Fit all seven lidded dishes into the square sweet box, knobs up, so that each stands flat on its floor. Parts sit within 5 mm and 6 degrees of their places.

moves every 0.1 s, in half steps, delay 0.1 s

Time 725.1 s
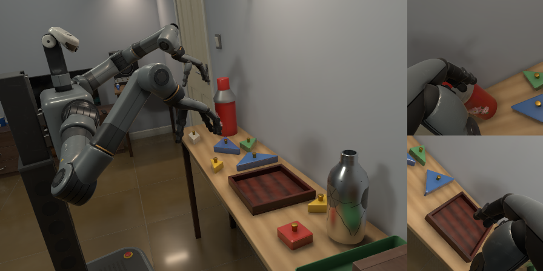C520 R487580471499600500588501548096t517487622i529606624m506607625r482607621e406591428 L485564603500600499412500452096t517513622i529394623m506393625r482393621e393537643

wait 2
Rr501490501
Rr504458495
Rr505437468
Rr504448448
Rr501476453
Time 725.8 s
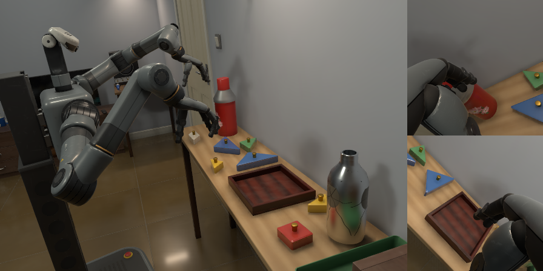C520 R487580471499600500588501548096t517487622i529606624m506607625r487552604e406591428 L485564603500600499412500452096t517513622i529394623m506393625r482393621e393537643

hold
Rr500500492
hold
B505500500
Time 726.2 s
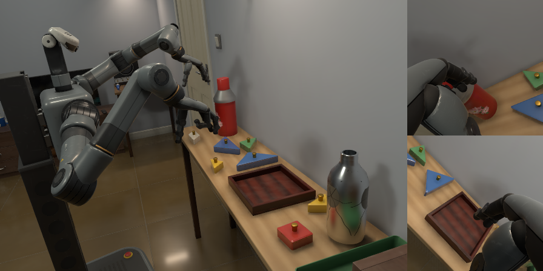C520 R487580471499600500588501548096t517487622i529606624m506607625r487540568e406591428 L485564603500600499412500452096t517513622i529394623m506393625r482393621e393537643

B517500500
B533500500
B545500500
B552500500
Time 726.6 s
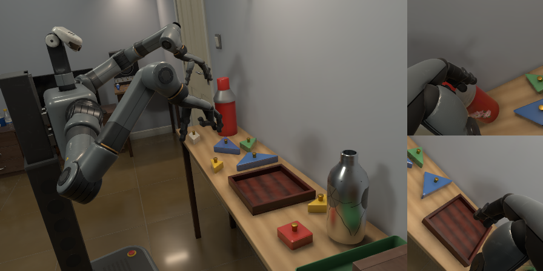C520 R494580475500600500588500548096t517487622i529606624m506607625r487540567e417591434 L492563607501600500412501452096t517513622i529394623m506393625r482393621e404537649

B551500500
B544500500
B531500500
B516500499
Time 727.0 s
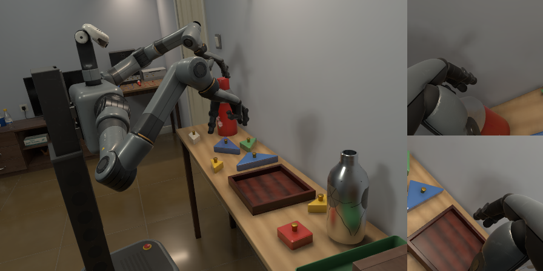C520 R514581486499600500587501548096t517487622i529606623m506607625r487540567e434591444 L513565618500600499412500452096t517513622i529394623m506393625r482393621e421537658

hold
hold
hold
hold
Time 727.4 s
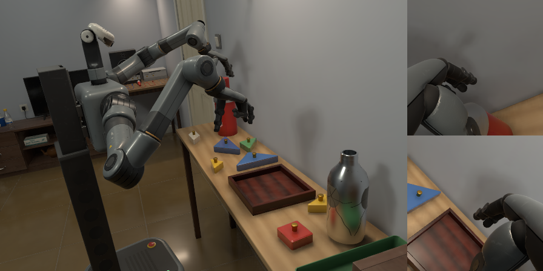C520 R515580486499600500588500548096t517487622i529606623m506607625r487540567e435591444 L513564618500600499412500452096t517513622i529394623m506393625r482393621e422537659

hold
hold
hold
R509498504500496500500t500501500i500499500m500499500
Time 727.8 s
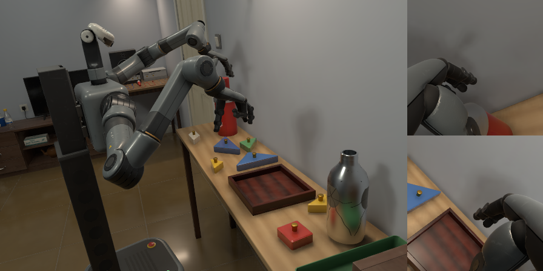C520 R516581486499600500588501548096t517487622i529606623m506607625r487540567e435591444 L514564618500600499412500452096t517513622i529394623m506393625r482393621e422537659

R524500513500490500500t500506502i499494501m500493500
R543500529500484500500t500512502i499489501m500488500
R554500546500476500500t500514502i499486501m500488500
R553500572500466500500t500511500i499488500m500488500
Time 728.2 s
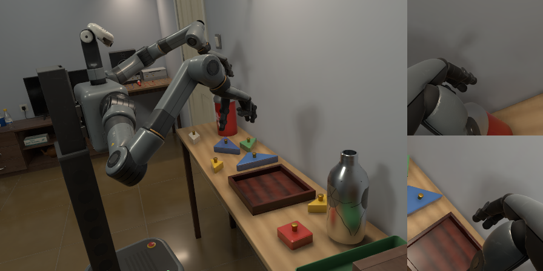C520 R522580491499600500583501556085t517496624i528597625m506598625r487540567e442586444 L514564618500600499412500452096t517513622i529394623m506393625r482393621e422537659

R543500599502458498500t500509499i499489500m500488500
R515500615502456498500t500508499i499489500m500488500
R485500622502456498500t500512500i499488500m500488500e540456512
R463498621502454498500t500512500i499488500m500488500e532460511
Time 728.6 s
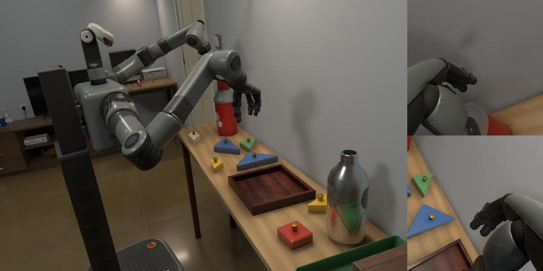C520 R528581512498600500562501579059t517508623i527582625m506583625r487540567e454575447 L514564618500600500412500452096t517513622i529394623m506393625r482393621e422537659

R447498618502454498500t500511500i499490500m500488500e530462512
R441500617502454498500t500510500i499495500m500495500e534458515
R442500611504456501500t500499500i500499500m500499500e531444519
R453502590504464501500t500506499i500494499m500496499r500500499
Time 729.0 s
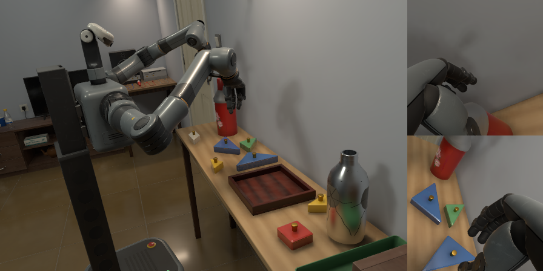C520 R517581537499600500531500595034t517521624i526571625m506572625r487540567e460564451 L514564618500600500412500452096t517513622i529394623m506393625r482393621e422537659

R465500568502474500500t500501500i500499500m500498500r500500499
R472500557502478500500t500505499i500497499m500498499
R474500556504478501500t500499500i500502500m500501500r500500501
R482500545504482501500t500500501r500500501
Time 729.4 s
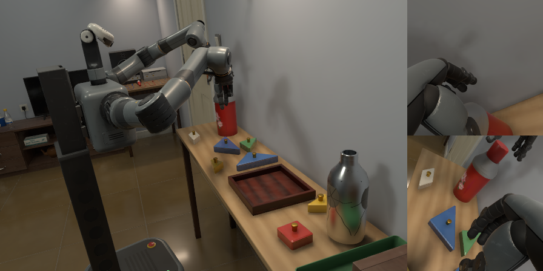C520 R510581552498600500512500599029t517523623i525568624m506570624r487540566e463549455 L514564618500600500412500452096t517513622i529394623m506393625r482393621e422537659

R491498533502488500500t500500501m500500501e517482516
R496500530502490500500e530514514
R498502528502490500500
R497502526502490500500
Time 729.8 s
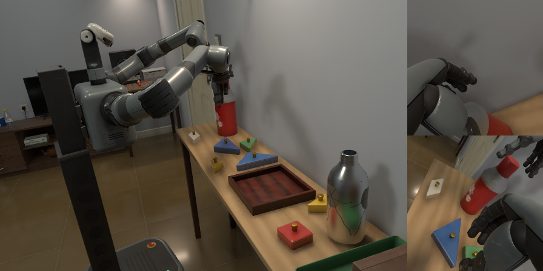C520 R508581559498600501502499600030t517523624i526570624m506570625r487540567e469550459 L514564618500600499412500452096t517513622i529394623m506393625r482393621e422537659

R495500525500490500500e529526516
R495498525500492498500
R496498528500492498500
R497500526500490500500
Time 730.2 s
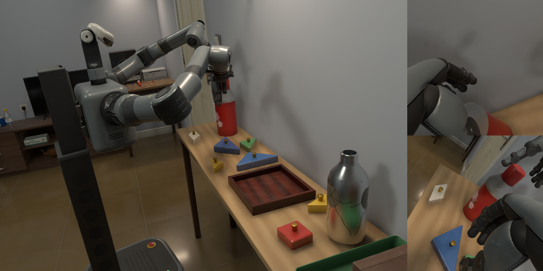C520 R507581565498600502495498600030t517523624i526570624m506570625r487540567e475556463 L514564618500600499412500452096t517513622i529394623m506393625r482393621e422537659

R507504534502486500500
R532516562502474500500
R560534584502462500500
R585558583502456500500
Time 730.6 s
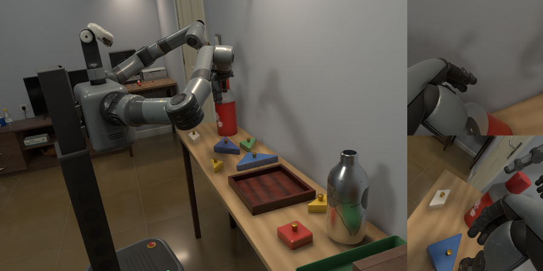C520 R511583576498600502479497598030t517523624i526570624m506570625r487540567e488567479 L514564618501600500412500452096t517513622i529394623m506393625r482393621e422537659

R599578563500458498500
R594598540501462496500
R581610523503468496500
R563614513502478498500e508528561
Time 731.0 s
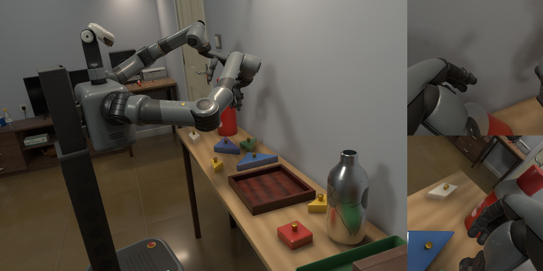C520 R531602589497600502450497587030t517523624i526570624m506570625r487540567e496577502 L514564618500600499412500452096t517513622i529394623m506393625r482393621e422537659

R543608507500488498500
R522594501
R503476507502502500500 L519514508 B500500500
R505456507502502500500 B501500500
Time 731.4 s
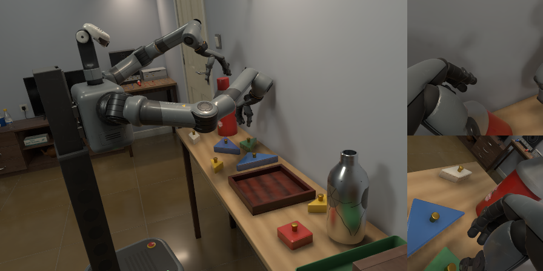C520 R536616589498600503443497582030t517523624i526570624m506570625r487540567e496580507 L512563617501600500412501452096t517513622i529394623m506393625r482393621e422537658

hold
hold
R509462508500502498500 L513508509
R505508505500500502500 B500500500
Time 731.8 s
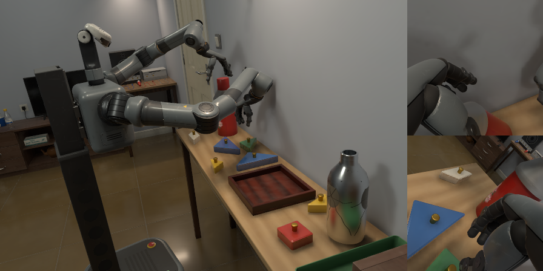C520 R535615589497600502443496582030t517523624i526570624m506570625r487540567e496579507 L512564617501600500412501452096t517513622i529394623m506393625r482393621e422537659

R507526504500502502500
R505504505500500502500 B500500500
hold
hold
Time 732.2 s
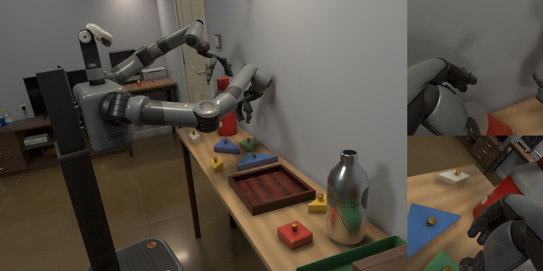C520 R535612590497600503443496582030t517523624i526570624m506570625r487540567e496579507 L513564618501600500412501452096t517513622i529394623m506393625r482393621e422537659

hold
hold
R502506502
R496506501
R488504500
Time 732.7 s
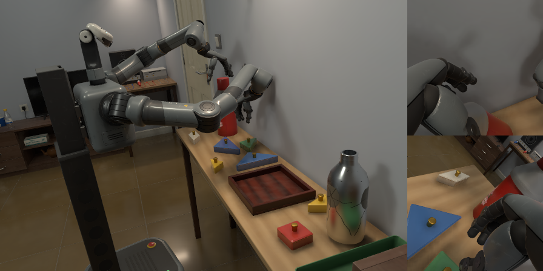C520 R535613590497600503443496582030t517523624i526570624m506570625r487540567e496579506 L514565618500600499412500452096t517513622i529394623m506393625r482393621e422537659

R486500497
R491496494 L497496495
R497498495
hold
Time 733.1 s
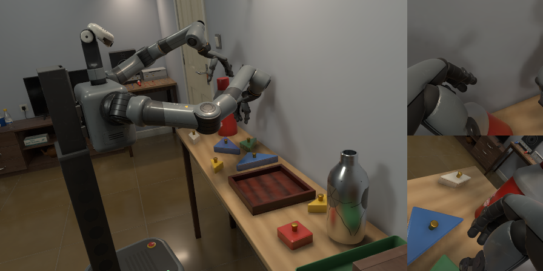C520 R533612589497600503443496582030t517523624i526570624m506570625r487540567e496579504 L514564618500600499412500452096t517513622i529394623m506393625r482393621e422537659

hold
R498502500500510500500 B500500500
R496504499500520500500 L500500500
R498512498500528500500
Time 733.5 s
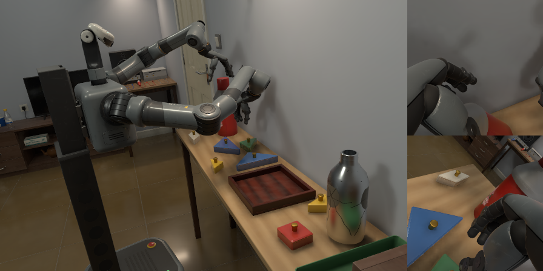C520 R533613589497600503450496586030t517523624i526570624m506570625r487540567e495580501 L514565618500600499412500452096t517513622i529394623m506393625r482393621e422537659

R504520499500532500500
R512534500500536500500
R518544502498540500500
R518546502500536500500
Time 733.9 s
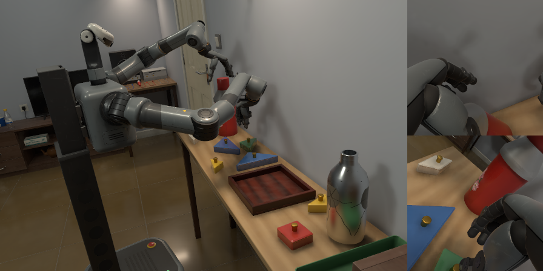C520 R535620589497600502475497597030t517523624i526570624m506570625r487540567e493583495 L514565618500600499412500452096t517513622i529394623m506393625r482393621e422537659

R518544500500530498500
R515538499500520498500
R508526500500512500500
R504512501500506500500
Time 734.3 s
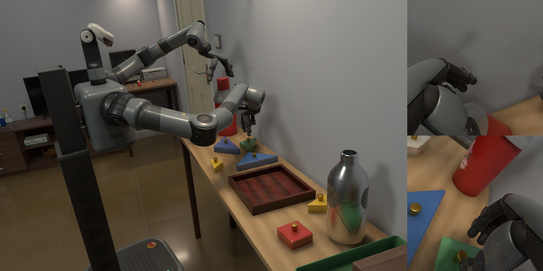C520 R539628589498600503491497600030t517523624i526570624m506570625r487540567e492586493 L514565618500600499412500452096t517513622i529394623m506393625r482393621e422537659

hold
hold
hold
R498508500
R498516500
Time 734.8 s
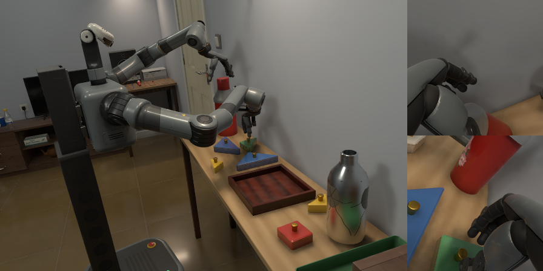C520 R539629590498600503492497600030t517523624i526570624m506570625r487540567e491587493 L514565618500600499412500452096t517513622i529394623m506393625r482393621e422537659

R498524500
R498528500t500504500i500498501m500496500
R498522500t500506500i500496501m500494500
R500514500t500506500i500495500
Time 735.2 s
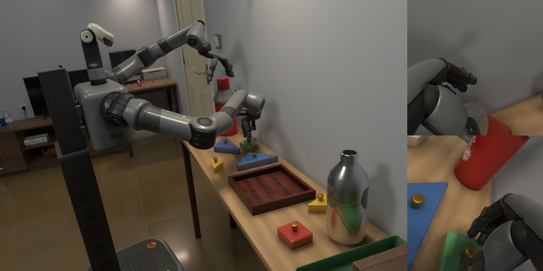C520 R538634589498600503492497600025t517526624i525569625m506567625r487540567e491589493 L514565618500600499412500452096t517513622i529394623m506393625r482393621e422537659

Rt500506500i499493500m500494500e500494498
Rt500505500i499493500m500494500
R500498500t500505500i499494500m500494500
Rt500501499i499493499m500494499
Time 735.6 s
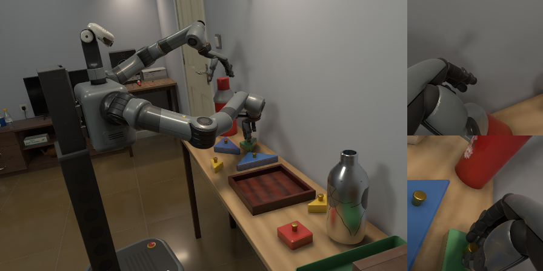C520 R538635589498600503492497600012t517532624i525561625m506560625r487540567e491588493 L514565618500600499412500452096t517513622i529394623m506393625r482393621e422537659

Rt500502499i500497499m500498499
Rt501511497i500494498m500495498r500500498
Rt502521493i499492497m500493496r500500497
Rt503526490i499489496m500490495
Ri499488496r500500497
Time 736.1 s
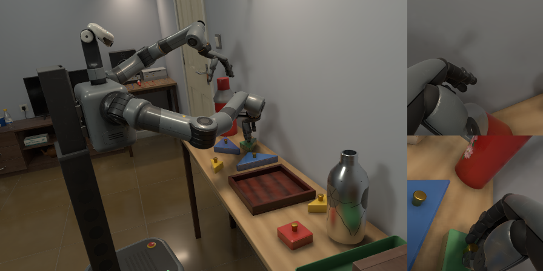C520 R538635589498600503492497600009t517533623i525559625m506558625r487540565e491588493 L514565618500600499412500452096t517513622i529394623m506393625r482393621e422537659

Rt502523491m500489495r500500497
R500496500r500500497
R500484500r500500497
R500466500
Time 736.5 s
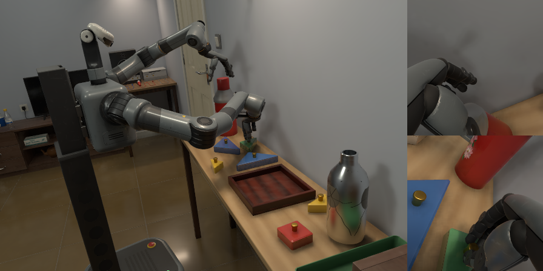C520 R538635589498600503492497600008t517534623i525559625m506559625r487540561e491588493 L514565618500600499412500452096t517513622i529394623m506393625r482393621e422537659

R498438500i499488495r500500497
R498420498498502500500
R500422490498510500500
R501438478500518500500t503523491r500501499
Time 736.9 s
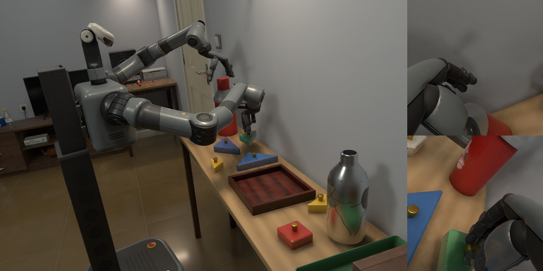C520 R538621589499600502494498600008t516534623i525559625m506559625r487540558e492582491 L514565618500600499412500452096t517513622i529394623m506393625r482393621e422537659

R503466458500530500500
R504488442498544502500
R502498429498554502500r500501499
R502498421500560500500
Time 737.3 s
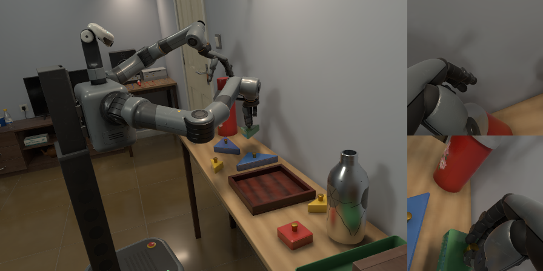C520 R539615579499600502521499598008t516534623i525559625m506559625r487541557e487577478 L514565618500600499412500452096t517513622i529394623m506393625r482393621e422537659

R502498419500562500500e452456425
R504498419498562502500
R504500419498562502500
R504500419500562500500
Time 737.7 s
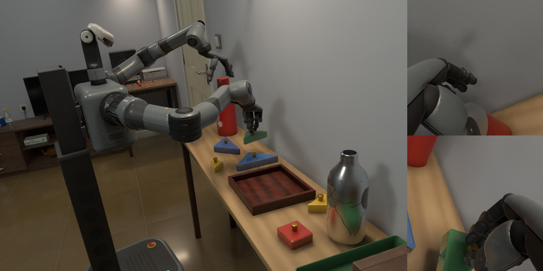C520 R540615561500600501563500578008t516534623i525559625m506559625r487542557e476568463 L514565618500600499412500452096t517513622i529394623m506393625r482393621e422537658

R502502419498562500500
R502500419498564500500
R504500419498564500500
R504500419498564500500
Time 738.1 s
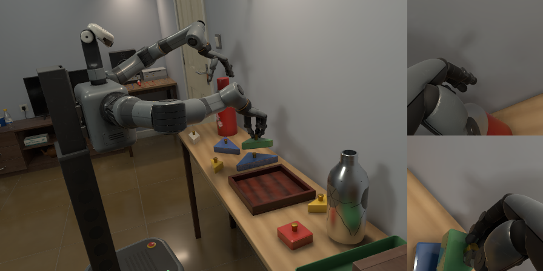C520 R541616545501600500589499545008t516534623i525559625m506559625r487542557e469559457 L514565618500600499412500452096t517513622i529394623m506393625r482393621e422537658

R505500417498564500500
R504500419500562500500
R504500419500562500500t504523491r500501500
R505498417498564500500
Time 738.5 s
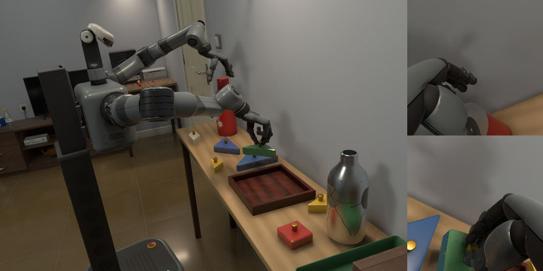C520 R543616525501600499600499493008t516534623i525559625m506559625r487542557e463548455 L514565618500600499412500452096t517513622i529394623m506393625r482393621e422537659

R505498417498564500500
R504500419498562498500
R504500419498562498500
R504500421500562500500
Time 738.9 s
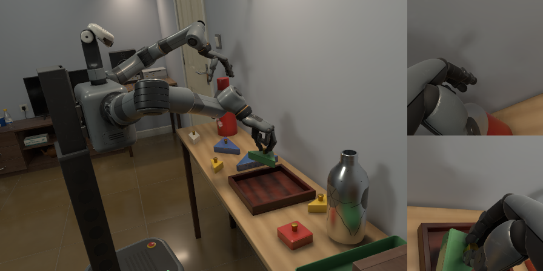C520 R544616507502600498585497448008t517534623i525559625m506558625r486543557e461545455 L514565618500600499412500452096t517513622i529394623m506393625r482393621e422537659

R502502429500554500500
R501504443500544500500
R502514462498532500500
R501522478498518500500
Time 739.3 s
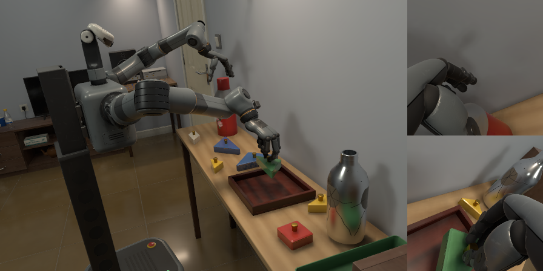C520 R545617492502600498559497420008t517534623i525559625m506558625r486543557e462548455 L514565618500600499412500452096t517513622i529394623m506393625r482393621e422537659

R500524490500508500500
R500518498
R500510500
hold
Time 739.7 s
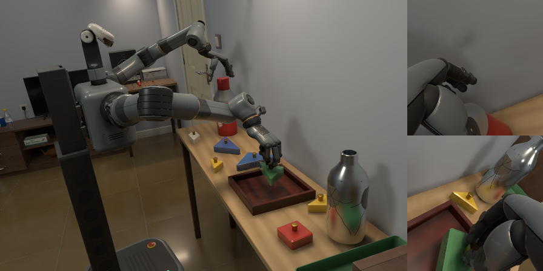C520 R545621490501600497555497416008t517534623i525559625m506558625r486543557e463550455 L514565618500600499412500452096t517513622i529394623m506393625r482393621e422537659

hold
hold
hold
R498504500498500500500
R498510500496500497500
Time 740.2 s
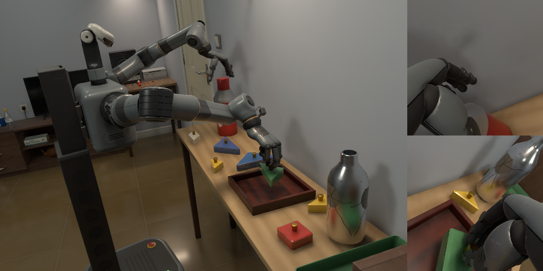C520 R545622490502600497555496416008t517534623i525559625m506558625r486543557e463551455 L514565618500600499412500452096t517513622i529394623m506393625r482393621e422537659

R500516500
R500520500
R498522500
R498524500
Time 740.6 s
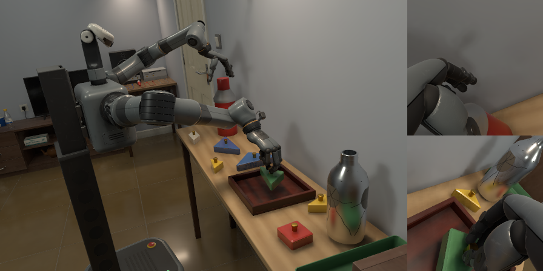C520 R545627490502600496555495416008t517534623i525559625m506558625r486543557e464554455 L514565618500600499412500452096t517513622i529394623m506393625r482393621e422537659

R500524500
R500522502
R500520500
R500516500
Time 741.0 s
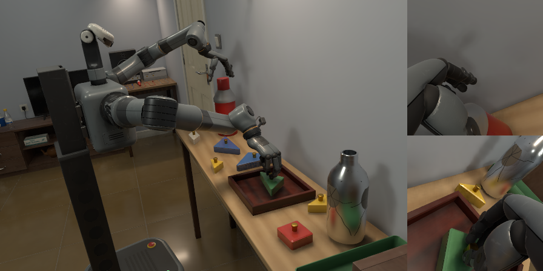C520 R545632490502600496555495416008t517534623i525559625m506558625r486543557e465558454 L514565618500600499412500452096t517513622i529394623m506393625r482393621e422537659

R500508500
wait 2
R498502502t502517495i499491497m500491496
Rt501506499i500497499m500497499
Rt500499500i500501500m500501500
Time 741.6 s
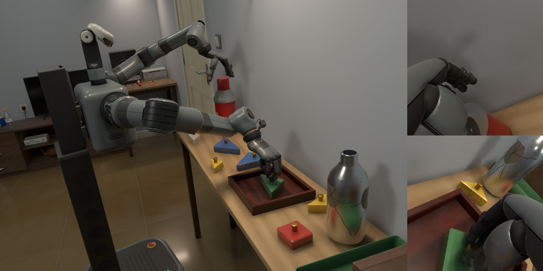C520 R545633490503600496555495416009t517534624i525559625m506559625r486543557e465559454 L514565618500600499412500452096t517513622i529394623m506393625r482393621e422537659

Rt500499500i500501500m500501500
R500496500500490502500t500498500i500501500m500502500
R498490500500478502500t500498500i500502500m500502500
R498486498500464500500t500494499i501505499m500506499r500499501
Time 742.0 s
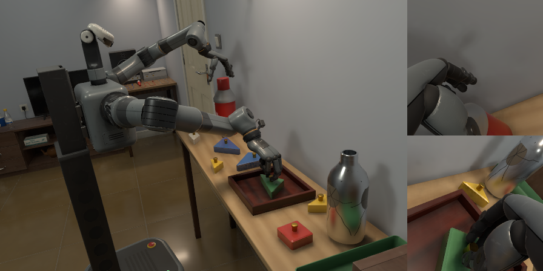C520 R545632490502600496561495421014t517531624i525562625m506561625r486543557e464555454 L514565618500600499412500452096t517513622i529394623m506393625r482393621e422537659

R498484500502450500500t500491500i501509500m500509500r500499505
R498486500502442500500t500493500m500508500r500497507
R498490500502440500500r500498507
R498496500502452502500i500501500r500499505e477448514
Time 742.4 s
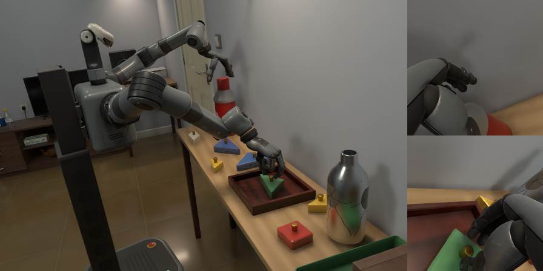C520 R545630490503600498588496452030t517524624i526570625m506570625r487540563e457536457 L514565618500600499412500452096t517513622i529394623m506393625r482393621e422537658

R500498498502470502500r500500503
R502498498502484500500
Rr500500501
hold
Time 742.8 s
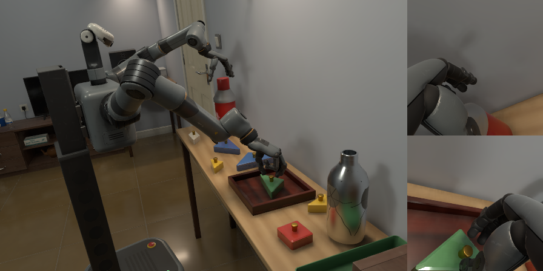C520 R545629490502600499594498466030t517523624i526570625m506570625r487540566e455533458 L514565618500600499412500452096t517513622i529394623m506393625r482393621e422537659

hold
hold
R500504502
R500508502500500498500
R500512500
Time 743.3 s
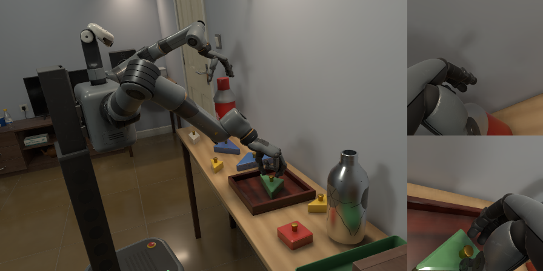C520 R545630490503600499594497466030t517523624i526570625m506570625r487540567e456533458 L514565618500600499412500452096t517513622i529394623m506393625r482393621e422537659

R500514500t500503500i500496500m500497500
R500512500t500505500i499494500m500494500
R500508500i499494500
R500504500t500504500i499494500m500494500
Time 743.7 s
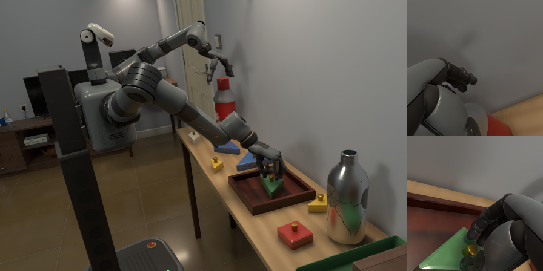C520 R545633490503600499594497466022t517527624i525565625m506566625r487540567e456536457 L514565618500600499412500452096t517513622i529394623m506393625r482393621e422537659

Rt500504500i499494500m500494500
Rt500504500i499494500m500494500
Rt500504500i499493500m500494500
Rt500504500i500498499m500494499
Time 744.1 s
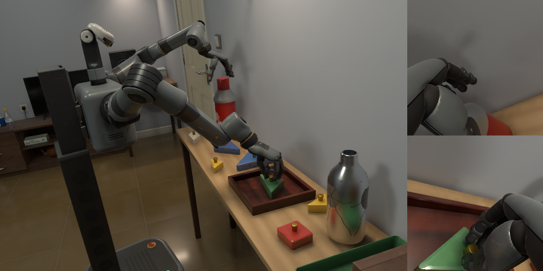C520 R545633490503600499594497466012t517531624i525559626m506559625r487540567e457536457 L514565618500600499412500452096t517513622i529394623m506393625r482393621e422537659

Rt500504499i500496499m500497499
Rt501513496i499492497m500495497r500500498
Rt502521493i499488496m500492495r500500497
Rt501516494i499491496m500493496
Rt502517495i499490497m500492497r500500497
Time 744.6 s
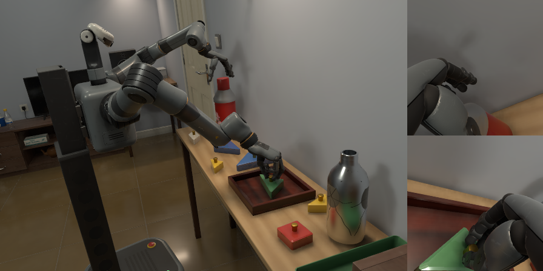C520 R545633490503600499594497466008t517533623i524557625m506558624r487540564e456536457 L514565618500600499412500452096t517513622i529394623m506393625r482393621e422537659

R500498500t502516495m500492497r500500497
R500486500i499490497
R500470500r500500497
R500446500t502518494i499490496m500491496
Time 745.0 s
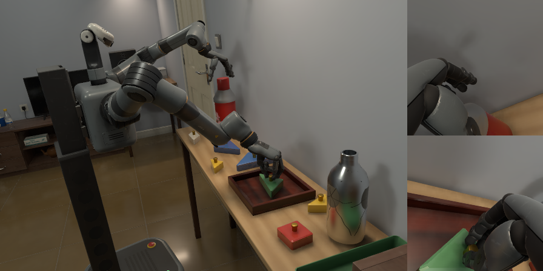C520 R545630490503600499594497466008t517533623i524557625m506558625r487540561e455533458 L514565618500600499412500452096t517513622i529394623m506393625r482393621e422537659

R500428500498502500500r500501497
R507432497498508500500t502520493i499489495m500490495
R516448491500516500500t503522492i499488495m500489495r500501498
R532472484500528500500t503523491i499487495m500489494r500501499
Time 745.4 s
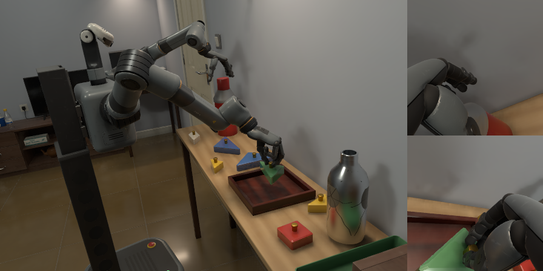C520 R547617489503600499591496460008t517533623i524557625m506557625r487541558e452527460 L514565618500600499412500452096t517513622i529394623m506393625r482393621e422537659

R542492476500540502500r500501499
R551500470500548500500r500501499
R555500469500552498500
R547502471500548498500
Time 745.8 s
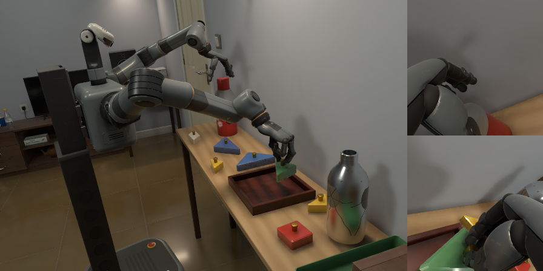C520 R558616483502600498573497431007t517533623i524557625m506557625r486542557e461546455 L514565618500600499412500452096t517513622i529394623m506393625r482393621e422537659

R537504477500538500500
R525514487498526500500
R513524495498514500500
R504524499498506500500
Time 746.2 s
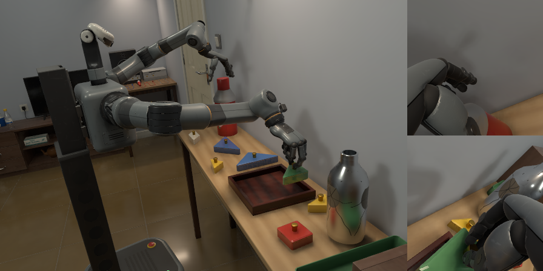C520 R564619480501600498557497418007t517533623i524557625m506558625r486542556e469563456 L514565618500600499412500452096t517513622i529394623m506393625r482393621e422537659

R500516500
R498508500
hold
hold
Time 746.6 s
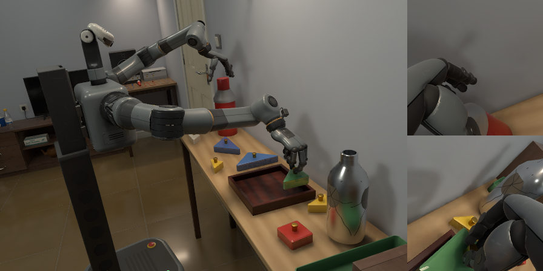C520 R564622480502600497556497417007t517533623i524557625m506558625r486542556e469565457 L514565618500600499412500452096t517513622i529394623m506393625r482393621e422537659

R500498500
R500500500
R500504500499502496500
R502508500
R500514502498502498500
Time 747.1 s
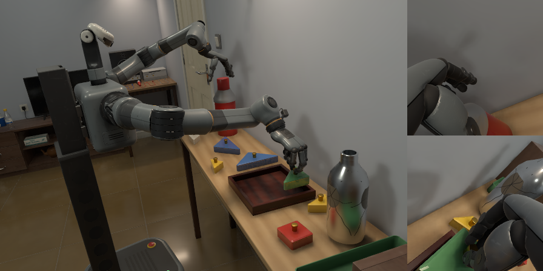C520 R564623480503600496555495417007t517533623i524557625m506558625r486542556e469565457 L514565618500600499412500452096t517513622i529394623m506393625r482393621e422537659

R500518502
R500522500
R500524500
R500524500
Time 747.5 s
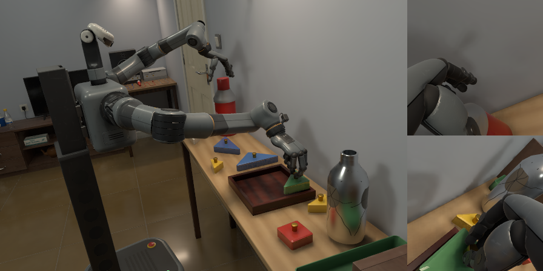C520 R564627480504600496555495417007t517533623i524557625m506558625r486542556e470567457 L514565618500600499412500452096t517513622i529394623m506393625r482393621e422537659

R498522500
R498520502
R500516502
R500510500
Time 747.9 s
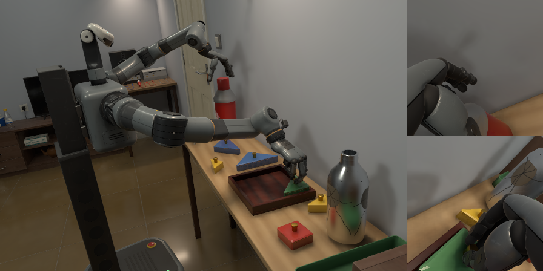C520 R564632480504600496555494417007t517533623i524557625m506558625r486542556e470571457 L514565618500600499412500452096t517513622i529394623m506393625r482393621e422537659

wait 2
Rt503517494i499490496m500492496
R500502500t501506499i500497499m500497499
Rt500499500i500501500m500501500
R498500500t500499500i500501500m500501500
R498488500t500499500i500502500m500502500
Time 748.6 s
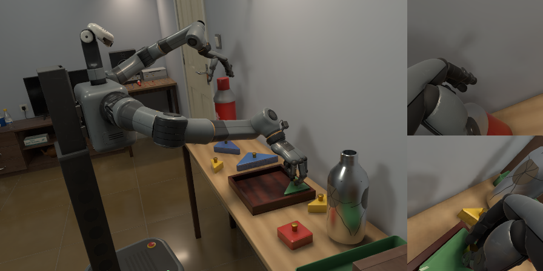C520 R564633480504600496555494417011t517531623i525559625m506559625r486542556e470571457 L514565618500600499412500452096t517513622i529394623m506393625r482393621e422537659

R500472498t500498500i500502500m500502500
R504454493500498500500t500495500i501507500m500506500r500499502
R509446486502496500500t500491500i501511500m500510500r500499505
R519460465502490502500t500494500r500499505
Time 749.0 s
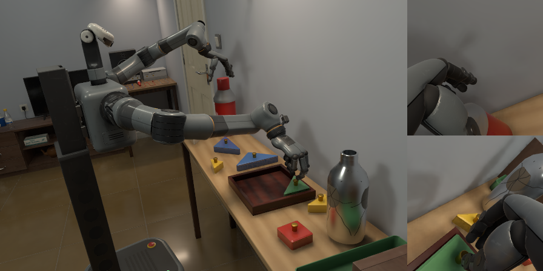C520 R565624478504600496556495417022t517527624i525565625m506565625r487542558e469566456 L514565618500600499412500452096t517513622i529394623m506393625r482393621e422537659

R530480445500484502500r500499506
R539498428500478502500r500499505
R542506425502476500500i500500499r500499504
R533516437500482500500r500500503
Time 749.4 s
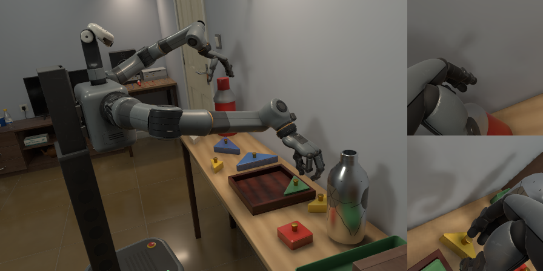C520 R573623464502600498568497427030t517523623i526570625m506570625r487540565e468564456 L514565618500600499412500452096t517513622i529394623m506393625r482393621e422537659

R523526458500488500500
R513528478500492500500
R504524493
R500514500
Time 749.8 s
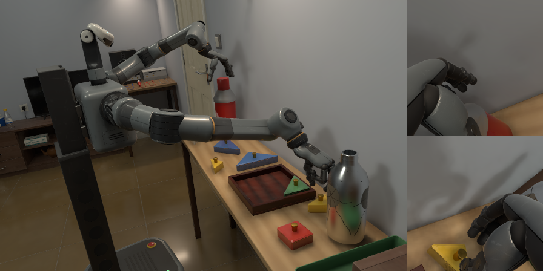C520 R576628458502600498573497431030t517523623i526570624m506570625r487540567e468568456 L514565618500600499412500452096t517513622i529394623m506393625r482393621e422537659

hold
hold
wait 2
R500508498
R501516496
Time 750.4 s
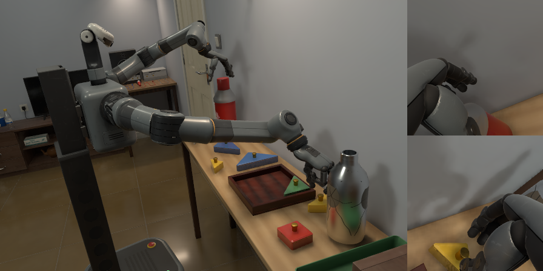C520 R577629458502600498572497431030t517523623i526570624m506570625r487540567e469569456 L514565618500600499412500452096t517513622i529394623m506393625r482393621e422537659

R501524496
R500526500t500503500i500498500m500496499
R500524500t500505500i500496500m500494499e502504502
R500514500m500495500
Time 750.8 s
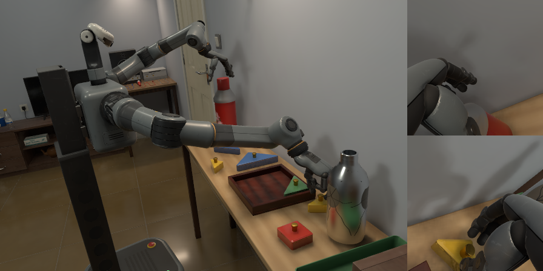C520 R577635458502600498573497431026t517526623i525568624m506567624r487540567e469571457 L514565618500600499412500452096t517513622i529394623m506393625r482393621e422537659

R500504500t500504500i500496500m500496500
Rt500504500i500496500m500496500
Rt500504500i500496500m500495500
R500500500t500504500i500496500m500495500
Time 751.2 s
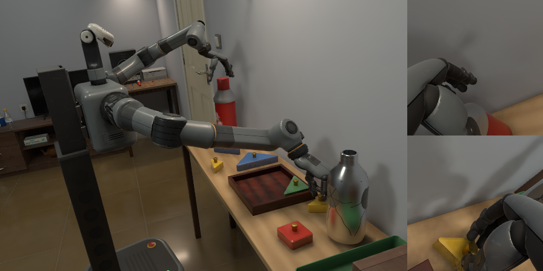C520 R577635458502600498572497431015t517531624i525564624m506562624r487540567e469571457 L514565618500600499412500452096t517513622i529394623m506393625r482393621e422537659

Rt500504500i500496500m500495500
Rt500502500i500496500m500495500
Rt500501500i500500501m500499500
Rt501509497i500497499m500497498r500500499
Rt502518494i499493497m500493496r500500497
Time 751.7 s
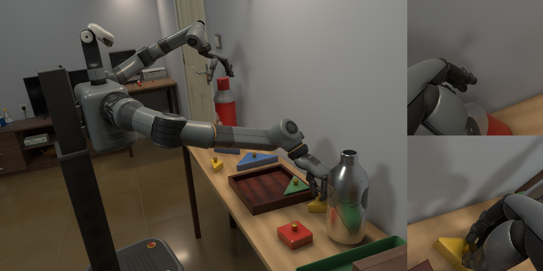C520 R577635458502600498572497431012t517532624i525561625m506558625r487540567e469571457 L514565618500600499412500452096t517513622i529394623m506393625r482393621e422537658

Rt503524491i499489496m500489495
R500498500t502522492m500490495r500500497
R500484500i499489496m500489495r500500497
R500466500i499488496r500500497
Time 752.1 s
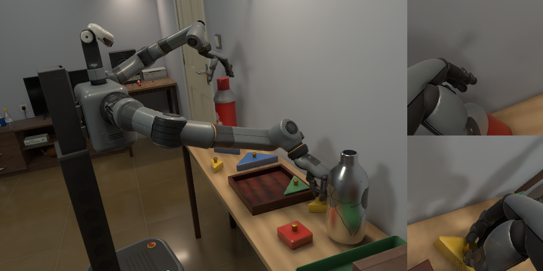C520 R577635458502600498572497431007t517535623i525561625m506557624r487541563e469570457 L514565618500600499412500452096t517513622i529394623m506393625r482393621e422537658

R500440500r500500497
R498422502500498500500r500500497
R495424503500492500500
R489440502500484502500r500501497
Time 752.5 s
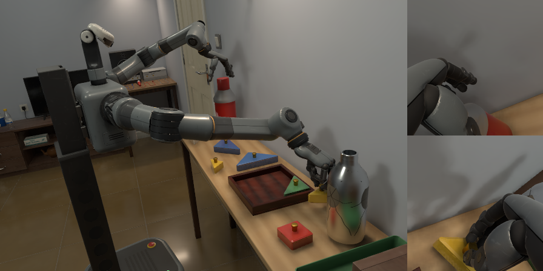C520 R577622458502600498573497432007t517535623i525560625m506557624r487541559e467562455 L514565618500600499412500452096t517513622i529394623m506393625r482393621e422537658

R485466503500470502500
R480486506500458502500
R474496507500448502500m500490495r500501499
R470498508502440502500
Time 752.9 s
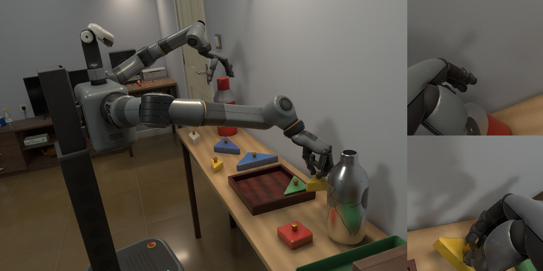C520 R573616459501600498588498453007t517535623i525560625m506557624r487542557e461547455 L514565618500600499412500452096t517513622i529394623m506393625r482393621e422537658

R467498510502438502500
R470498508502440500500
R471498504500442500500
R471500504500442502500
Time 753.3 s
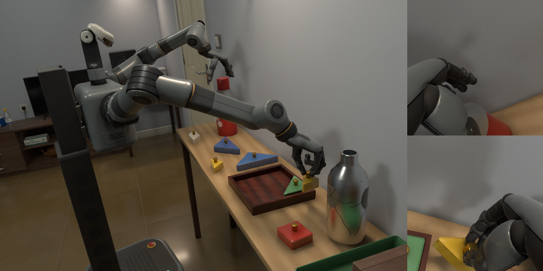C520 R566616460501600499600499497007t517535623i525560625m506557624r486542557e457535458 L514565618500600499412500452096t517513622i529394623m506393625r482393621e422537658

R470500506501440504500
R470500508501438504500
R467500510502436502500
R467500510502436502500
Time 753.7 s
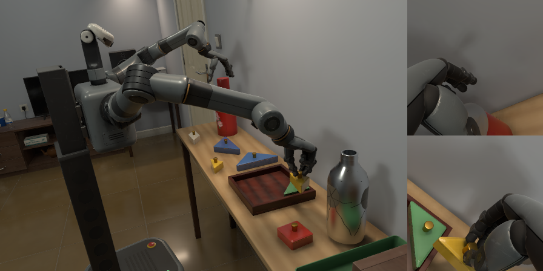C520 R560616461500600499591500541007t517535623i525560625m506557624r486542557e456537456 L514565618500600499412500452096t517513622i529394623m506393625r482393621e422537659

R469500512504436503500
R469502510504438503500
R467502510502438502500
R467500510502436502500
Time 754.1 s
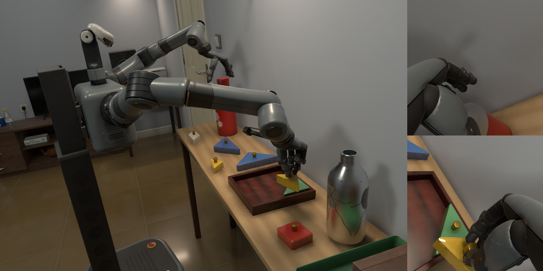C520 R553616463500600501563499578007t517535623i525560625m506557624r486542557e458541455 L514565618500600499412500452096t517513622i529394623m506393625r482393621e422537659

R467500510502436502500
R468500508502438502500
R466502507502438502500
R468502508502438502500
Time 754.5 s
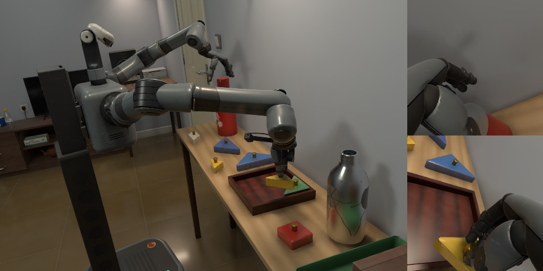C520 R546615465499600502520498598007t517535623i525560625m506557624r486542557e463547455 L514565618500600499412500452096t517513622i529394623m506393625r482393621e422537659

R467500510502438502500
R468500508502438500500
R472500507500446500500
R478502506500456502500
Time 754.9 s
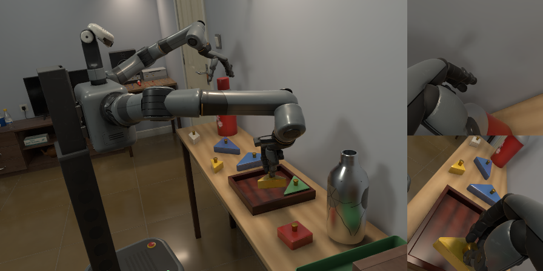C520 R539616467499600503474497596007t517535623i525560625m506557624r486542557e467552457 L514565618500600499412500452096t517513622i529394623m506393625r482393621e422537659

R485512505500470502500
R489522504500482500500
R494524501500492500500
R498520500
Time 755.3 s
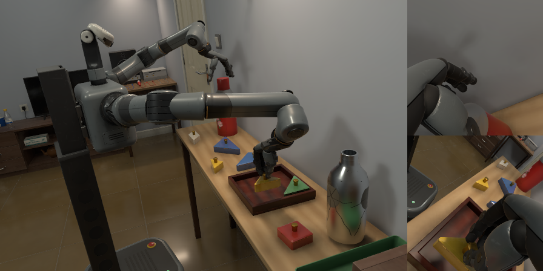C520 R536619468498600503455496589007t517535623i525560625m506557624r486542557e468554457 L514565618500600499412500452096t517513622i529394623m506393625r482393621e422537659

R500510500
hold
hold
hold
hold
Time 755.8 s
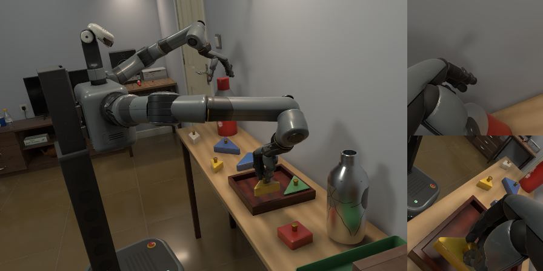C520 R536621467498600503455496589007t517535623i525560625m506557624r486542557e468555457 L514565618500600499412500452096t517513622i529394623m506393625r482393621e422537658

R500504498
R501512494
R499518496502500500500
R498520498
R500522500
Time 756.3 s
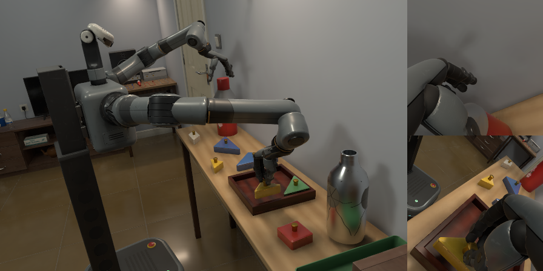C520 R536624467497600504455495589007t517535623i525560625m506557624r486542557e469557458 L514565618500600499412500452096t517513622i529394623m506393625r482393621e422537659

R500524502
R500524502
R500522500
R500520500
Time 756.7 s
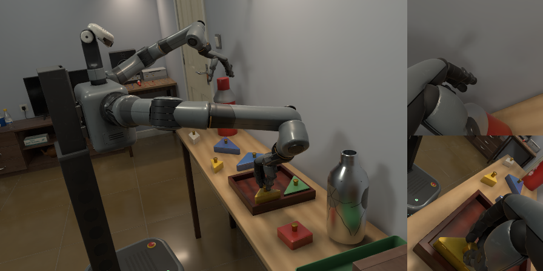C520 R537629467497600504455495589007t517535623i525560625m506557624r486542557e470559458 L514565618500600499412500452096t517513622i529394623m506393625r482393621e422537659

R500516500
R498508500
R498502500
hold
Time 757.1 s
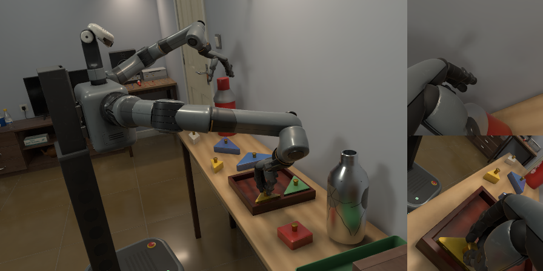C520 R536633467497600504455495589007t517535623i525560625m506557624r486542557e470560458 L514565618500600499412500452096t517513622i529394623m506393625r482393621e422537659

hold
R500500500t502511497i500494498m500495498
Rt501500500i500499500m500499500
R500500500t500499500i500501500m500501500
R500498500t500499500i500502500m500502500
R500486500t500499500i500502500m500502500
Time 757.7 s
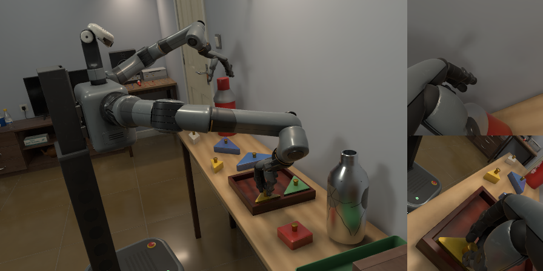C520 R536632467497600504455496589012t517532624i525562625m506559625r486542557e470560458 L514565618500600499412500452096t517513622i529394623m506393625r482393621e422537659

R500470502t500498500i500503500m500503500
R494454509t500492500i501508500m500510500r500499504
R487450522t500492500i501507500r500499505
R479464543500498500500r500500506
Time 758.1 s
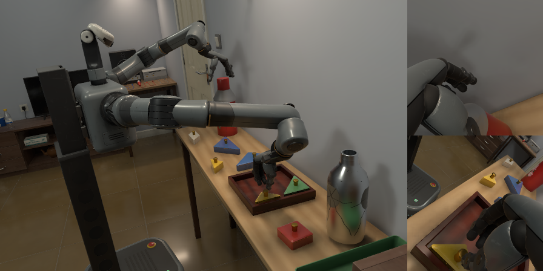C520 R535624469498600504455496589025t517527624i525569625m506567625r487541560e468555457 L514565618500600499412500452096t517513622i529394623m506393625r482393621e422537658

R468484567500496500500t500497500m500503500r500499506
R457494591500496500500
R449498608500496500500r500499503
R444498615500494500500
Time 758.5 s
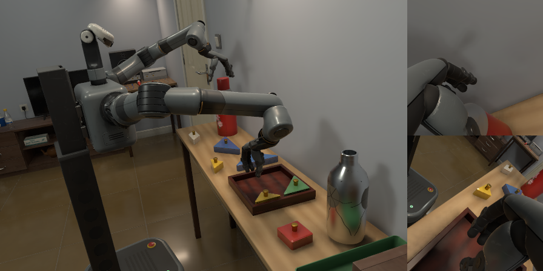C520 R526622487498600503452497588030t517524624i526570625m506570625r487540566e462545455 L514565618500600499412500452096t517513622i529394623m506393625r482393621e422537658

R441498619502494500500r500500501
R443500619502494500500
R445500617500494500500
R443500619500494500500
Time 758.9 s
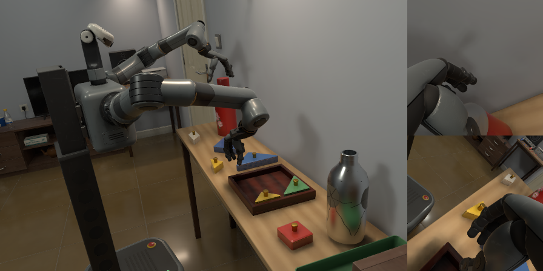C520 R513622513498600502448497586030t517524624i526570625m506570625r487540566e459541456 L514565618500600499412500452096t517513622i529394623m506393625r482393621e422537658

R443500617502494500500
R449500610502494500500
R456502597502496500500
R466516575502496500500
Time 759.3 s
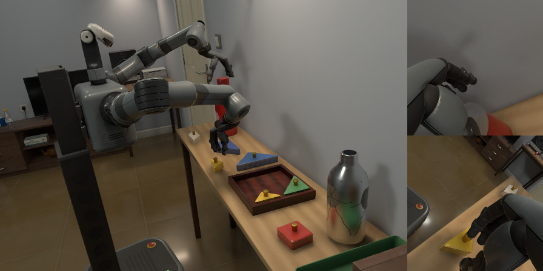C520 R501622537497600501445497583030t517524624i526570625m506570625r487540566e464547456 L514565618500600499412500452096t517513622i529394623m506393625r482393621e422537658

R478526549e525528507
R487528526e515516505
R496522509
R498514502
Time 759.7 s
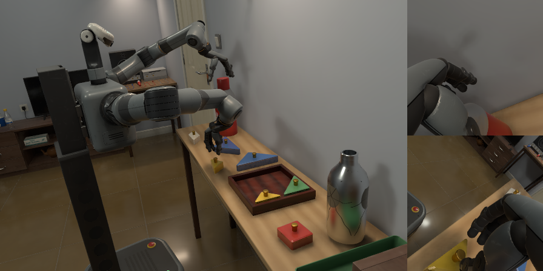C520 R498627544497600502444497583030t517524624i526570625m506570625r487540566e467551457 L514565618500600499412500452096t517513622i529394623m506393625r482393621e422537659

hold
hold
hold
R500508498
R501516496
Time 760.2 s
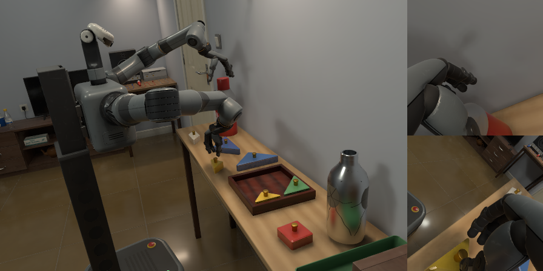C520 R498629544497600502444497583030t517524624i526570625m506570625r487540566e468552457 L514565618500600499412500452096t517513622i529394623m506393625r482393621e422537659

R501524496
R498526498t500503500i500497500m500497500
R498522500t500505500i499494500m500495500
R500514502t500505500m500495500
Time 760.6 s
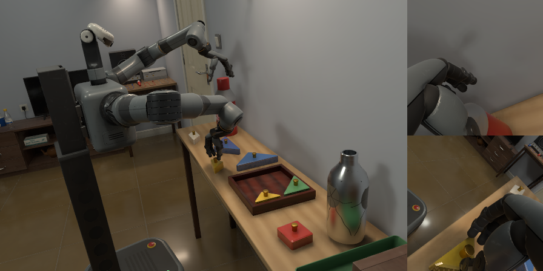C520 R498634543497600502444496583027t517525624i526569625m506569625r487540566e469554457 L514565618500600499412500452096t517513622i529394623m506393625r482393621e422537659

R500506502t500504500i499494500m500494500
Rt500504500i499494500m500494500
Rt500504500i499494500m500494500
Rt500504500i499494500m500494500
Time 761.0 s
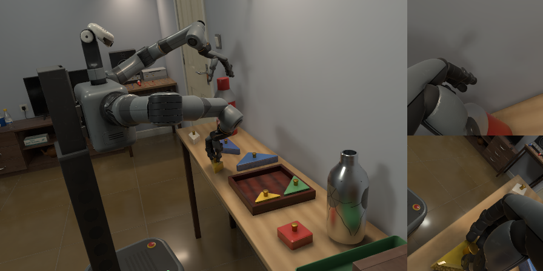C520 R498635543497600502444497583014t517530624i525561625m506561625r487540566e469555458 L514565618500600499412500452096t517513622i529394623m506393625r482393621e422537659

Rt500505500i500497500m500494500
Rt500504499i500496499m500498499
Rt501514496i499493497m500495497r500500498
Rt502518493i499491496m500493495r500500497
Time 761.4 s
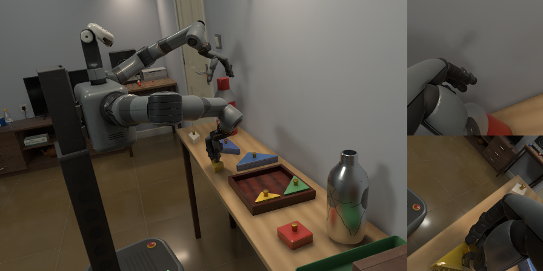C520 R498635543497600502444497583011t517531624i525559625m506558626r487540566e469555458 L514565618500600499412500452096t517513622i529394623m506393625r482393621e422537659

Rt502517494m500493496
R500500500t502517494i499490496m500491496r500500497
R500498500i499489497r500500497
R500486500
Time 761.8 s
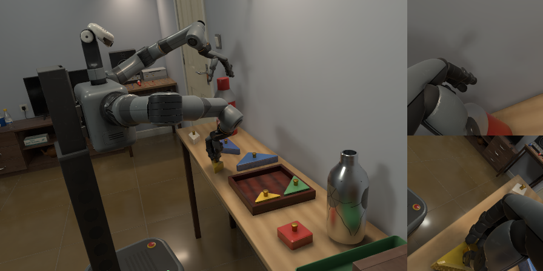C520 R498635543497600502444497583008t517533623i525558625m506558624r487540563e469555458 L514565618500600499412500452096t517513622i529394623m506393625r482393621e422537659

R500468500m500492497r500500497
R500442500
R500424500500502500500t502518494i499489496m500491496r500501497
R506426501500508500500t502520493i499488495m500490495
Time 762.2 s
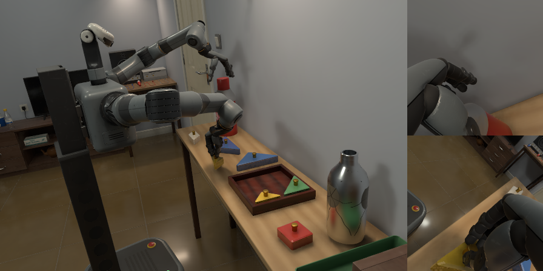C520 R498626543497600502444497583008t517533623i524558625m506558625r487541559e466549457 L514565618500600499412500452096t517513622i529394623m506393625r482393621e422537659

R516442503500516500500t503523492i499487495m500489495r500501498
R530468504500528502500t503524491r500501499
R540488504498540502500i499487495r500501499 L500500500
R548498504498552500500r500501499
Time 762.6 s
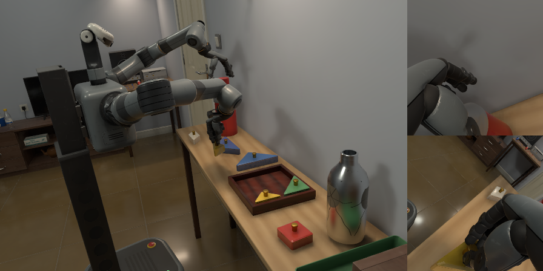C520 R503616544497600502458497591007t517533623i524558625m506557625r487542557e464545457 L514565618500600499412500452096t517513622i529394623m506393625r482393621e422537659

R555500501498558500500
R556500497498560500500
R557498493498562500500
R556500487500562498500
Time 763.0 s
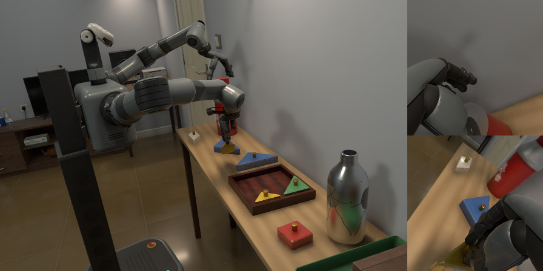C520 R515616544497600501501499600007t517533623i524558625m506557625r486543556e461543456 L514565618500600499412500452096t517513622i529394623m506393625r482393621e422537659

R555500483498562498500
R552498476498562498500
R549500471498560498500
R544500464498560498500
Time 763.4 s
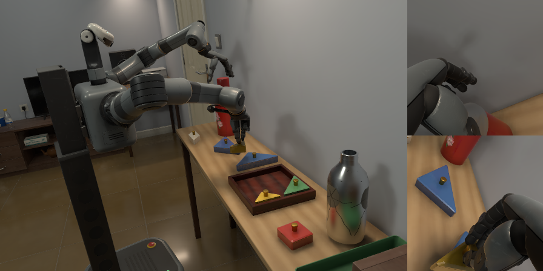C520 R527616540498600501546500589007t517533623i524558625m506557625r486543556e459540456 L514565618500600499412500452096t517513622i529394623m506393625r482393621e422537659

R541500459498562498500
R536500456498562498500
R532500453498562498500
R528500451498562498500
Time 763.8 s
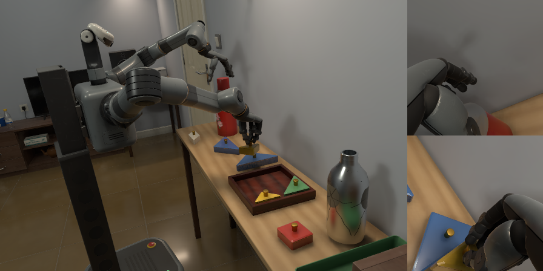C520 R536616531499600500581501558007t517533623i524558625m506557625r486543556e456536456 L514565618500600499412500452096t517513622i529394623m506393625r482393621e422537659

R527500448498562498500
R523500446500562498500
R521500445500562498500
R521500445498562498500
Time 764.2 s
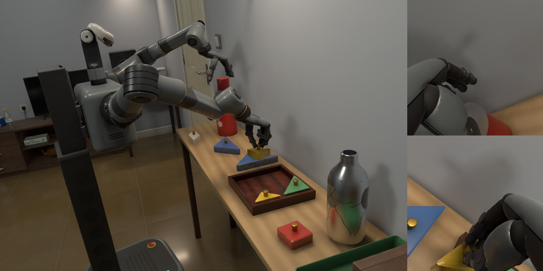C520 R542616519500600499599500515007t517533623i524558625m506557625r486543556e456536456 L514565618500600499412500452096t517513622i529394623m506393625r482393621e422537659

R519500447498560498500
R517500446500560498500
R518500444500562498500
R518500444500562500500
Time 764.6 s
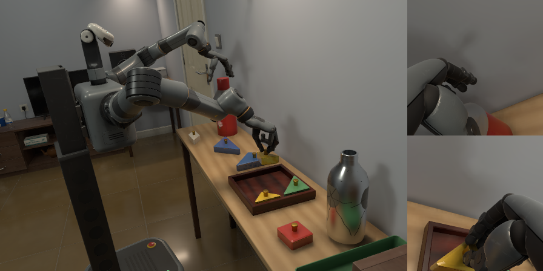C520 R546616507502600498595498469007t517533623i524558625m506557625r486543556e458540456 L514565618500600499412500452096t517513622i529394623m506393625r482393621e422537659

R517500446500558500500
R516500454500550498500
R514504464498542498500
R509512477498528500500
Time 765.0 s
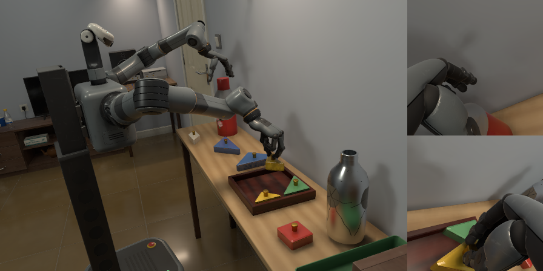C520 R550616496502600498575497433007t517533623i524558625m506557625r486543556e463548455 L514565618500600499412500452096t517513622i529394623m506393625r482393621e422537659

R505522487500516500500
R501524494
R498520498498502500500
R498510500
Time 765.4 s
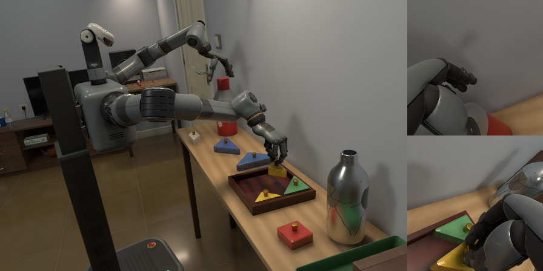C520 R551621493502600498567497426007t517533623i524558625m506557625r486543556e465552455 L514565618500600499412500452096t517513622i529394623m506393625r482393621e422537659

hold
hold
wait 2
R500504500501500496500
R502510500501498494500
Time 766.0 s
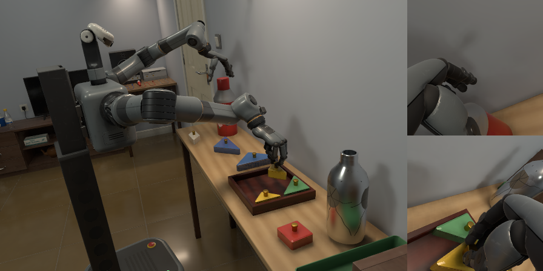C520 R551622493502600497567496426007t517533623i524558625m506557625r486543556e465552455 L514565618500600499412500452096t517513622i529394623m506393625r482393621e422537659

R500516500
R500520502
R500524500
R500524500e504506501
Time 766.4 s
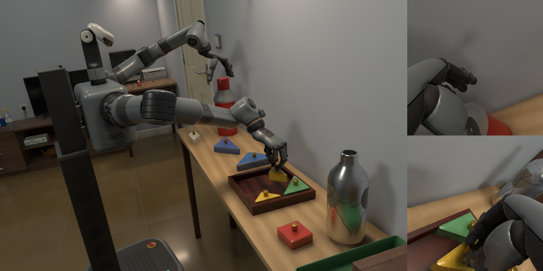C520 R551626493504600498567495426007t517533623i524558625m506557625r486543556e465554455 L514565618500600499412500452096t517513622i529394623m506393625r482393621e422537659

R498524500
R500522502
R500520500
R500516500
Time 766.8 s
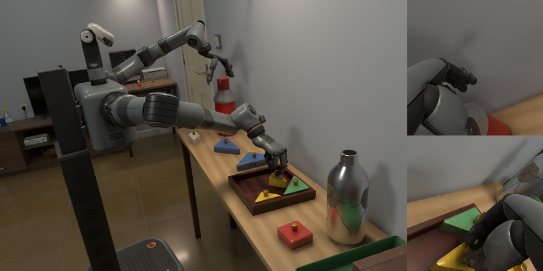C520 R551631493504600498567495426007t517533623i524558625m506557625r486543556e466556456 L514565618500600499412500452096t517513622i529394623m506393625r482393621e422537659

R498510500
hold
hold
hold
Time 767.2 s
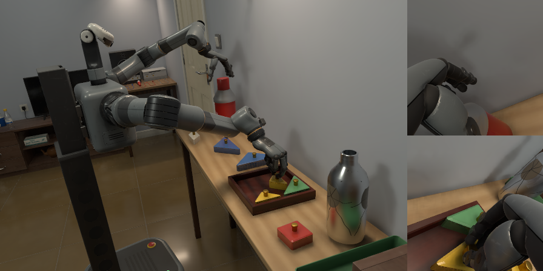C520 R551633493505600498567495426010t517532624i525559626m506558625r486543556e467557456 L514565618500600499412500452096t517513622i529394623m506393625r482393621e422537659

R500502500t502512496i499493497m500494497
R500504500t500501500i500500501m500499500
Rt500499500i500501500m500501500
R500502500t500499500i500502500m500502500
R500488500t500499499i500502499m500502499
R500472500t500498500i500503500m500503500
R498454508500496500500t500492500i501509500m500509500r500499504
R494446521500490500500t500492500i501510499m500510500r500499505
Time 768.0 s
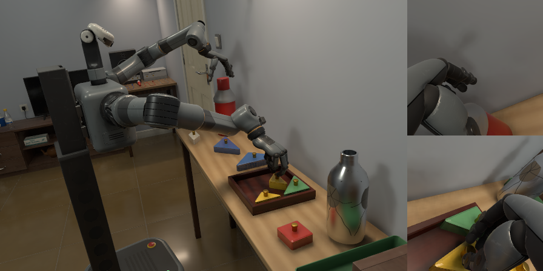C520 R551629493504600498568495426015t517530623i525561625m506561625r486543556e466554455 L514565618500600499412500452096t517513622i529394623m506393625r482393621e422537659

R489460545500478500500t500495500r500499505
R486482569500468502500t500498500i500503500r500499505
R481496594500456502500r500499505
R477500614500446502500r500499504
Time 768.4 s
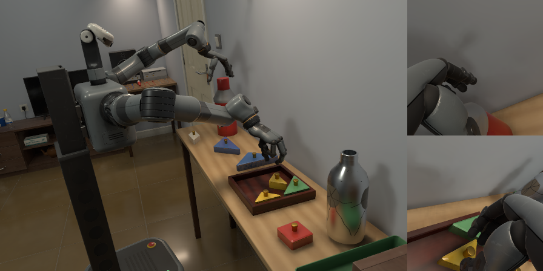C520 R548622505504600498580496441030t516523623i526570625m506570625r487541563e466553456 L514565618500600499412500452096t517513622i529394623m506393625r482393621e422537659

R473500623500440502500
R471500623500440502500r500500501
R475502613500444500500
R479506600502450500500e525534517
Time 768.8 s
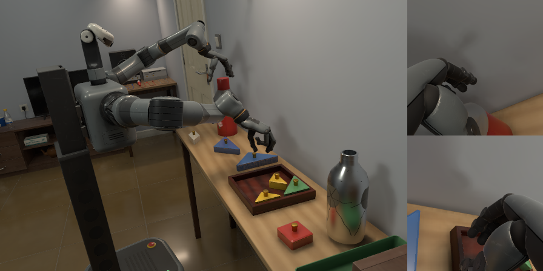C520 R542622532503600499598497482030t516523624i526570625m506570625r487540566e471562459 L514565618500600499412500452096t517513622i529394623m506393625r482393621e422537659

R483518574502464502500
R488528551500476500500
R495530525502488500500
R498524508502496500500
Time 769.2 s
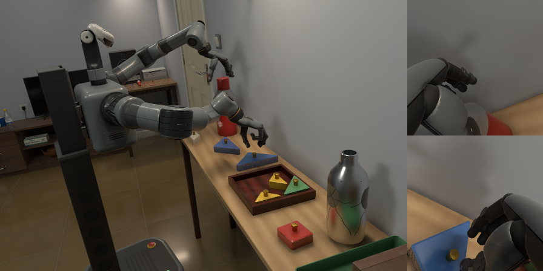C520 R539627546503600500600497507030t516523624i526570625m506570625r487541566e475568462 L514565618500600499412500452096t517513622i529394623m506393625r482393621e422537659

R498514500
hold
hold
hold
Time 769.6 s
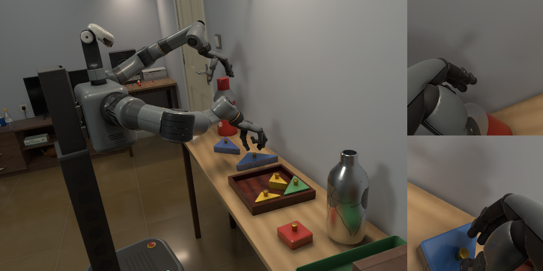C520 R539629547503600500600497507030t516523624i526570625m506570625r487541566e475569462 L514565618500600499412500452096t517513622i529394623m506393625r482393621e422537659

R500506502
R500516502
R502524500
R502526498t500503500i500496500m500497500
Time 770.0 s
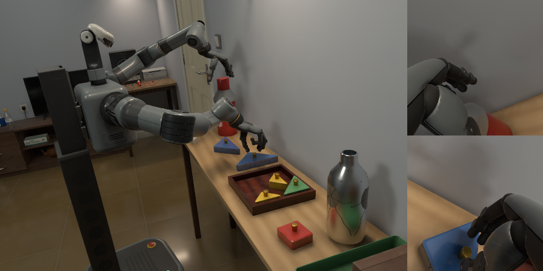C520 R539632547503600500600497507030t516523624i526570625m506570625r487541566e475571462 L514565618500600499412500452096t517513622i529394623m506393625r482393621e422537659

R500522500t500505500i499494500m500495500
R500514500t500505500i499494500m500495500
R500506500t500504500i499493500m500495500
Rt500504500i499493500m500495500
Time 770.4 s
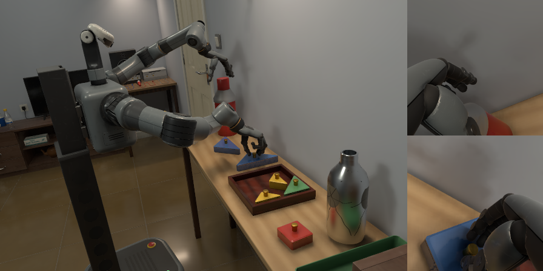C520 R539635547503600500600497507019t517528624i525563625m506565625r487541566e475573462 L514565618500600499412500452096t517513622i529394623m506393625r482393621e422537659

Rt500504500i499493499m500495500
Rt500504500i499493499m500495500
Rt500502500i500498499m500495500
Rt500499500m500495500
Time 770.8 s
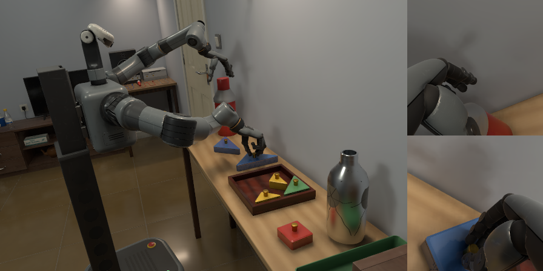C520 R539635547503600500600497507012t516530624i524558625m506559625r487541566e475573462 L514565618500600499412500452096t517513622i529394623m506393625r482393621e422537659

Rt501505499i500496499m500498499
Rt502514496i499492498m500495497r500500498
Rt502520494i499491497m500494496r500500497
hold
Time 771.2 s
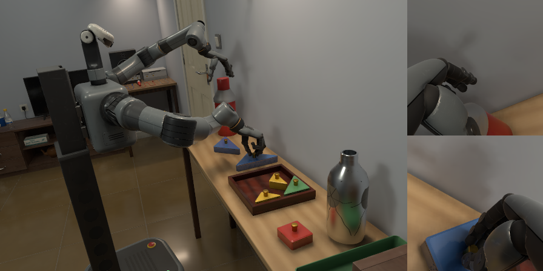C520 R539635547503600500600497507009t517532624i524556625m506558624r487541565e475573462 L514565618500600499412500452096t517513622i529394623m506393625r482393621e422537659

R500498500i499491497m500493497r500500497
R500486500r500500497
R500468500m500492496
R500442500t502519494i499489496m500491496r500500497
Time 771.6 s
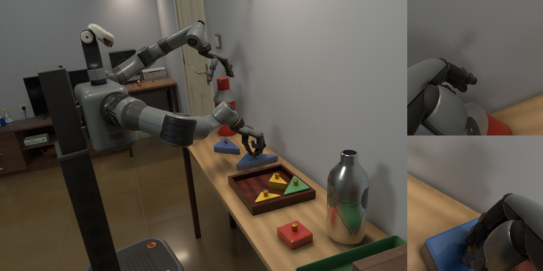C520 R539633547503600500600497507008t516533623i524556625m506558625r487541561e475572462 L514565618500600499412500452096t517513622i529394623m506393625r482393621e422537659

R498420500t503521492i499488495m500490495
R496422491500508500500t503523491m500489494r500501497
R494438478500516502500i499488495
R492462462500528502500r500501498
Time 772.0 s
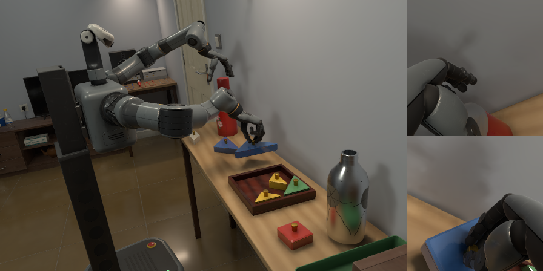C520 R538618544502600500600498501007t516533623i524556625m506558624r487541558e474564461 L514565618500600499412500452096t517513622i529394623m506393625r482393621e422537659

R489484447500540500500r500501499
R485496432498550500500e480468486
R485498425498556502500e482468488
R484500421500560502500e483472492
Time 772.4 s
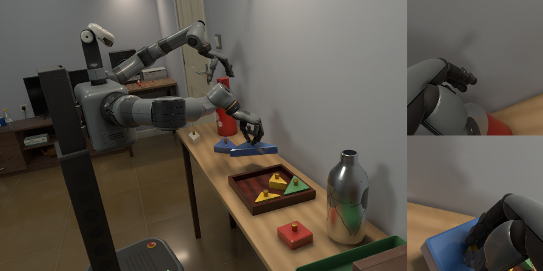C520 R536616530502600499594498466007t516533623i524556625m506558624r487542557e470556458 L514565618500600499412500452096t517513622i529394623m506393625r482393621e422537659

R482500419500562502500e481472492
R484498419498562500500e483472494
R484500419498562500500
R484498419498562502500
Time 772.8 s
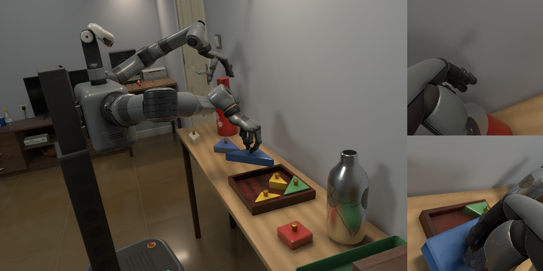C520 R533616515502600498572498431007t516533623i524556625m506558624r487542557e466551457 L514565618500600499412500452096t517513622i529394623m506393625r482393621e422537659

R484498419498560502500
R484498419498560500500
R484500421498558500500
R485500434498550500500
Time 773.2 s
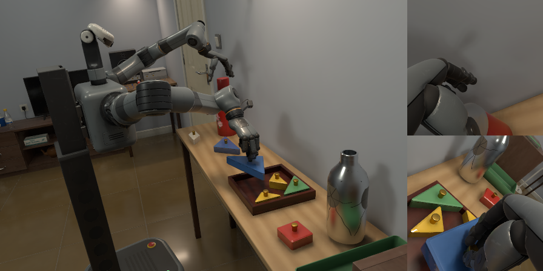C520 R529616495501600497529497404007t516533623i524556625m506558624r487542557e462545456 L514565618500600499412500452096t517513622i529394623m506393625r482393621e422537659

R489502447498542500500
R493510464500528500500
R494520478500516500500
R496522491
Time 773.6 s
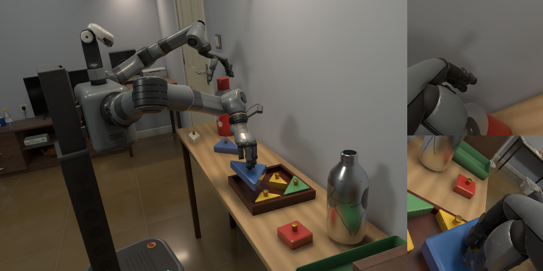C520 R527619486500600497506497400007t516533623i524556625m506558624r487542557e461544455 L514565618500600499412500452096t517513622i529394623m506393625r482393621e422537659

R498518498
R500510500
hold
hold
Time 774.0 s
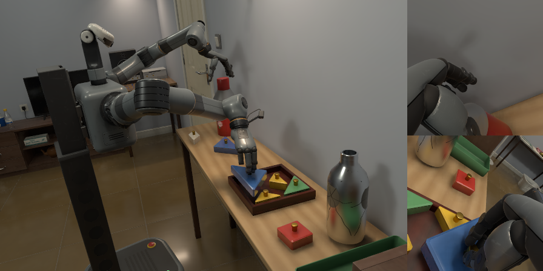C520 R527622486500600496506496400007t516533623i524556625m506558624r487542557e461545455 L514565618500600499412500452096t517513622i529394623m506393625r482393621e422537659

hold
hold
hold
R500496502
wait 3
R500502502496504497500
R500508502495506495500
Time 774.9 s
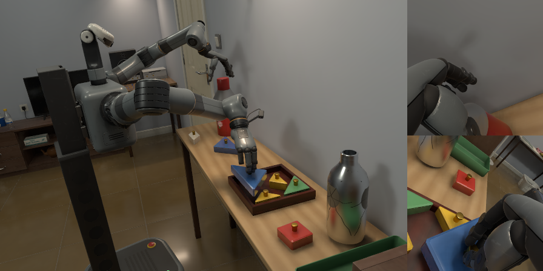C520 R527622486501600495505495400007t516533623i524556625m506558624r487542557e462546455 L514565618500600499412500452096t517513622i529394623m506393625r482393621e422537659

R500516502496504497500
R500520502
R498522502
R498522500
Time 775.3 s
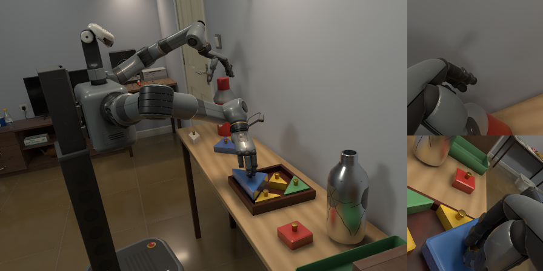C520 R527626486502600494503494400007t516533623i524556625m506558624r487542557e464550455 L514565618500600499412500452096t517513622i529394623m506393625r482393621e422537659

R500522500
R500522500
R498520500
R498516500
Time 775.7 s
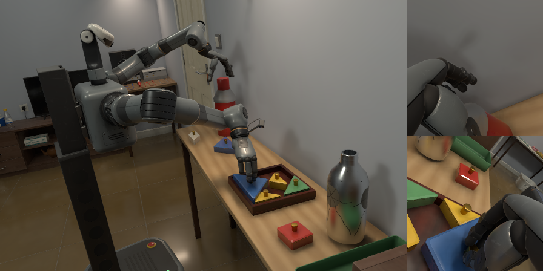C520 R527631486502600494503494400007t516533623i524556625m506558624r487542557e465553455 L514565618500600499412500452096t517513622i529394623m506393625r482393621e422537659

R500508500
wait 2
R500502500t503517494i499491496m500491496
Rt501506499i500497499m500497499
Rt500499500i500501500m500501500
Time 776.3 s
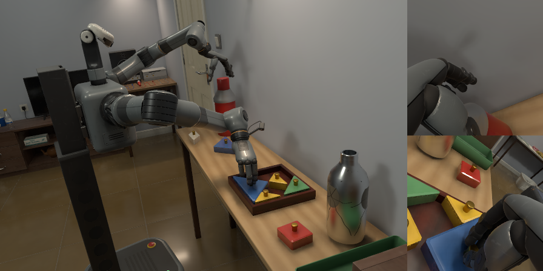C520 R527633486502600494503494400008t516533623i524556625m506558624r487542557e465554455 L514565618500600499412500452096t517513622i529394623m506393625r482393621e422537659

R498500502t500499500i500501500
R498488502t500499500i500502500m500502500
R500472498t500498500i500502500m500502500
R502456492t500495500i501507500m500506500r500499501
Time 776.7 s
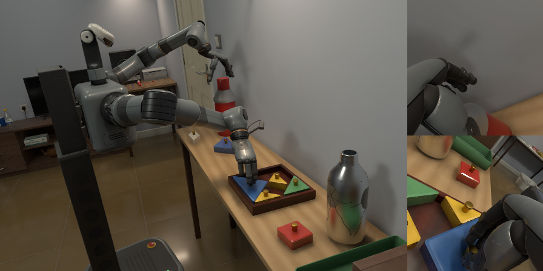C520 R527630486502600494503494400013t516531624i525559625m506561625r487542557e465552455 L514565618500600499412500452096t517513622i529394623m506393625r482393621e422537659

R503448484502498500500t500492500i501512500m500509500r500499505
R512460464502494500500t500494500i501510500m500508500r500499505
R520480441500490502500r500499506
R528494416500486502500t501499500r500499505
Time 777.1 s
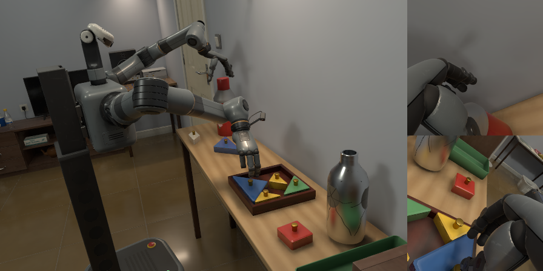C520 R529622480502600495506494400029t516524624i526569625m506569625r487541561e461544455 L514565618500600499412500452096t517513622i529394623m506393625r482393621e422537659

R531498398502482502500
R536498387502480500500r500500503
R536498383500480500500
R536500383500480500500r500500501
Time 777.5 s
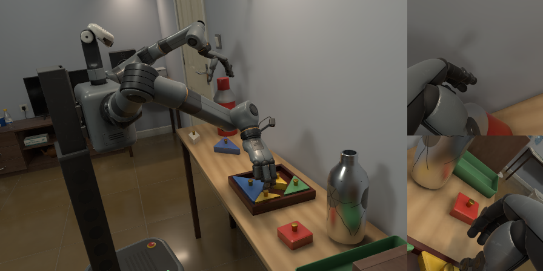C520 R538622455501600496521496402030t517523624i526570625m506570625r487540567e454534456 L514565618500600499412500452096t517513622i529394623m506393625r482393621e422537659

R538500383500480500500
R534502393500482500500
R527506410500486500500
R520518435500488498500
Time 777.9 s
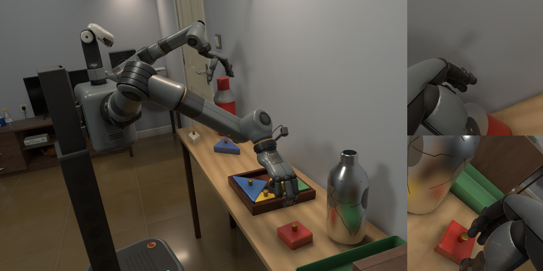C520 R545622432500600497534497406030t517523624i526570625m506570625r487540567e454535456 L514565618500600499412500452096t517513622i529394623m506393625r482393621e422537659

R513530456500492498500
R507530477
R502524492
hold
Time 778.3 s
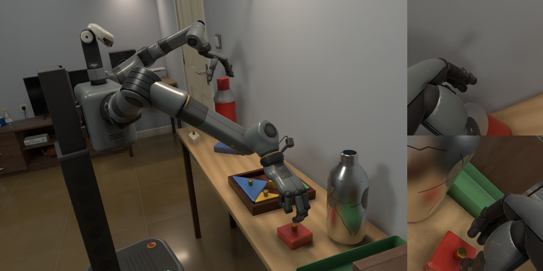C520 R547628426501600497537497407030t517523624i526570625m506570625r487540567e456538455 L514565618500600499412500452096t517513622i529394623m506393625r482393621e422537659

R500504502
R500500502
hold
R500500500
R502508498
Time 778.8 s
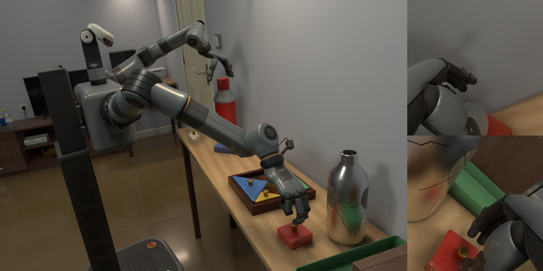C520 R547628426501600497537497407030t517523624i526570625m506570625r487540567e456539455 L514565618500600499412500452096t517513622i529394623m506393625r482393621e422537659

R502516498
R502522498
R500526498t500503500i500496500m500497500
R498524498t500505500i499494500m500495500
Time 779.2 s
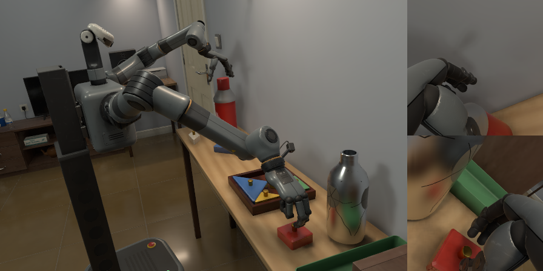C520 R548632426501600497537497407030t517523624i526570625m506570625r487540567e457542454 L514565618500600499412500452096t517513622i529394623m506393625r482393621e422537659

R500514500t500505500i499494500m500495500
R500506502t500504500i499494500m500495500
Rt500504500i499494500m500495500
Rt500504500i499494500m500495500
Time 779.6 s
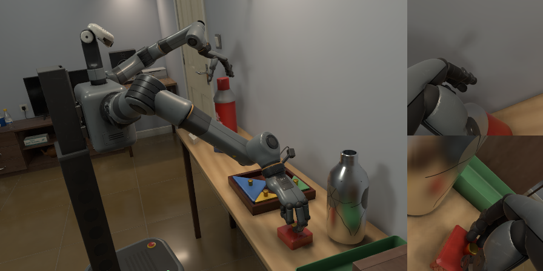C520 R548635425501600497537497407018t517529624i525563625m506564625r487540567e458543454 L514565618500600499412500452096t517513622i529394623m506393625r482393621e422537659

Rt500504500i499493500m500495500
R500500500t500504500i500499499m500495500
Rt499500500m500495500
Rt500505499i500494499m500498499
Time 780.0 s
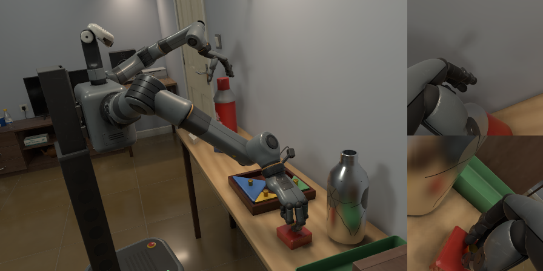C520 R548635425501600497537497407011t517531624i525559625m506559625r487540567e458543454 L514565618500600499412500452096t517513622i529394623m506393625r482393621e422537659

Rt501513496i499490498m500495497r500500497
Rt502515495
Rt502517495i499491497m500494497r500500497
Rt502517494i499490496m500493496r500500497
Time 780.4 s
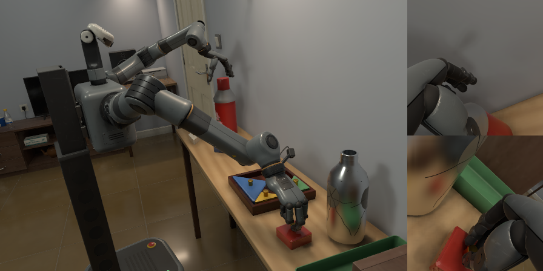C520 R548635425501600497537497407008t517532623i524557625m506558625r487540564e458543454 L514565618500600499412500452096t517513622i529394623m506393625r482393621e422537659

Rr500500497
R500502498t502518494r500500497
Rr500500497
R500502500t503519494i499490496m500493497
Rr500501497
Rt503520493i499489496m500492496
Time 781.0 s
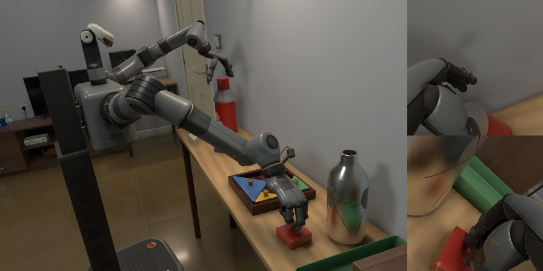C520 R548635425501600497537497407008t516533623i524556625m506558624r487540559e458543454 L514565618500600499412500452096t517513622i529394623m506393625r482393621e422537659

Rt503522492i499488496m500490496
R500494500t503523491i499487495m500490495r500501499
R500480500
R500456500r500501499
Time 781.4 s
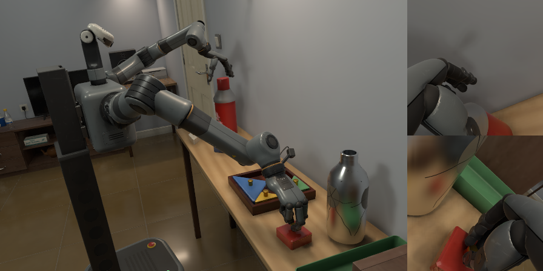C520 R548634425501600497537497407007t517533623i524556625m506558624r487542557e458542454 L514565618500600499412500452096t517513622i529394623m506393625r482393621e422537659

R500428500
R498418510498496500500
R499430526500490500500
R499452547500484500500
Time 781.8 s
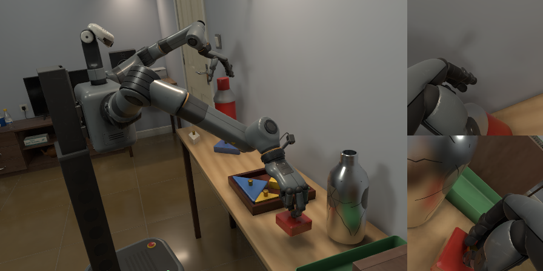C520 R548620427502600497539496408007t517533623i524556625m506558624r486542556e453534456 L514565618500600499412500452096t517513622i529394623m506393625r482393621e422537659

R499478573500476500500
R500494598500466500500
R499498616502458502500
R497498624502456502500
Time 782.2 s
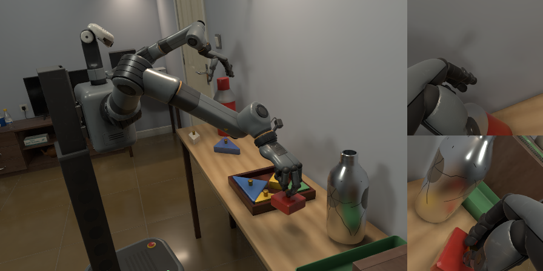C520 R548616444502600497558496419007t517533623i524556625m506558624r486542556e449528458 L514565618500600499412500452096t517513622i529394623m506393625r482393621e422537659

R497500626500456500500
R499500614500460500500
R499500596502466500500
R500508571502474500500
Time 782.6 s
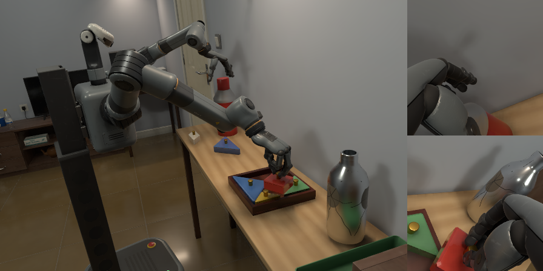C520 R547616470502600497580496441007t517533623i524556625m506558624r486542556e449527459 L514565618500600499412500452096t517513622i529394623m506393625r482393621e422537659

R499518547502484500500
R499522524502492500500
R500522508
R500514500
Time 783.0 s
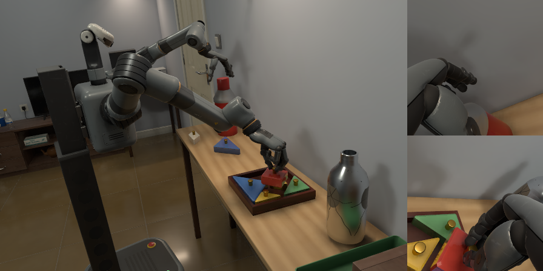C520 R547620479502600498586497450007t517533623i524556625m506558624r486542556e451530458 L514565618500600499412500452096t517513622i529394623m506393625r482393621e422537659

R498506500
Rt504522492i499486494
hold
hold
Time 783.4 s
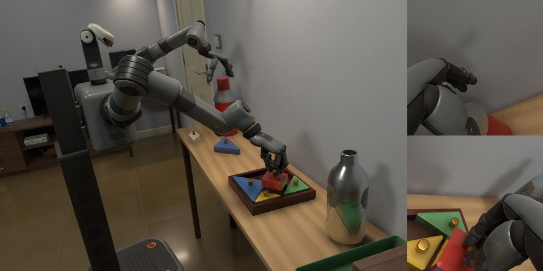C520 R547622479502600499586497450007t517533623i524556625m506558624r486542556e451530458 L514565618500600499412500452096t517513622i529394623m506393625r482393621e422537659

hold
hold
R500496500
hold
hold
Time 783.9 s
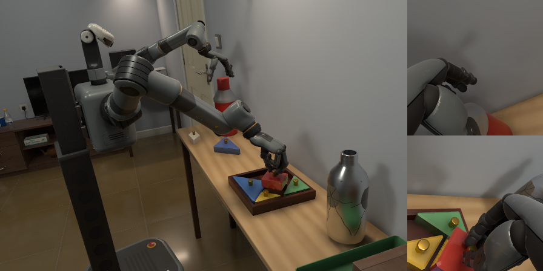C520 R547621479502600499586497450007t517533623i524556625m506557624r486542556e451530458 L514565618500600499412500452096t517513622i529394623m506393625r482393621e422537659

hold
R500504500501498496500
R498510500501498494500
R498516500
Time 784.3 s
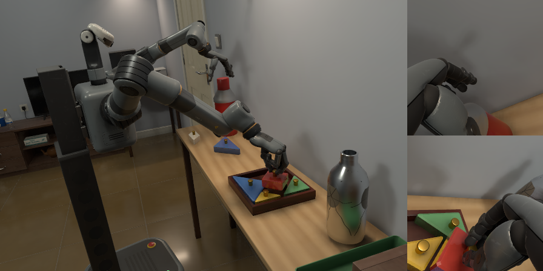C520 R547622479505600499587495450007t517533623i524556625m506557624r486542556e451530458 L514565618500600499412500452096t517513622i529394623m506393625r482393621e422537659

R498520500t503522492m500491496
R500524500
R500524500
R498524500
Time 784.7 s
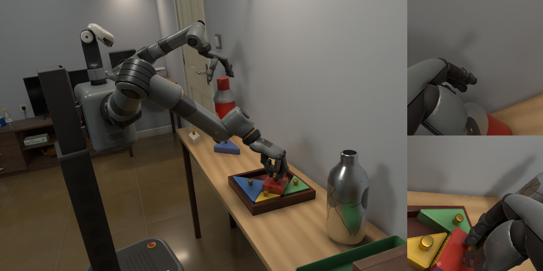C520 R547628479505600499587495450007t517533623i524556625m506558624r486542556e453533457 L514565618500600499412500452096t517513622i529394623m506393625r482393621e422537659

R498522500500500498500
R500520500
R500516500
R500508500
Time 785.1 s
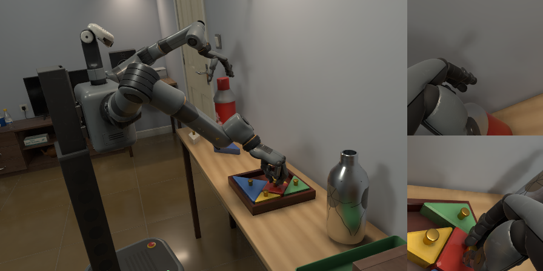C520 R547632479506600499587495450007t517533623i524556625m506558624r486542556e455536456 L514565618500600499412500452096t517513622i529394623m506393625r482393621e422537659

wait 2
R500502502t501511497i499493497m500495498
Rt501500500i500499500m500499500
Rt500499500i500501500m500501500
R498500500t500499500i500501500m500502500
R498488500t500499500i500502500m500503500
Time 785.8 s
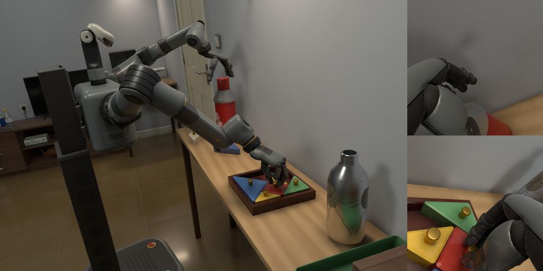C520 R547633479506600499587495450011t517531624i524557625m506559625r486542556e455536456 L514565618500600499412500452096t517513622i529394623m506393625r482393621e422537659

R500472502t500498500i500502500m500503500
R500456508500498500500t500492500i501511500m500508500r500499504
R500448518500494500500i501512500m500509500r500498506
R498462540500488502500t500495500r500498507
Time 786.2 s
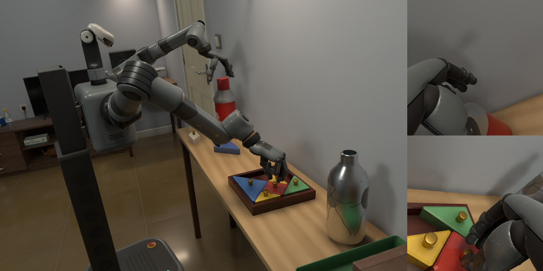C520 R547626480506600500587495451021t517526624i525564625m506565625r487542558e452531457 L514565618500600499412500452096t517513622i529394623m506393625r482393621e422537659

R497480565500482502500r500499506
R496494591498474502500r500500504
R494500611498468500500i500500499
R488500620500464500500r500500501
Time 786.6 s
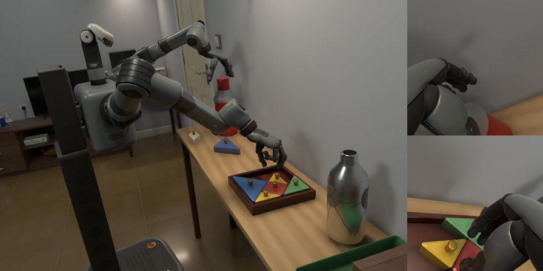C520 R546622497505600499594495466030t517523624i526570625m506570625r487540565e455535456 L514565618500600499412500452096t517513622i529394623m506393625r482393621e422537659

R483500621500464500500r500500501
R479500622500464502500
R475500621500464502500
R473500621500464500500
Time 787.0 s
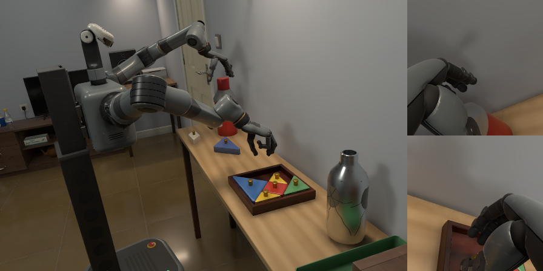C520 R541622523504600500600496493030t517523624i526570624m506570625r487540566e463549455 L514565618500600499412500452096t517513622i529394623m506393625r482393621e422537659

R469500620500464500500e548574514
R463500619502464502500
R459500618500464502500
R455502617500462500500
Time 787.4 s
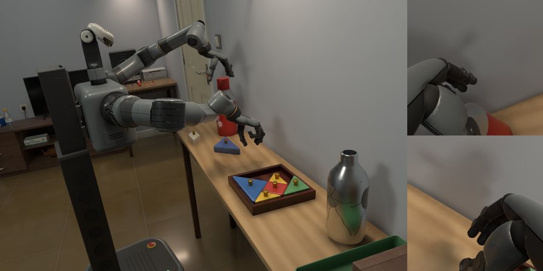C520 R533622550503600501598497521030t517523624i526570624m506570625r487540567e474566461 L514565618500600499412500452096t517513622i529394623m506393625r482393621e422537659

R454502615500462500500
R448500612502464500500e545552560
R447500610502466500500e542542564
R447502597500468500500e536536563
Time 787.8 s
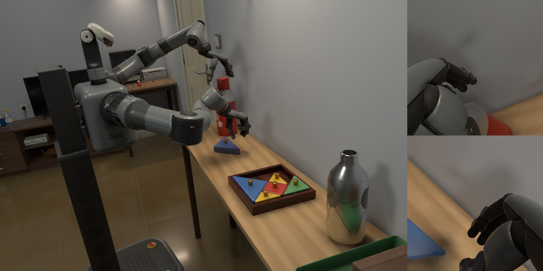C520 R522622575503600501588497547030t517523624i526570624m506570625r487540567e484578474 L514565618500600500412500452096t517513622i529394623m506393625r482393621e422537659

R452506584500472500500e528532555
R465518562502478500500e517526544
R475528540502486500500
R486528520
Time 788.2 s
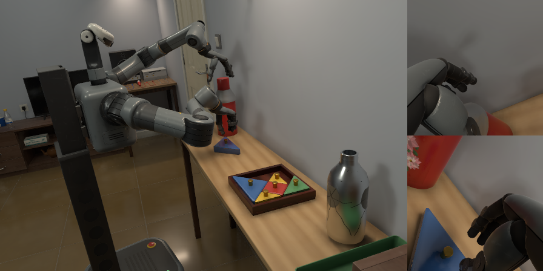C520 R513625592502600501577497563030t517523624i526570624m506570625r487540567e489584484 L514565618500600499412500452096t517513622i529394623m506393625r482393621e422537659

R495522505500498500500
R500512500
R500504500
hold
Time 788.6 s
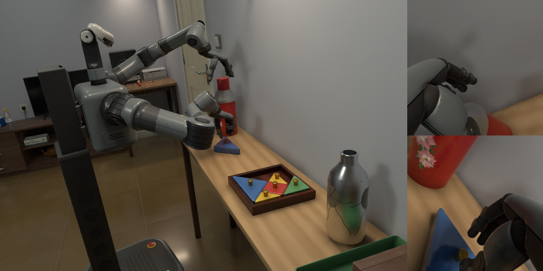C520 R512629593502600502576497565030t517523624i526570624m506570625r487540567e488586485 L514565618500600499412500452096t517513622i529394623m506393625r482393621e422537659

hold
R498508500
R498516500
R500524500
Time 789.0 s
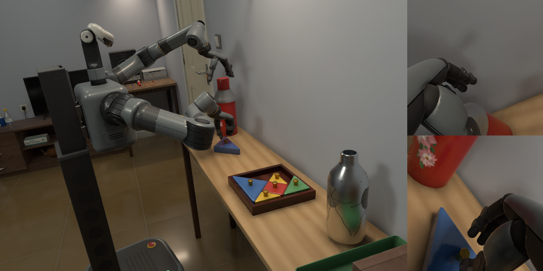C520 R512631593502600502576497565030t517523624i526570624m506570625r487540567e488587485 L514565618500600499412500452096t517513622i529394623m506393625r482393621e422537659

R500526500t500503500i500498500m500497500
R500522500t500506500i500496500m500495500
R500514500m500495500
Rt500505500i500496500m500494500
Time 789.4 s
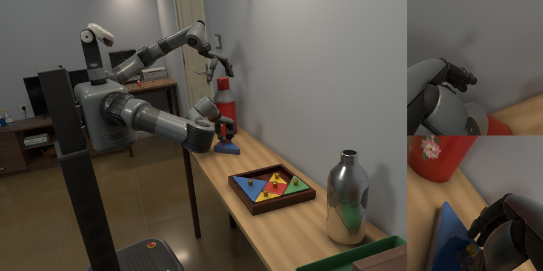C520 R512635593502600502576497565022t517528624i525567624m506566625r487540567e487589485 L514565618500600499412500452096t517513622i529394623m506393625r482393621e422537659

Rt500504500i500496500m500494500
R500500500t500504500i500496500m500494500
Rt500504500i500496500m500494500
Rt500500499i500496501m500499500
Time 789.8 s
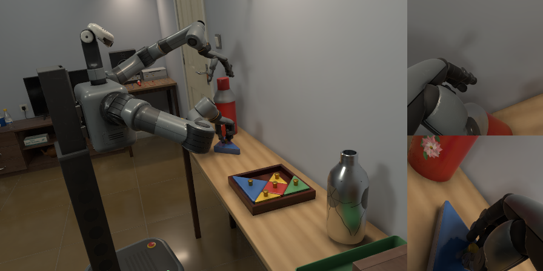C520 R512636593502600502576497565013t517531624i525562624m506560625r487540567e487589485 L514565618500600499412500452096t517513622i529394623m506393625r482393621e422537659

Ri500496500
Ri500495500m500500499
Ri499494499
Rt500504499i500497499m500496498
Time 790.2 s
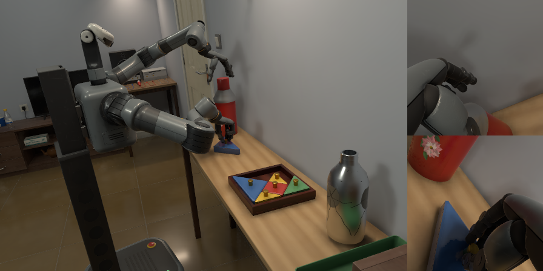C520 R512636593502600502576497565012t517530623i524558625m506560625r487540567e487589485 L514565618500600499412500452096t517513622i529394623m506393625r482393621e422537659

Rt501512497i500495498m500493497r500500498
R498498500t502520494i499492497m500491496r500500497
R500486500t502517495i499493497m500493497
R500468500r500500497
R500442500502500500500i499492497m500492496r500500497
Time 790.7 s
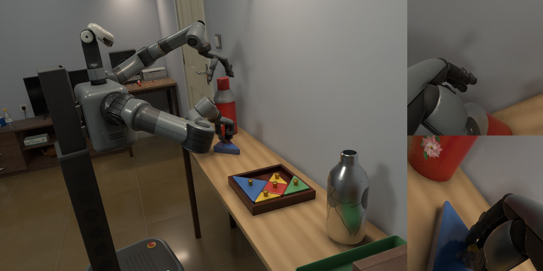C520 R512634593502600502576497565009t517533623i524558624m506558624r487540564e488588485 L514565618500600499412500452096t517513622i529394623m506393625r482393621e422537659

R500420498502498500500t502518494i499491497m500490496
R503420486500492500500t502520493i499490496m500489495r500500497
R508436471498484500500t502521492e495448466
R515462446498474502500r500501497e476442438
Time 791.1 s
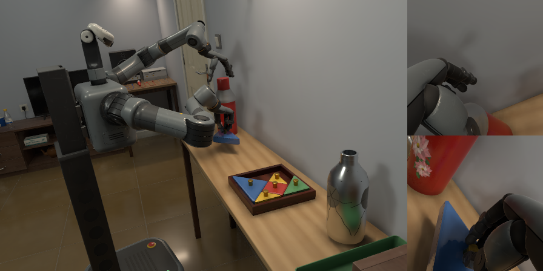C520 R512619591502600502573497568008t517533623i524557624m506558624r487540560e488579481 L514565618500600499412500452096t517513622i529394623m506393625r482393621e422537659

R522484425500462502500e456432417
R528496404500450502500
R531498390500444500500r500501498
R533498388500444500500
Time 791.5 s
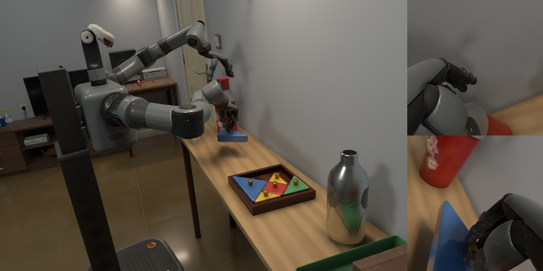C520 R518616573500600502549499587008t517533623i524557624m506558624r487541558e476562463 L514565618500600499412500452096t517513622i529394623m506393625r482393621e422538658

R534498395500446500500
R534498395500446500500
R532500392500444500500
R533498386500442502500
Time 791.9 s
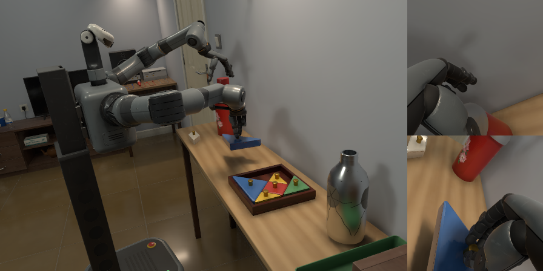C520 R525616550500600502509498600008t517533623i524557624m506558624r486542556e468553458 L514565618500600499412500452096t517513622i529394623m506393625r482393621e422538658

R532498384500440502500
R532500384500438502500
R532502384500440502500
R529502398500446502500
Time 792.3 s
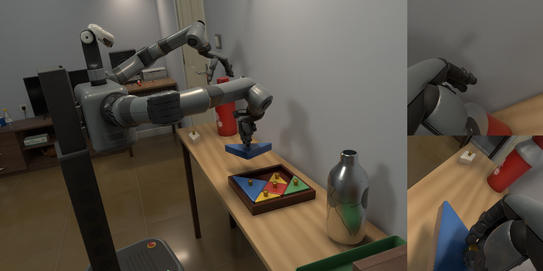C520 R532615525499600503465497594008t517533623i524557624m506558624r486542556e471557459 L514565618500600499412500452096t517513622i529394623m506393625r482393621e422538659

R524504413500454502500
R515512436498468502500e521524515
R508522459498480502500e518516512
R502526478498488502500e513514509
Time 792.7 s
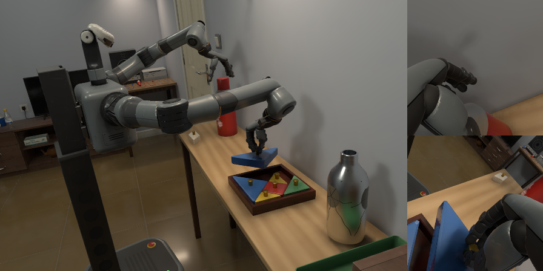C520 R538617509498600504439496579008t517533623i524557624m506558625r486542556e475563462 L514564618500600499412500452096t517513622i529394623m506393625r482393621e422536659

R500524492e505510505
R500514500
R500502500
hold
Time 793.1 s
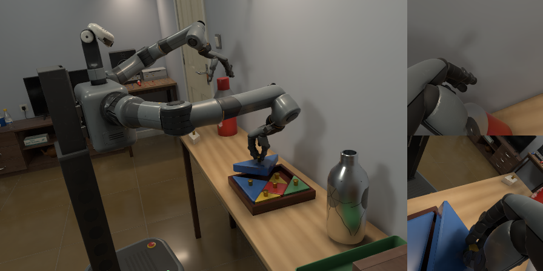C520 R538621507497600503436496577008t517533623i524557624m506558625r486542556e476564463 L514565618500600499412500452096t517513622i529394623m506393625r482393621e422537659

hold
Rm500488494r500501500
R498504498502504498500
R497510495505506497500
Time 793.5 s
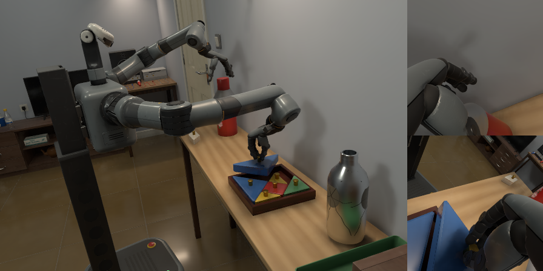C520 R538621507497600503437496577008t517533623i524557624m506558624r486543556e475564462 L514565618500600499412500452096t517513622i529394623m506393625r482393621e422537659

R497514495
R498518500
R500522500
R500522500
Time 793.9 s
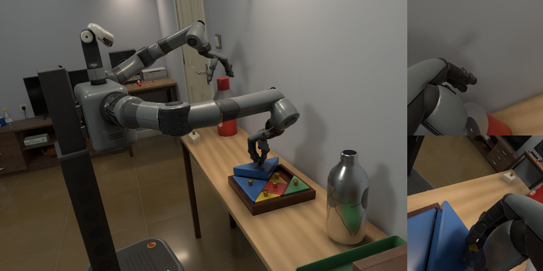C520 R538625506498600505438495579008t517533623i524557624m506558624r486543556e475565461 L514565618500600499412500452096t517513622i529394623m506393625r482393621e422537659

R500522500
R498522500
R498520502
R498516502
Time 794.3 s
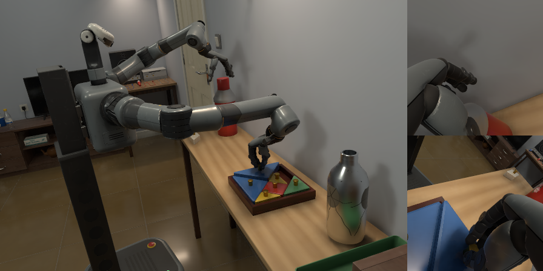C520 R538631506498600505438495579008t517533623i524557624m506558624r486543556e475567462 L514565618500600499412500452096t517513622i529394623m506393625r482393621e422537659

R500508500
hold
hold
R500500500t502515495i499493498m500491496
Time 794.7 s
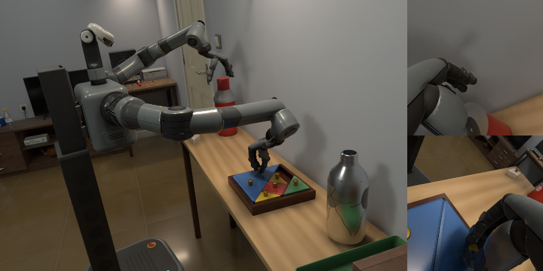C520 R538633506498600505438495579009t517533623i524558625m506558625r486543556e475568462 L514565618500600499412500452096t517513622i529394623m506393625r482393621e422537659

R500502500t501505499i500498500m500497499
Rt500499500i500501500m500501500
R500500500t500499500m500501500
R500486500t500499500i500502500m500502500
R498470502500502500500t500498500i500502500m500502500
R494454509t500495500i501507500m500507500r500499502
R487448522500504500500t500492500i501510500m500510500r500499505
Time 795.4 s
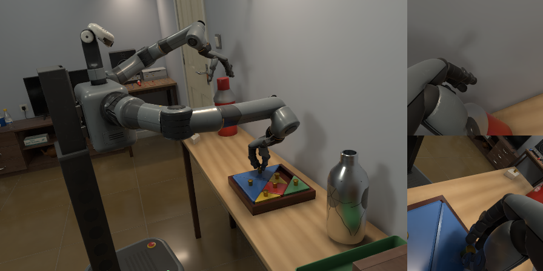C520 R538629507498600505439495579014t517530623i525560625m506561625r486543556e474565461 L514565618500600499412500452096t517513622i529394623m506393625r482393621e422537659

R479462545500510500500t500494500r500499505
R468484567500514502500r500499505
R455496591500518502500r500499505
R447498610500520500500r500499504e489476494
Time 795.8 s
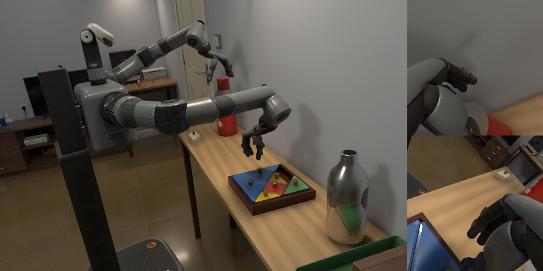C520 R532622518498600504446496584030t516524623i526569625m506570625r487541562e472560459 L514565618500600499412500452096t517513622i529394623m506393625r482393621e422537659

R441498617502522500500r500499503
R441498619502524500500
R443500619500524500500
R443500619500524500500r500500501
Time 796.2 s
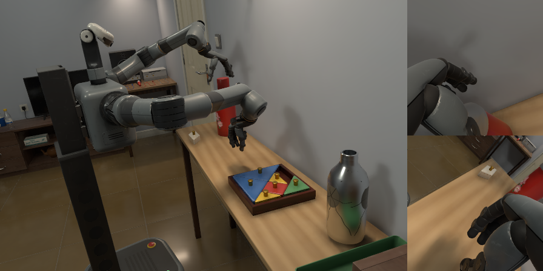C520 R519622543499600503461496592030t516523623i526570625m506571625r487540566e472559459 L514565618500600499412500452096t517513622i529394623m506393625r482393621e422537659

R443500619502524500500
R441500621502524500500e531526527
R441500621502524500500
R443500621502522498500
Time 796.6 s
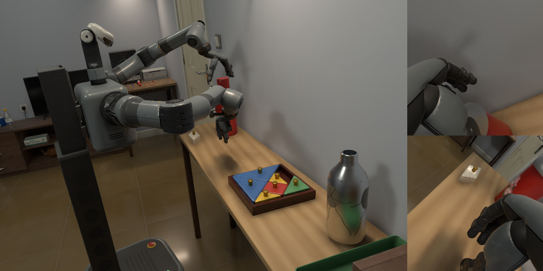C520 R506622569499600503478497598030t516523623i526570625m506571625r487540567e479565466 L514565618500600499412500452096t517513622i529394623m506393625r482393621e422537659

R443500621500522498500
R441500621500524500500
R441500621502524500500
R443500621502524498500
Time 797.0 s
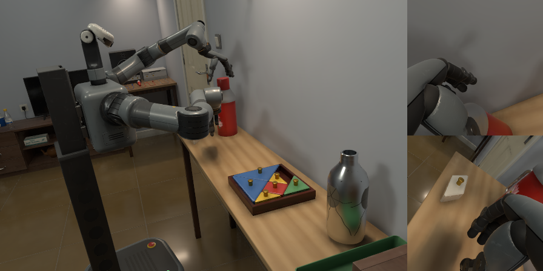C520 R493622594499600502495498600030t516523623i526570625m506571625r487540567e489578483 L514565618500600500412500452096t517513622i529394623m506393625r482393621e422537659

R443500621500524498500
R441500621500524500500
R446500612500522500500
R453504599500520498500
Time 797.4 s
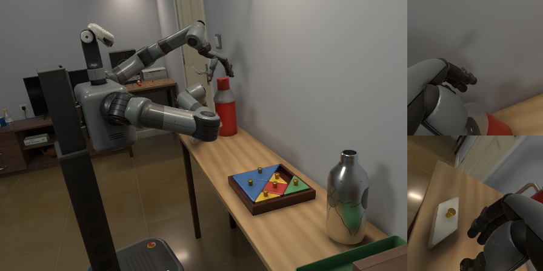C520 R480622620499600502513498599030t516523623i526570625m506571625r487540567e494588510 L514565618500600499412500452096t517513622i529394623m506393625r482393621e422537659

R464518576500516498500
R475530550500510498500
R487530526502506498500
R496524509
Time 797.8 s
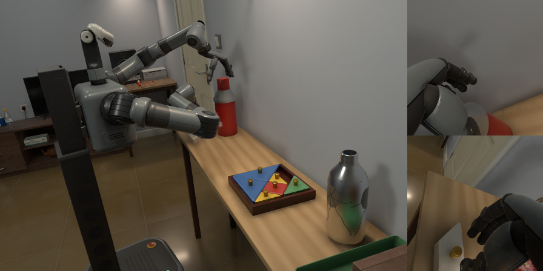C520 R472627634500600502523498597030t516523623i526570625m506571625r487540567e492593523 L514565618500600499412500452096t517513622i529394623m506393625r482393621e422537659

hold
R500504500
Re502492500
hold
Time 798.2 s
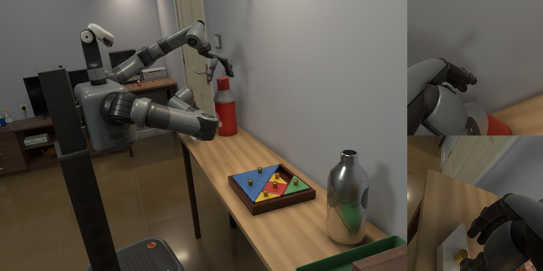C520 R472629635500600503523497597030t516523623i526570625m506571625r487540567e492593523 L514565618500600499412500452096t517513622i529394623m506393625r482393621e422537659

hold
hold
hold
R500508498498500500500
R500516498
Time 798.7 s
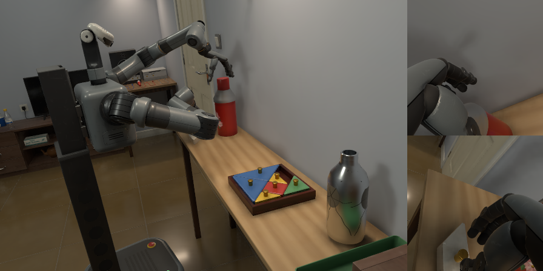C520 R472629635500600503524497597030t516523623i526570625m506571625r487540567e492593523 L514565618500600499412500452096t517513622i529394623m506393625r482393621e422537659

R498524498
R500526500t500502501i500497500m500497500
R500522500t500504501i500495500m500494500
R500514500
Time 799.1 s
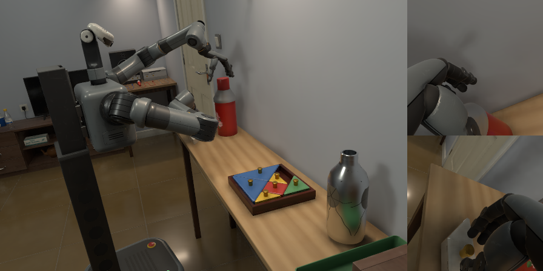C520 R472634635500600502524498597028t516524624i525568625m506569625r487540567e491595523 L514565618500600499412500452096t517513622i529394623m506393625r482393621e422537659

Rt500505500i500495500m500494500
R500502500t500506500i500495500m500494500
Rt500506500i500495500m500494500
Rt500506500i500495500m500494500
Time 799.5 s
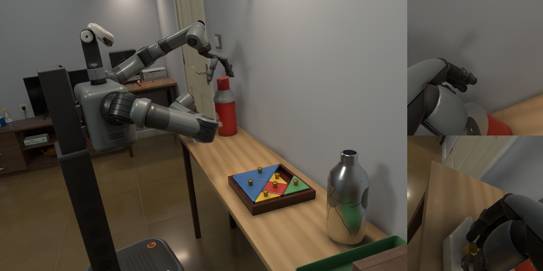C520 R472636635500600502523498597015t517530624i525562625m506561625r487540567e491596523 L514565618500600499412500452096t517513622i529394623m506393625r482393621e422537659

Rt500501500i500499500m500494500
Rm500496499
Rt501511497i500494498m500496497r500500499
Rt502519494i499491497m500494496r500500497
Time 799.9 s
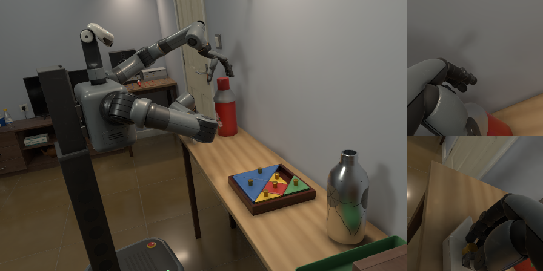C520 R472636635500600502523498597012t516531624i525561625m506557625r487540567e491596523 L514565618500600499412500452096t517513622i529394623m506393625r482393621e422537659

R498500500t502520493i499491497m500494496
Ri499491497m500493497r500500497
Ri499490497r500500497
Rr500500497
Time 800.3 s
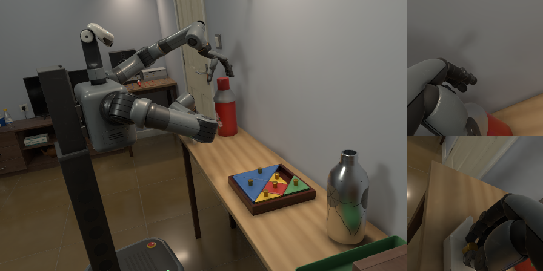C520 R472636635500600502524498597008t516534623i525560625m506557624r487540563e491596523 L514565618500600499412500452096t517513622i529394623m506393625r482393621e422537659

R500492500t503518494i499489496m500492496r500500497
R500476500r500500497
R500452500t503519494
R500426500t503520493i499488496m500491496r500501497
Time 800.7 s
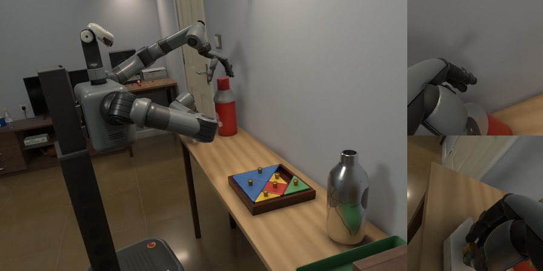C520 R472632635500600502523498597008t516534624i525560625m506557624r487540560e492594523 L514565618500600499412500452096t517513622i529394623m506393625r482393621e422537659

R506418491t503522492
R515432477t503524491i499487495m500490495
R528456455r500501499
R545478432t503523491i499486495e507482424
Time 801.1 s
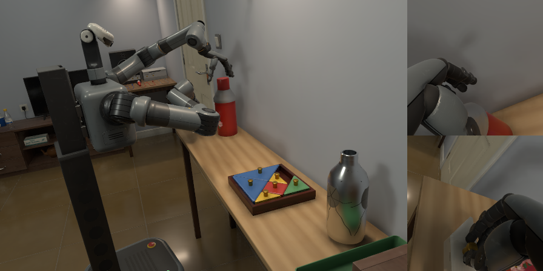C520 R474617631501600502523498597007t516534624i525560625m506557624r487541557e495587519 L514565618500600499412500452096t517513622i529394623m506393625r482393621e422537659

R557494412r500501499e500482400
R566498397500502500500e491476384
R570500390
R570500390
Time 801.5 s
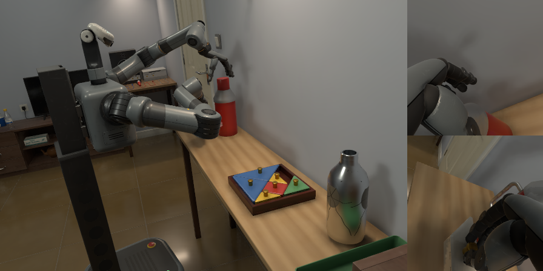C520 R488616611501600503524497597007t516535623i525560625m506557624r486542556e493582494 L514565618500600499412500452096t517513622i529394623m506393625r482393621e422537659

R570498390
R570498390
R570500390
R572500390
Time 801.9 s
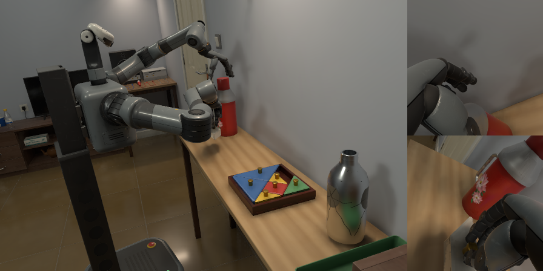C520 R503616587500600503524497597007t516535623i525560625m506557624r486542556e483572471 L514565618500600499412500452096t517513622i529394623m506393625r482393621e422537659

R572498390498502500500
R570498390
R570500390
R570500390
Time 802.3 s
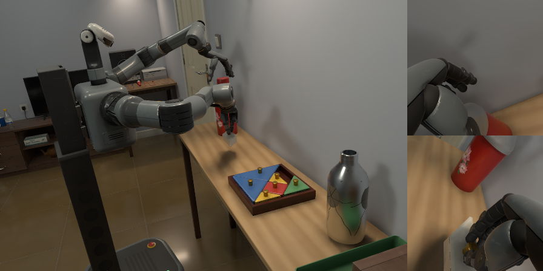C520 R519616563500600503525497597007t516535623i525560625m506557624r486542556e471557459 L514565618500600499412500452096t517513622i529394623m506393625r482393621e422537659

R570500390500502500500
R570500390
R570500390
R570498390
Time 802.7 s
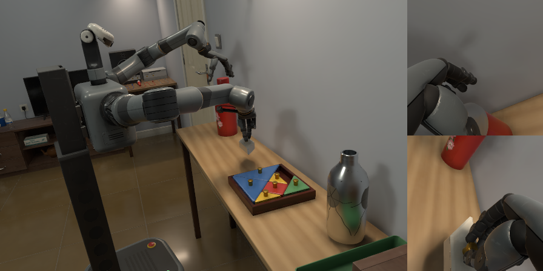C520 R535616539501600503526497596007t516535623i525560625m506557624r486542556e465550456 L514565618500600499412500452096t517513622i529394623m506393625r482393621e422537659

R568500389e504506501
R570500390e511514504
R563500401498502500500
R554500415
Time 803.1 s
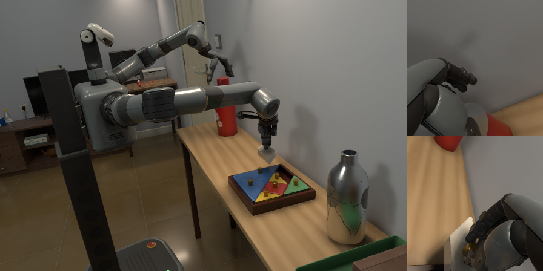C520 R551616515500600504526496596007t516535623i525560625m506557624r486542556e467553457 L514565618500600499412500452096t517513622i529394623m506393625r482393621e422537659

R540508435
R525518458
R513522478
R504522493
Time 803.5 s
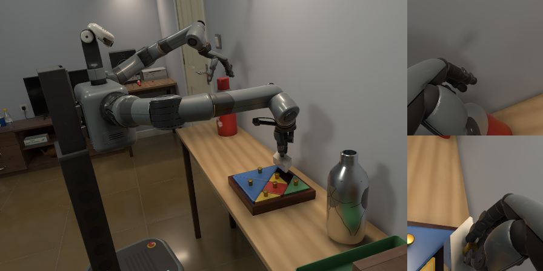C520 R559619503500600503527497596007t516535623i525560625m506557624r486542556e470559458 L514565618500600499412500452096t517513622i529394623m506393625r482393621e422537659

R500514498
hold
hold
hold
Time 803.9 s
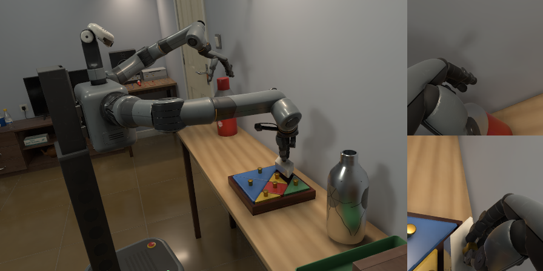C520 R559621502501600503527497596007t516535623i525560625m506557624r486542556e471560458 L514565618500600499412500452096t517513622i529394623m506393625r482393621e422537659

hold
R498506500502498502500
R496512499504496503500
R498516500
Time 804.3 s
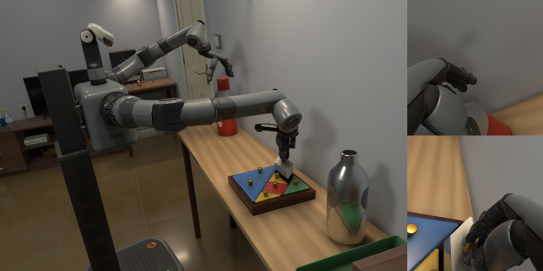C520 R559623502499600504525496597007t516535623i525560625m506557624r486542556e471561459 L514565618500600499412500452096t517513622i529394623m506393625r482393621e422537659

R500518500
R500522500
R498524500
R498524500
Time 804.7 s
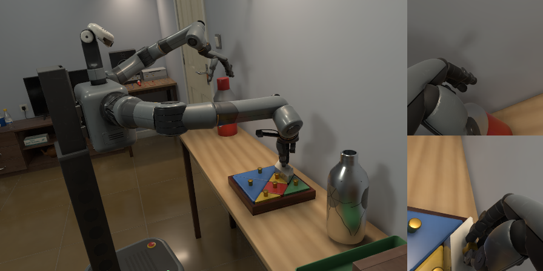C520 R559628502499600505525496597007t516535623i525560625m506557624r486542556e472563459 L514565618500600499412500452096t517513622i529394623m506393625r482393621e422537659

R500522500
R500520500
R500516500
R500508500
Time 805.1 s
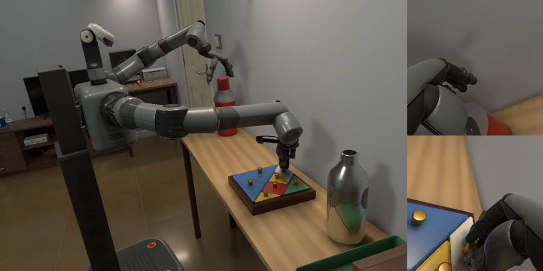C520 R559633502499600505525496597007t516535623i525560625m506557624r486542556e472566459 L514565618500600499412500452096t517513622i529394623m506393625r482393621e422537659

Rt504523491i499485494m500491496
hold
R498500502
hold
R498500500t503517494i499489496m500493497
Rt501506498i500496499m500498499
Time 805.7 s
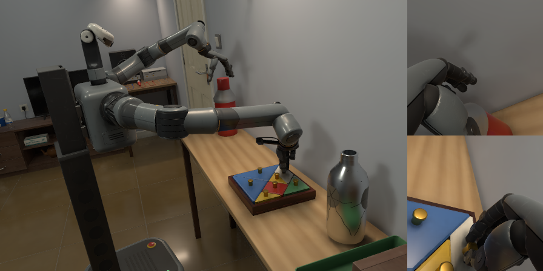C520 R559633502499600505525496597008t516534624i525560625m506557625r486542556e472566459 L514565618500600499412500452096t517513622i529394623m506393625r482393621e422537659

R500502500t500499500i500501500m500501500
Rt500499500i500501500
R498500500t500499500i500502500m500502500
R498488500t500498500i500502500m500503500
R500468500i500502500
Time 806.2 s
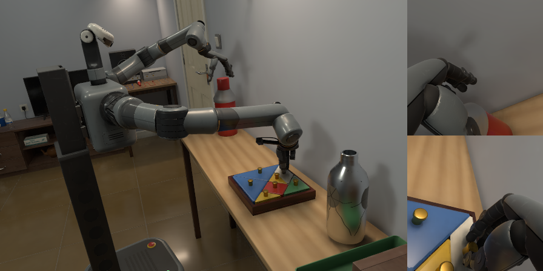C520 R559633502499600504525496597012t516532624i525563625m506559625r486542556e472566459 L514565618500600499412500452096t517513622i529394623m506393625r482393621e422537659

R500436502t500493500i501507500m500509500r500499503
R498410500498500500500t500489500i501512500m500513500r500498506
R498390491t501485500i501516500m500517500r500498508
R494386478496500501500t501488500i501511500r500499506
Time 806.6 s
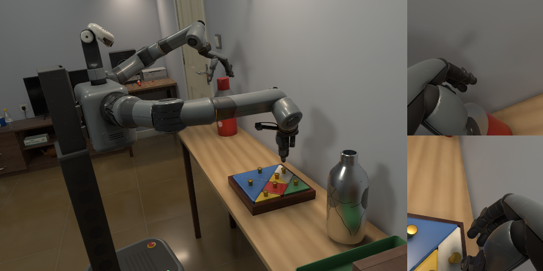C520 R559614501500600503525497597036t516521624i526574625m506573625r487540562e470558458 L514565618500600499412500452096t517513622i529394623m506393625r482393621e422537659

R492398451m500507500r500500504
R488420428498500502500r500500503
R487450416498500502500
R486476418498500500500
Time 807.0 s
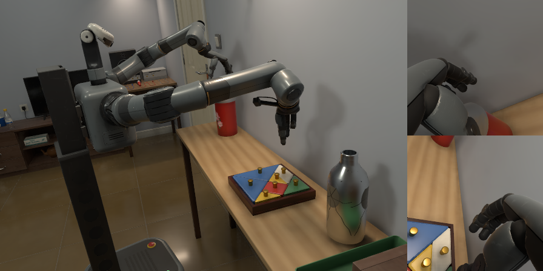C520 R556596487499600501525499597049t517514624i527580625m506579625r487540566e467551457 L514565618500600499412500452096t517513622i529394623m506393625r482393621e422537659

R490492439498500500500
R494498462
R497502483
hold
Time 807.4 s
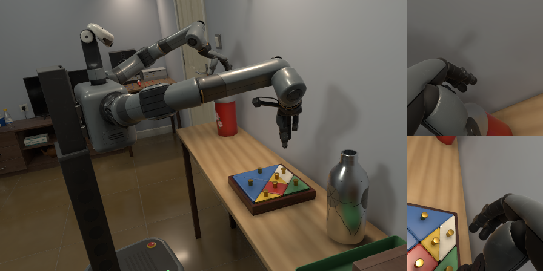C520 R555595477500600500525500597049t517514624i527580625m506579625r487540567e465549456 L514565618500600499412500452096t517513622i529394623m506393625r482393621e422537659

hold
hold
hold
hold
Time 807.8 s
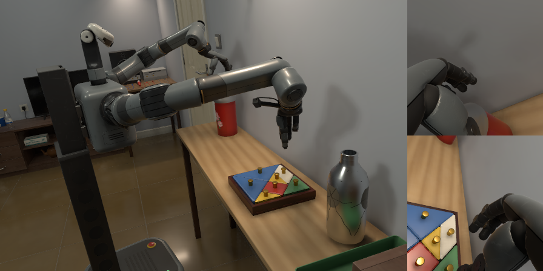C520 R555595477500600500525500597049t517514624i527580625m506579625r487540567e465549456 L514565618500600499412500452096t517513622i529394623m506393625r482393621e422537659

hold
hold
hold
hold
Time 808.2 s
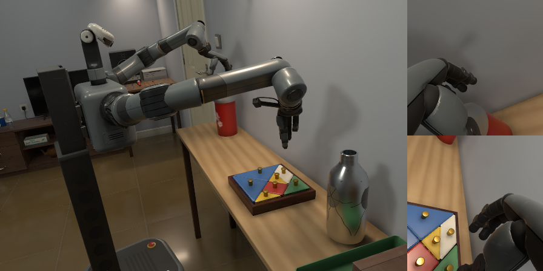C520 R555595477500600500525500597049t517514624i527580625m506579625r487540567e465549457 L514565618500600499412500452096t517513622i529394623m506393625r482393621e422537659

done
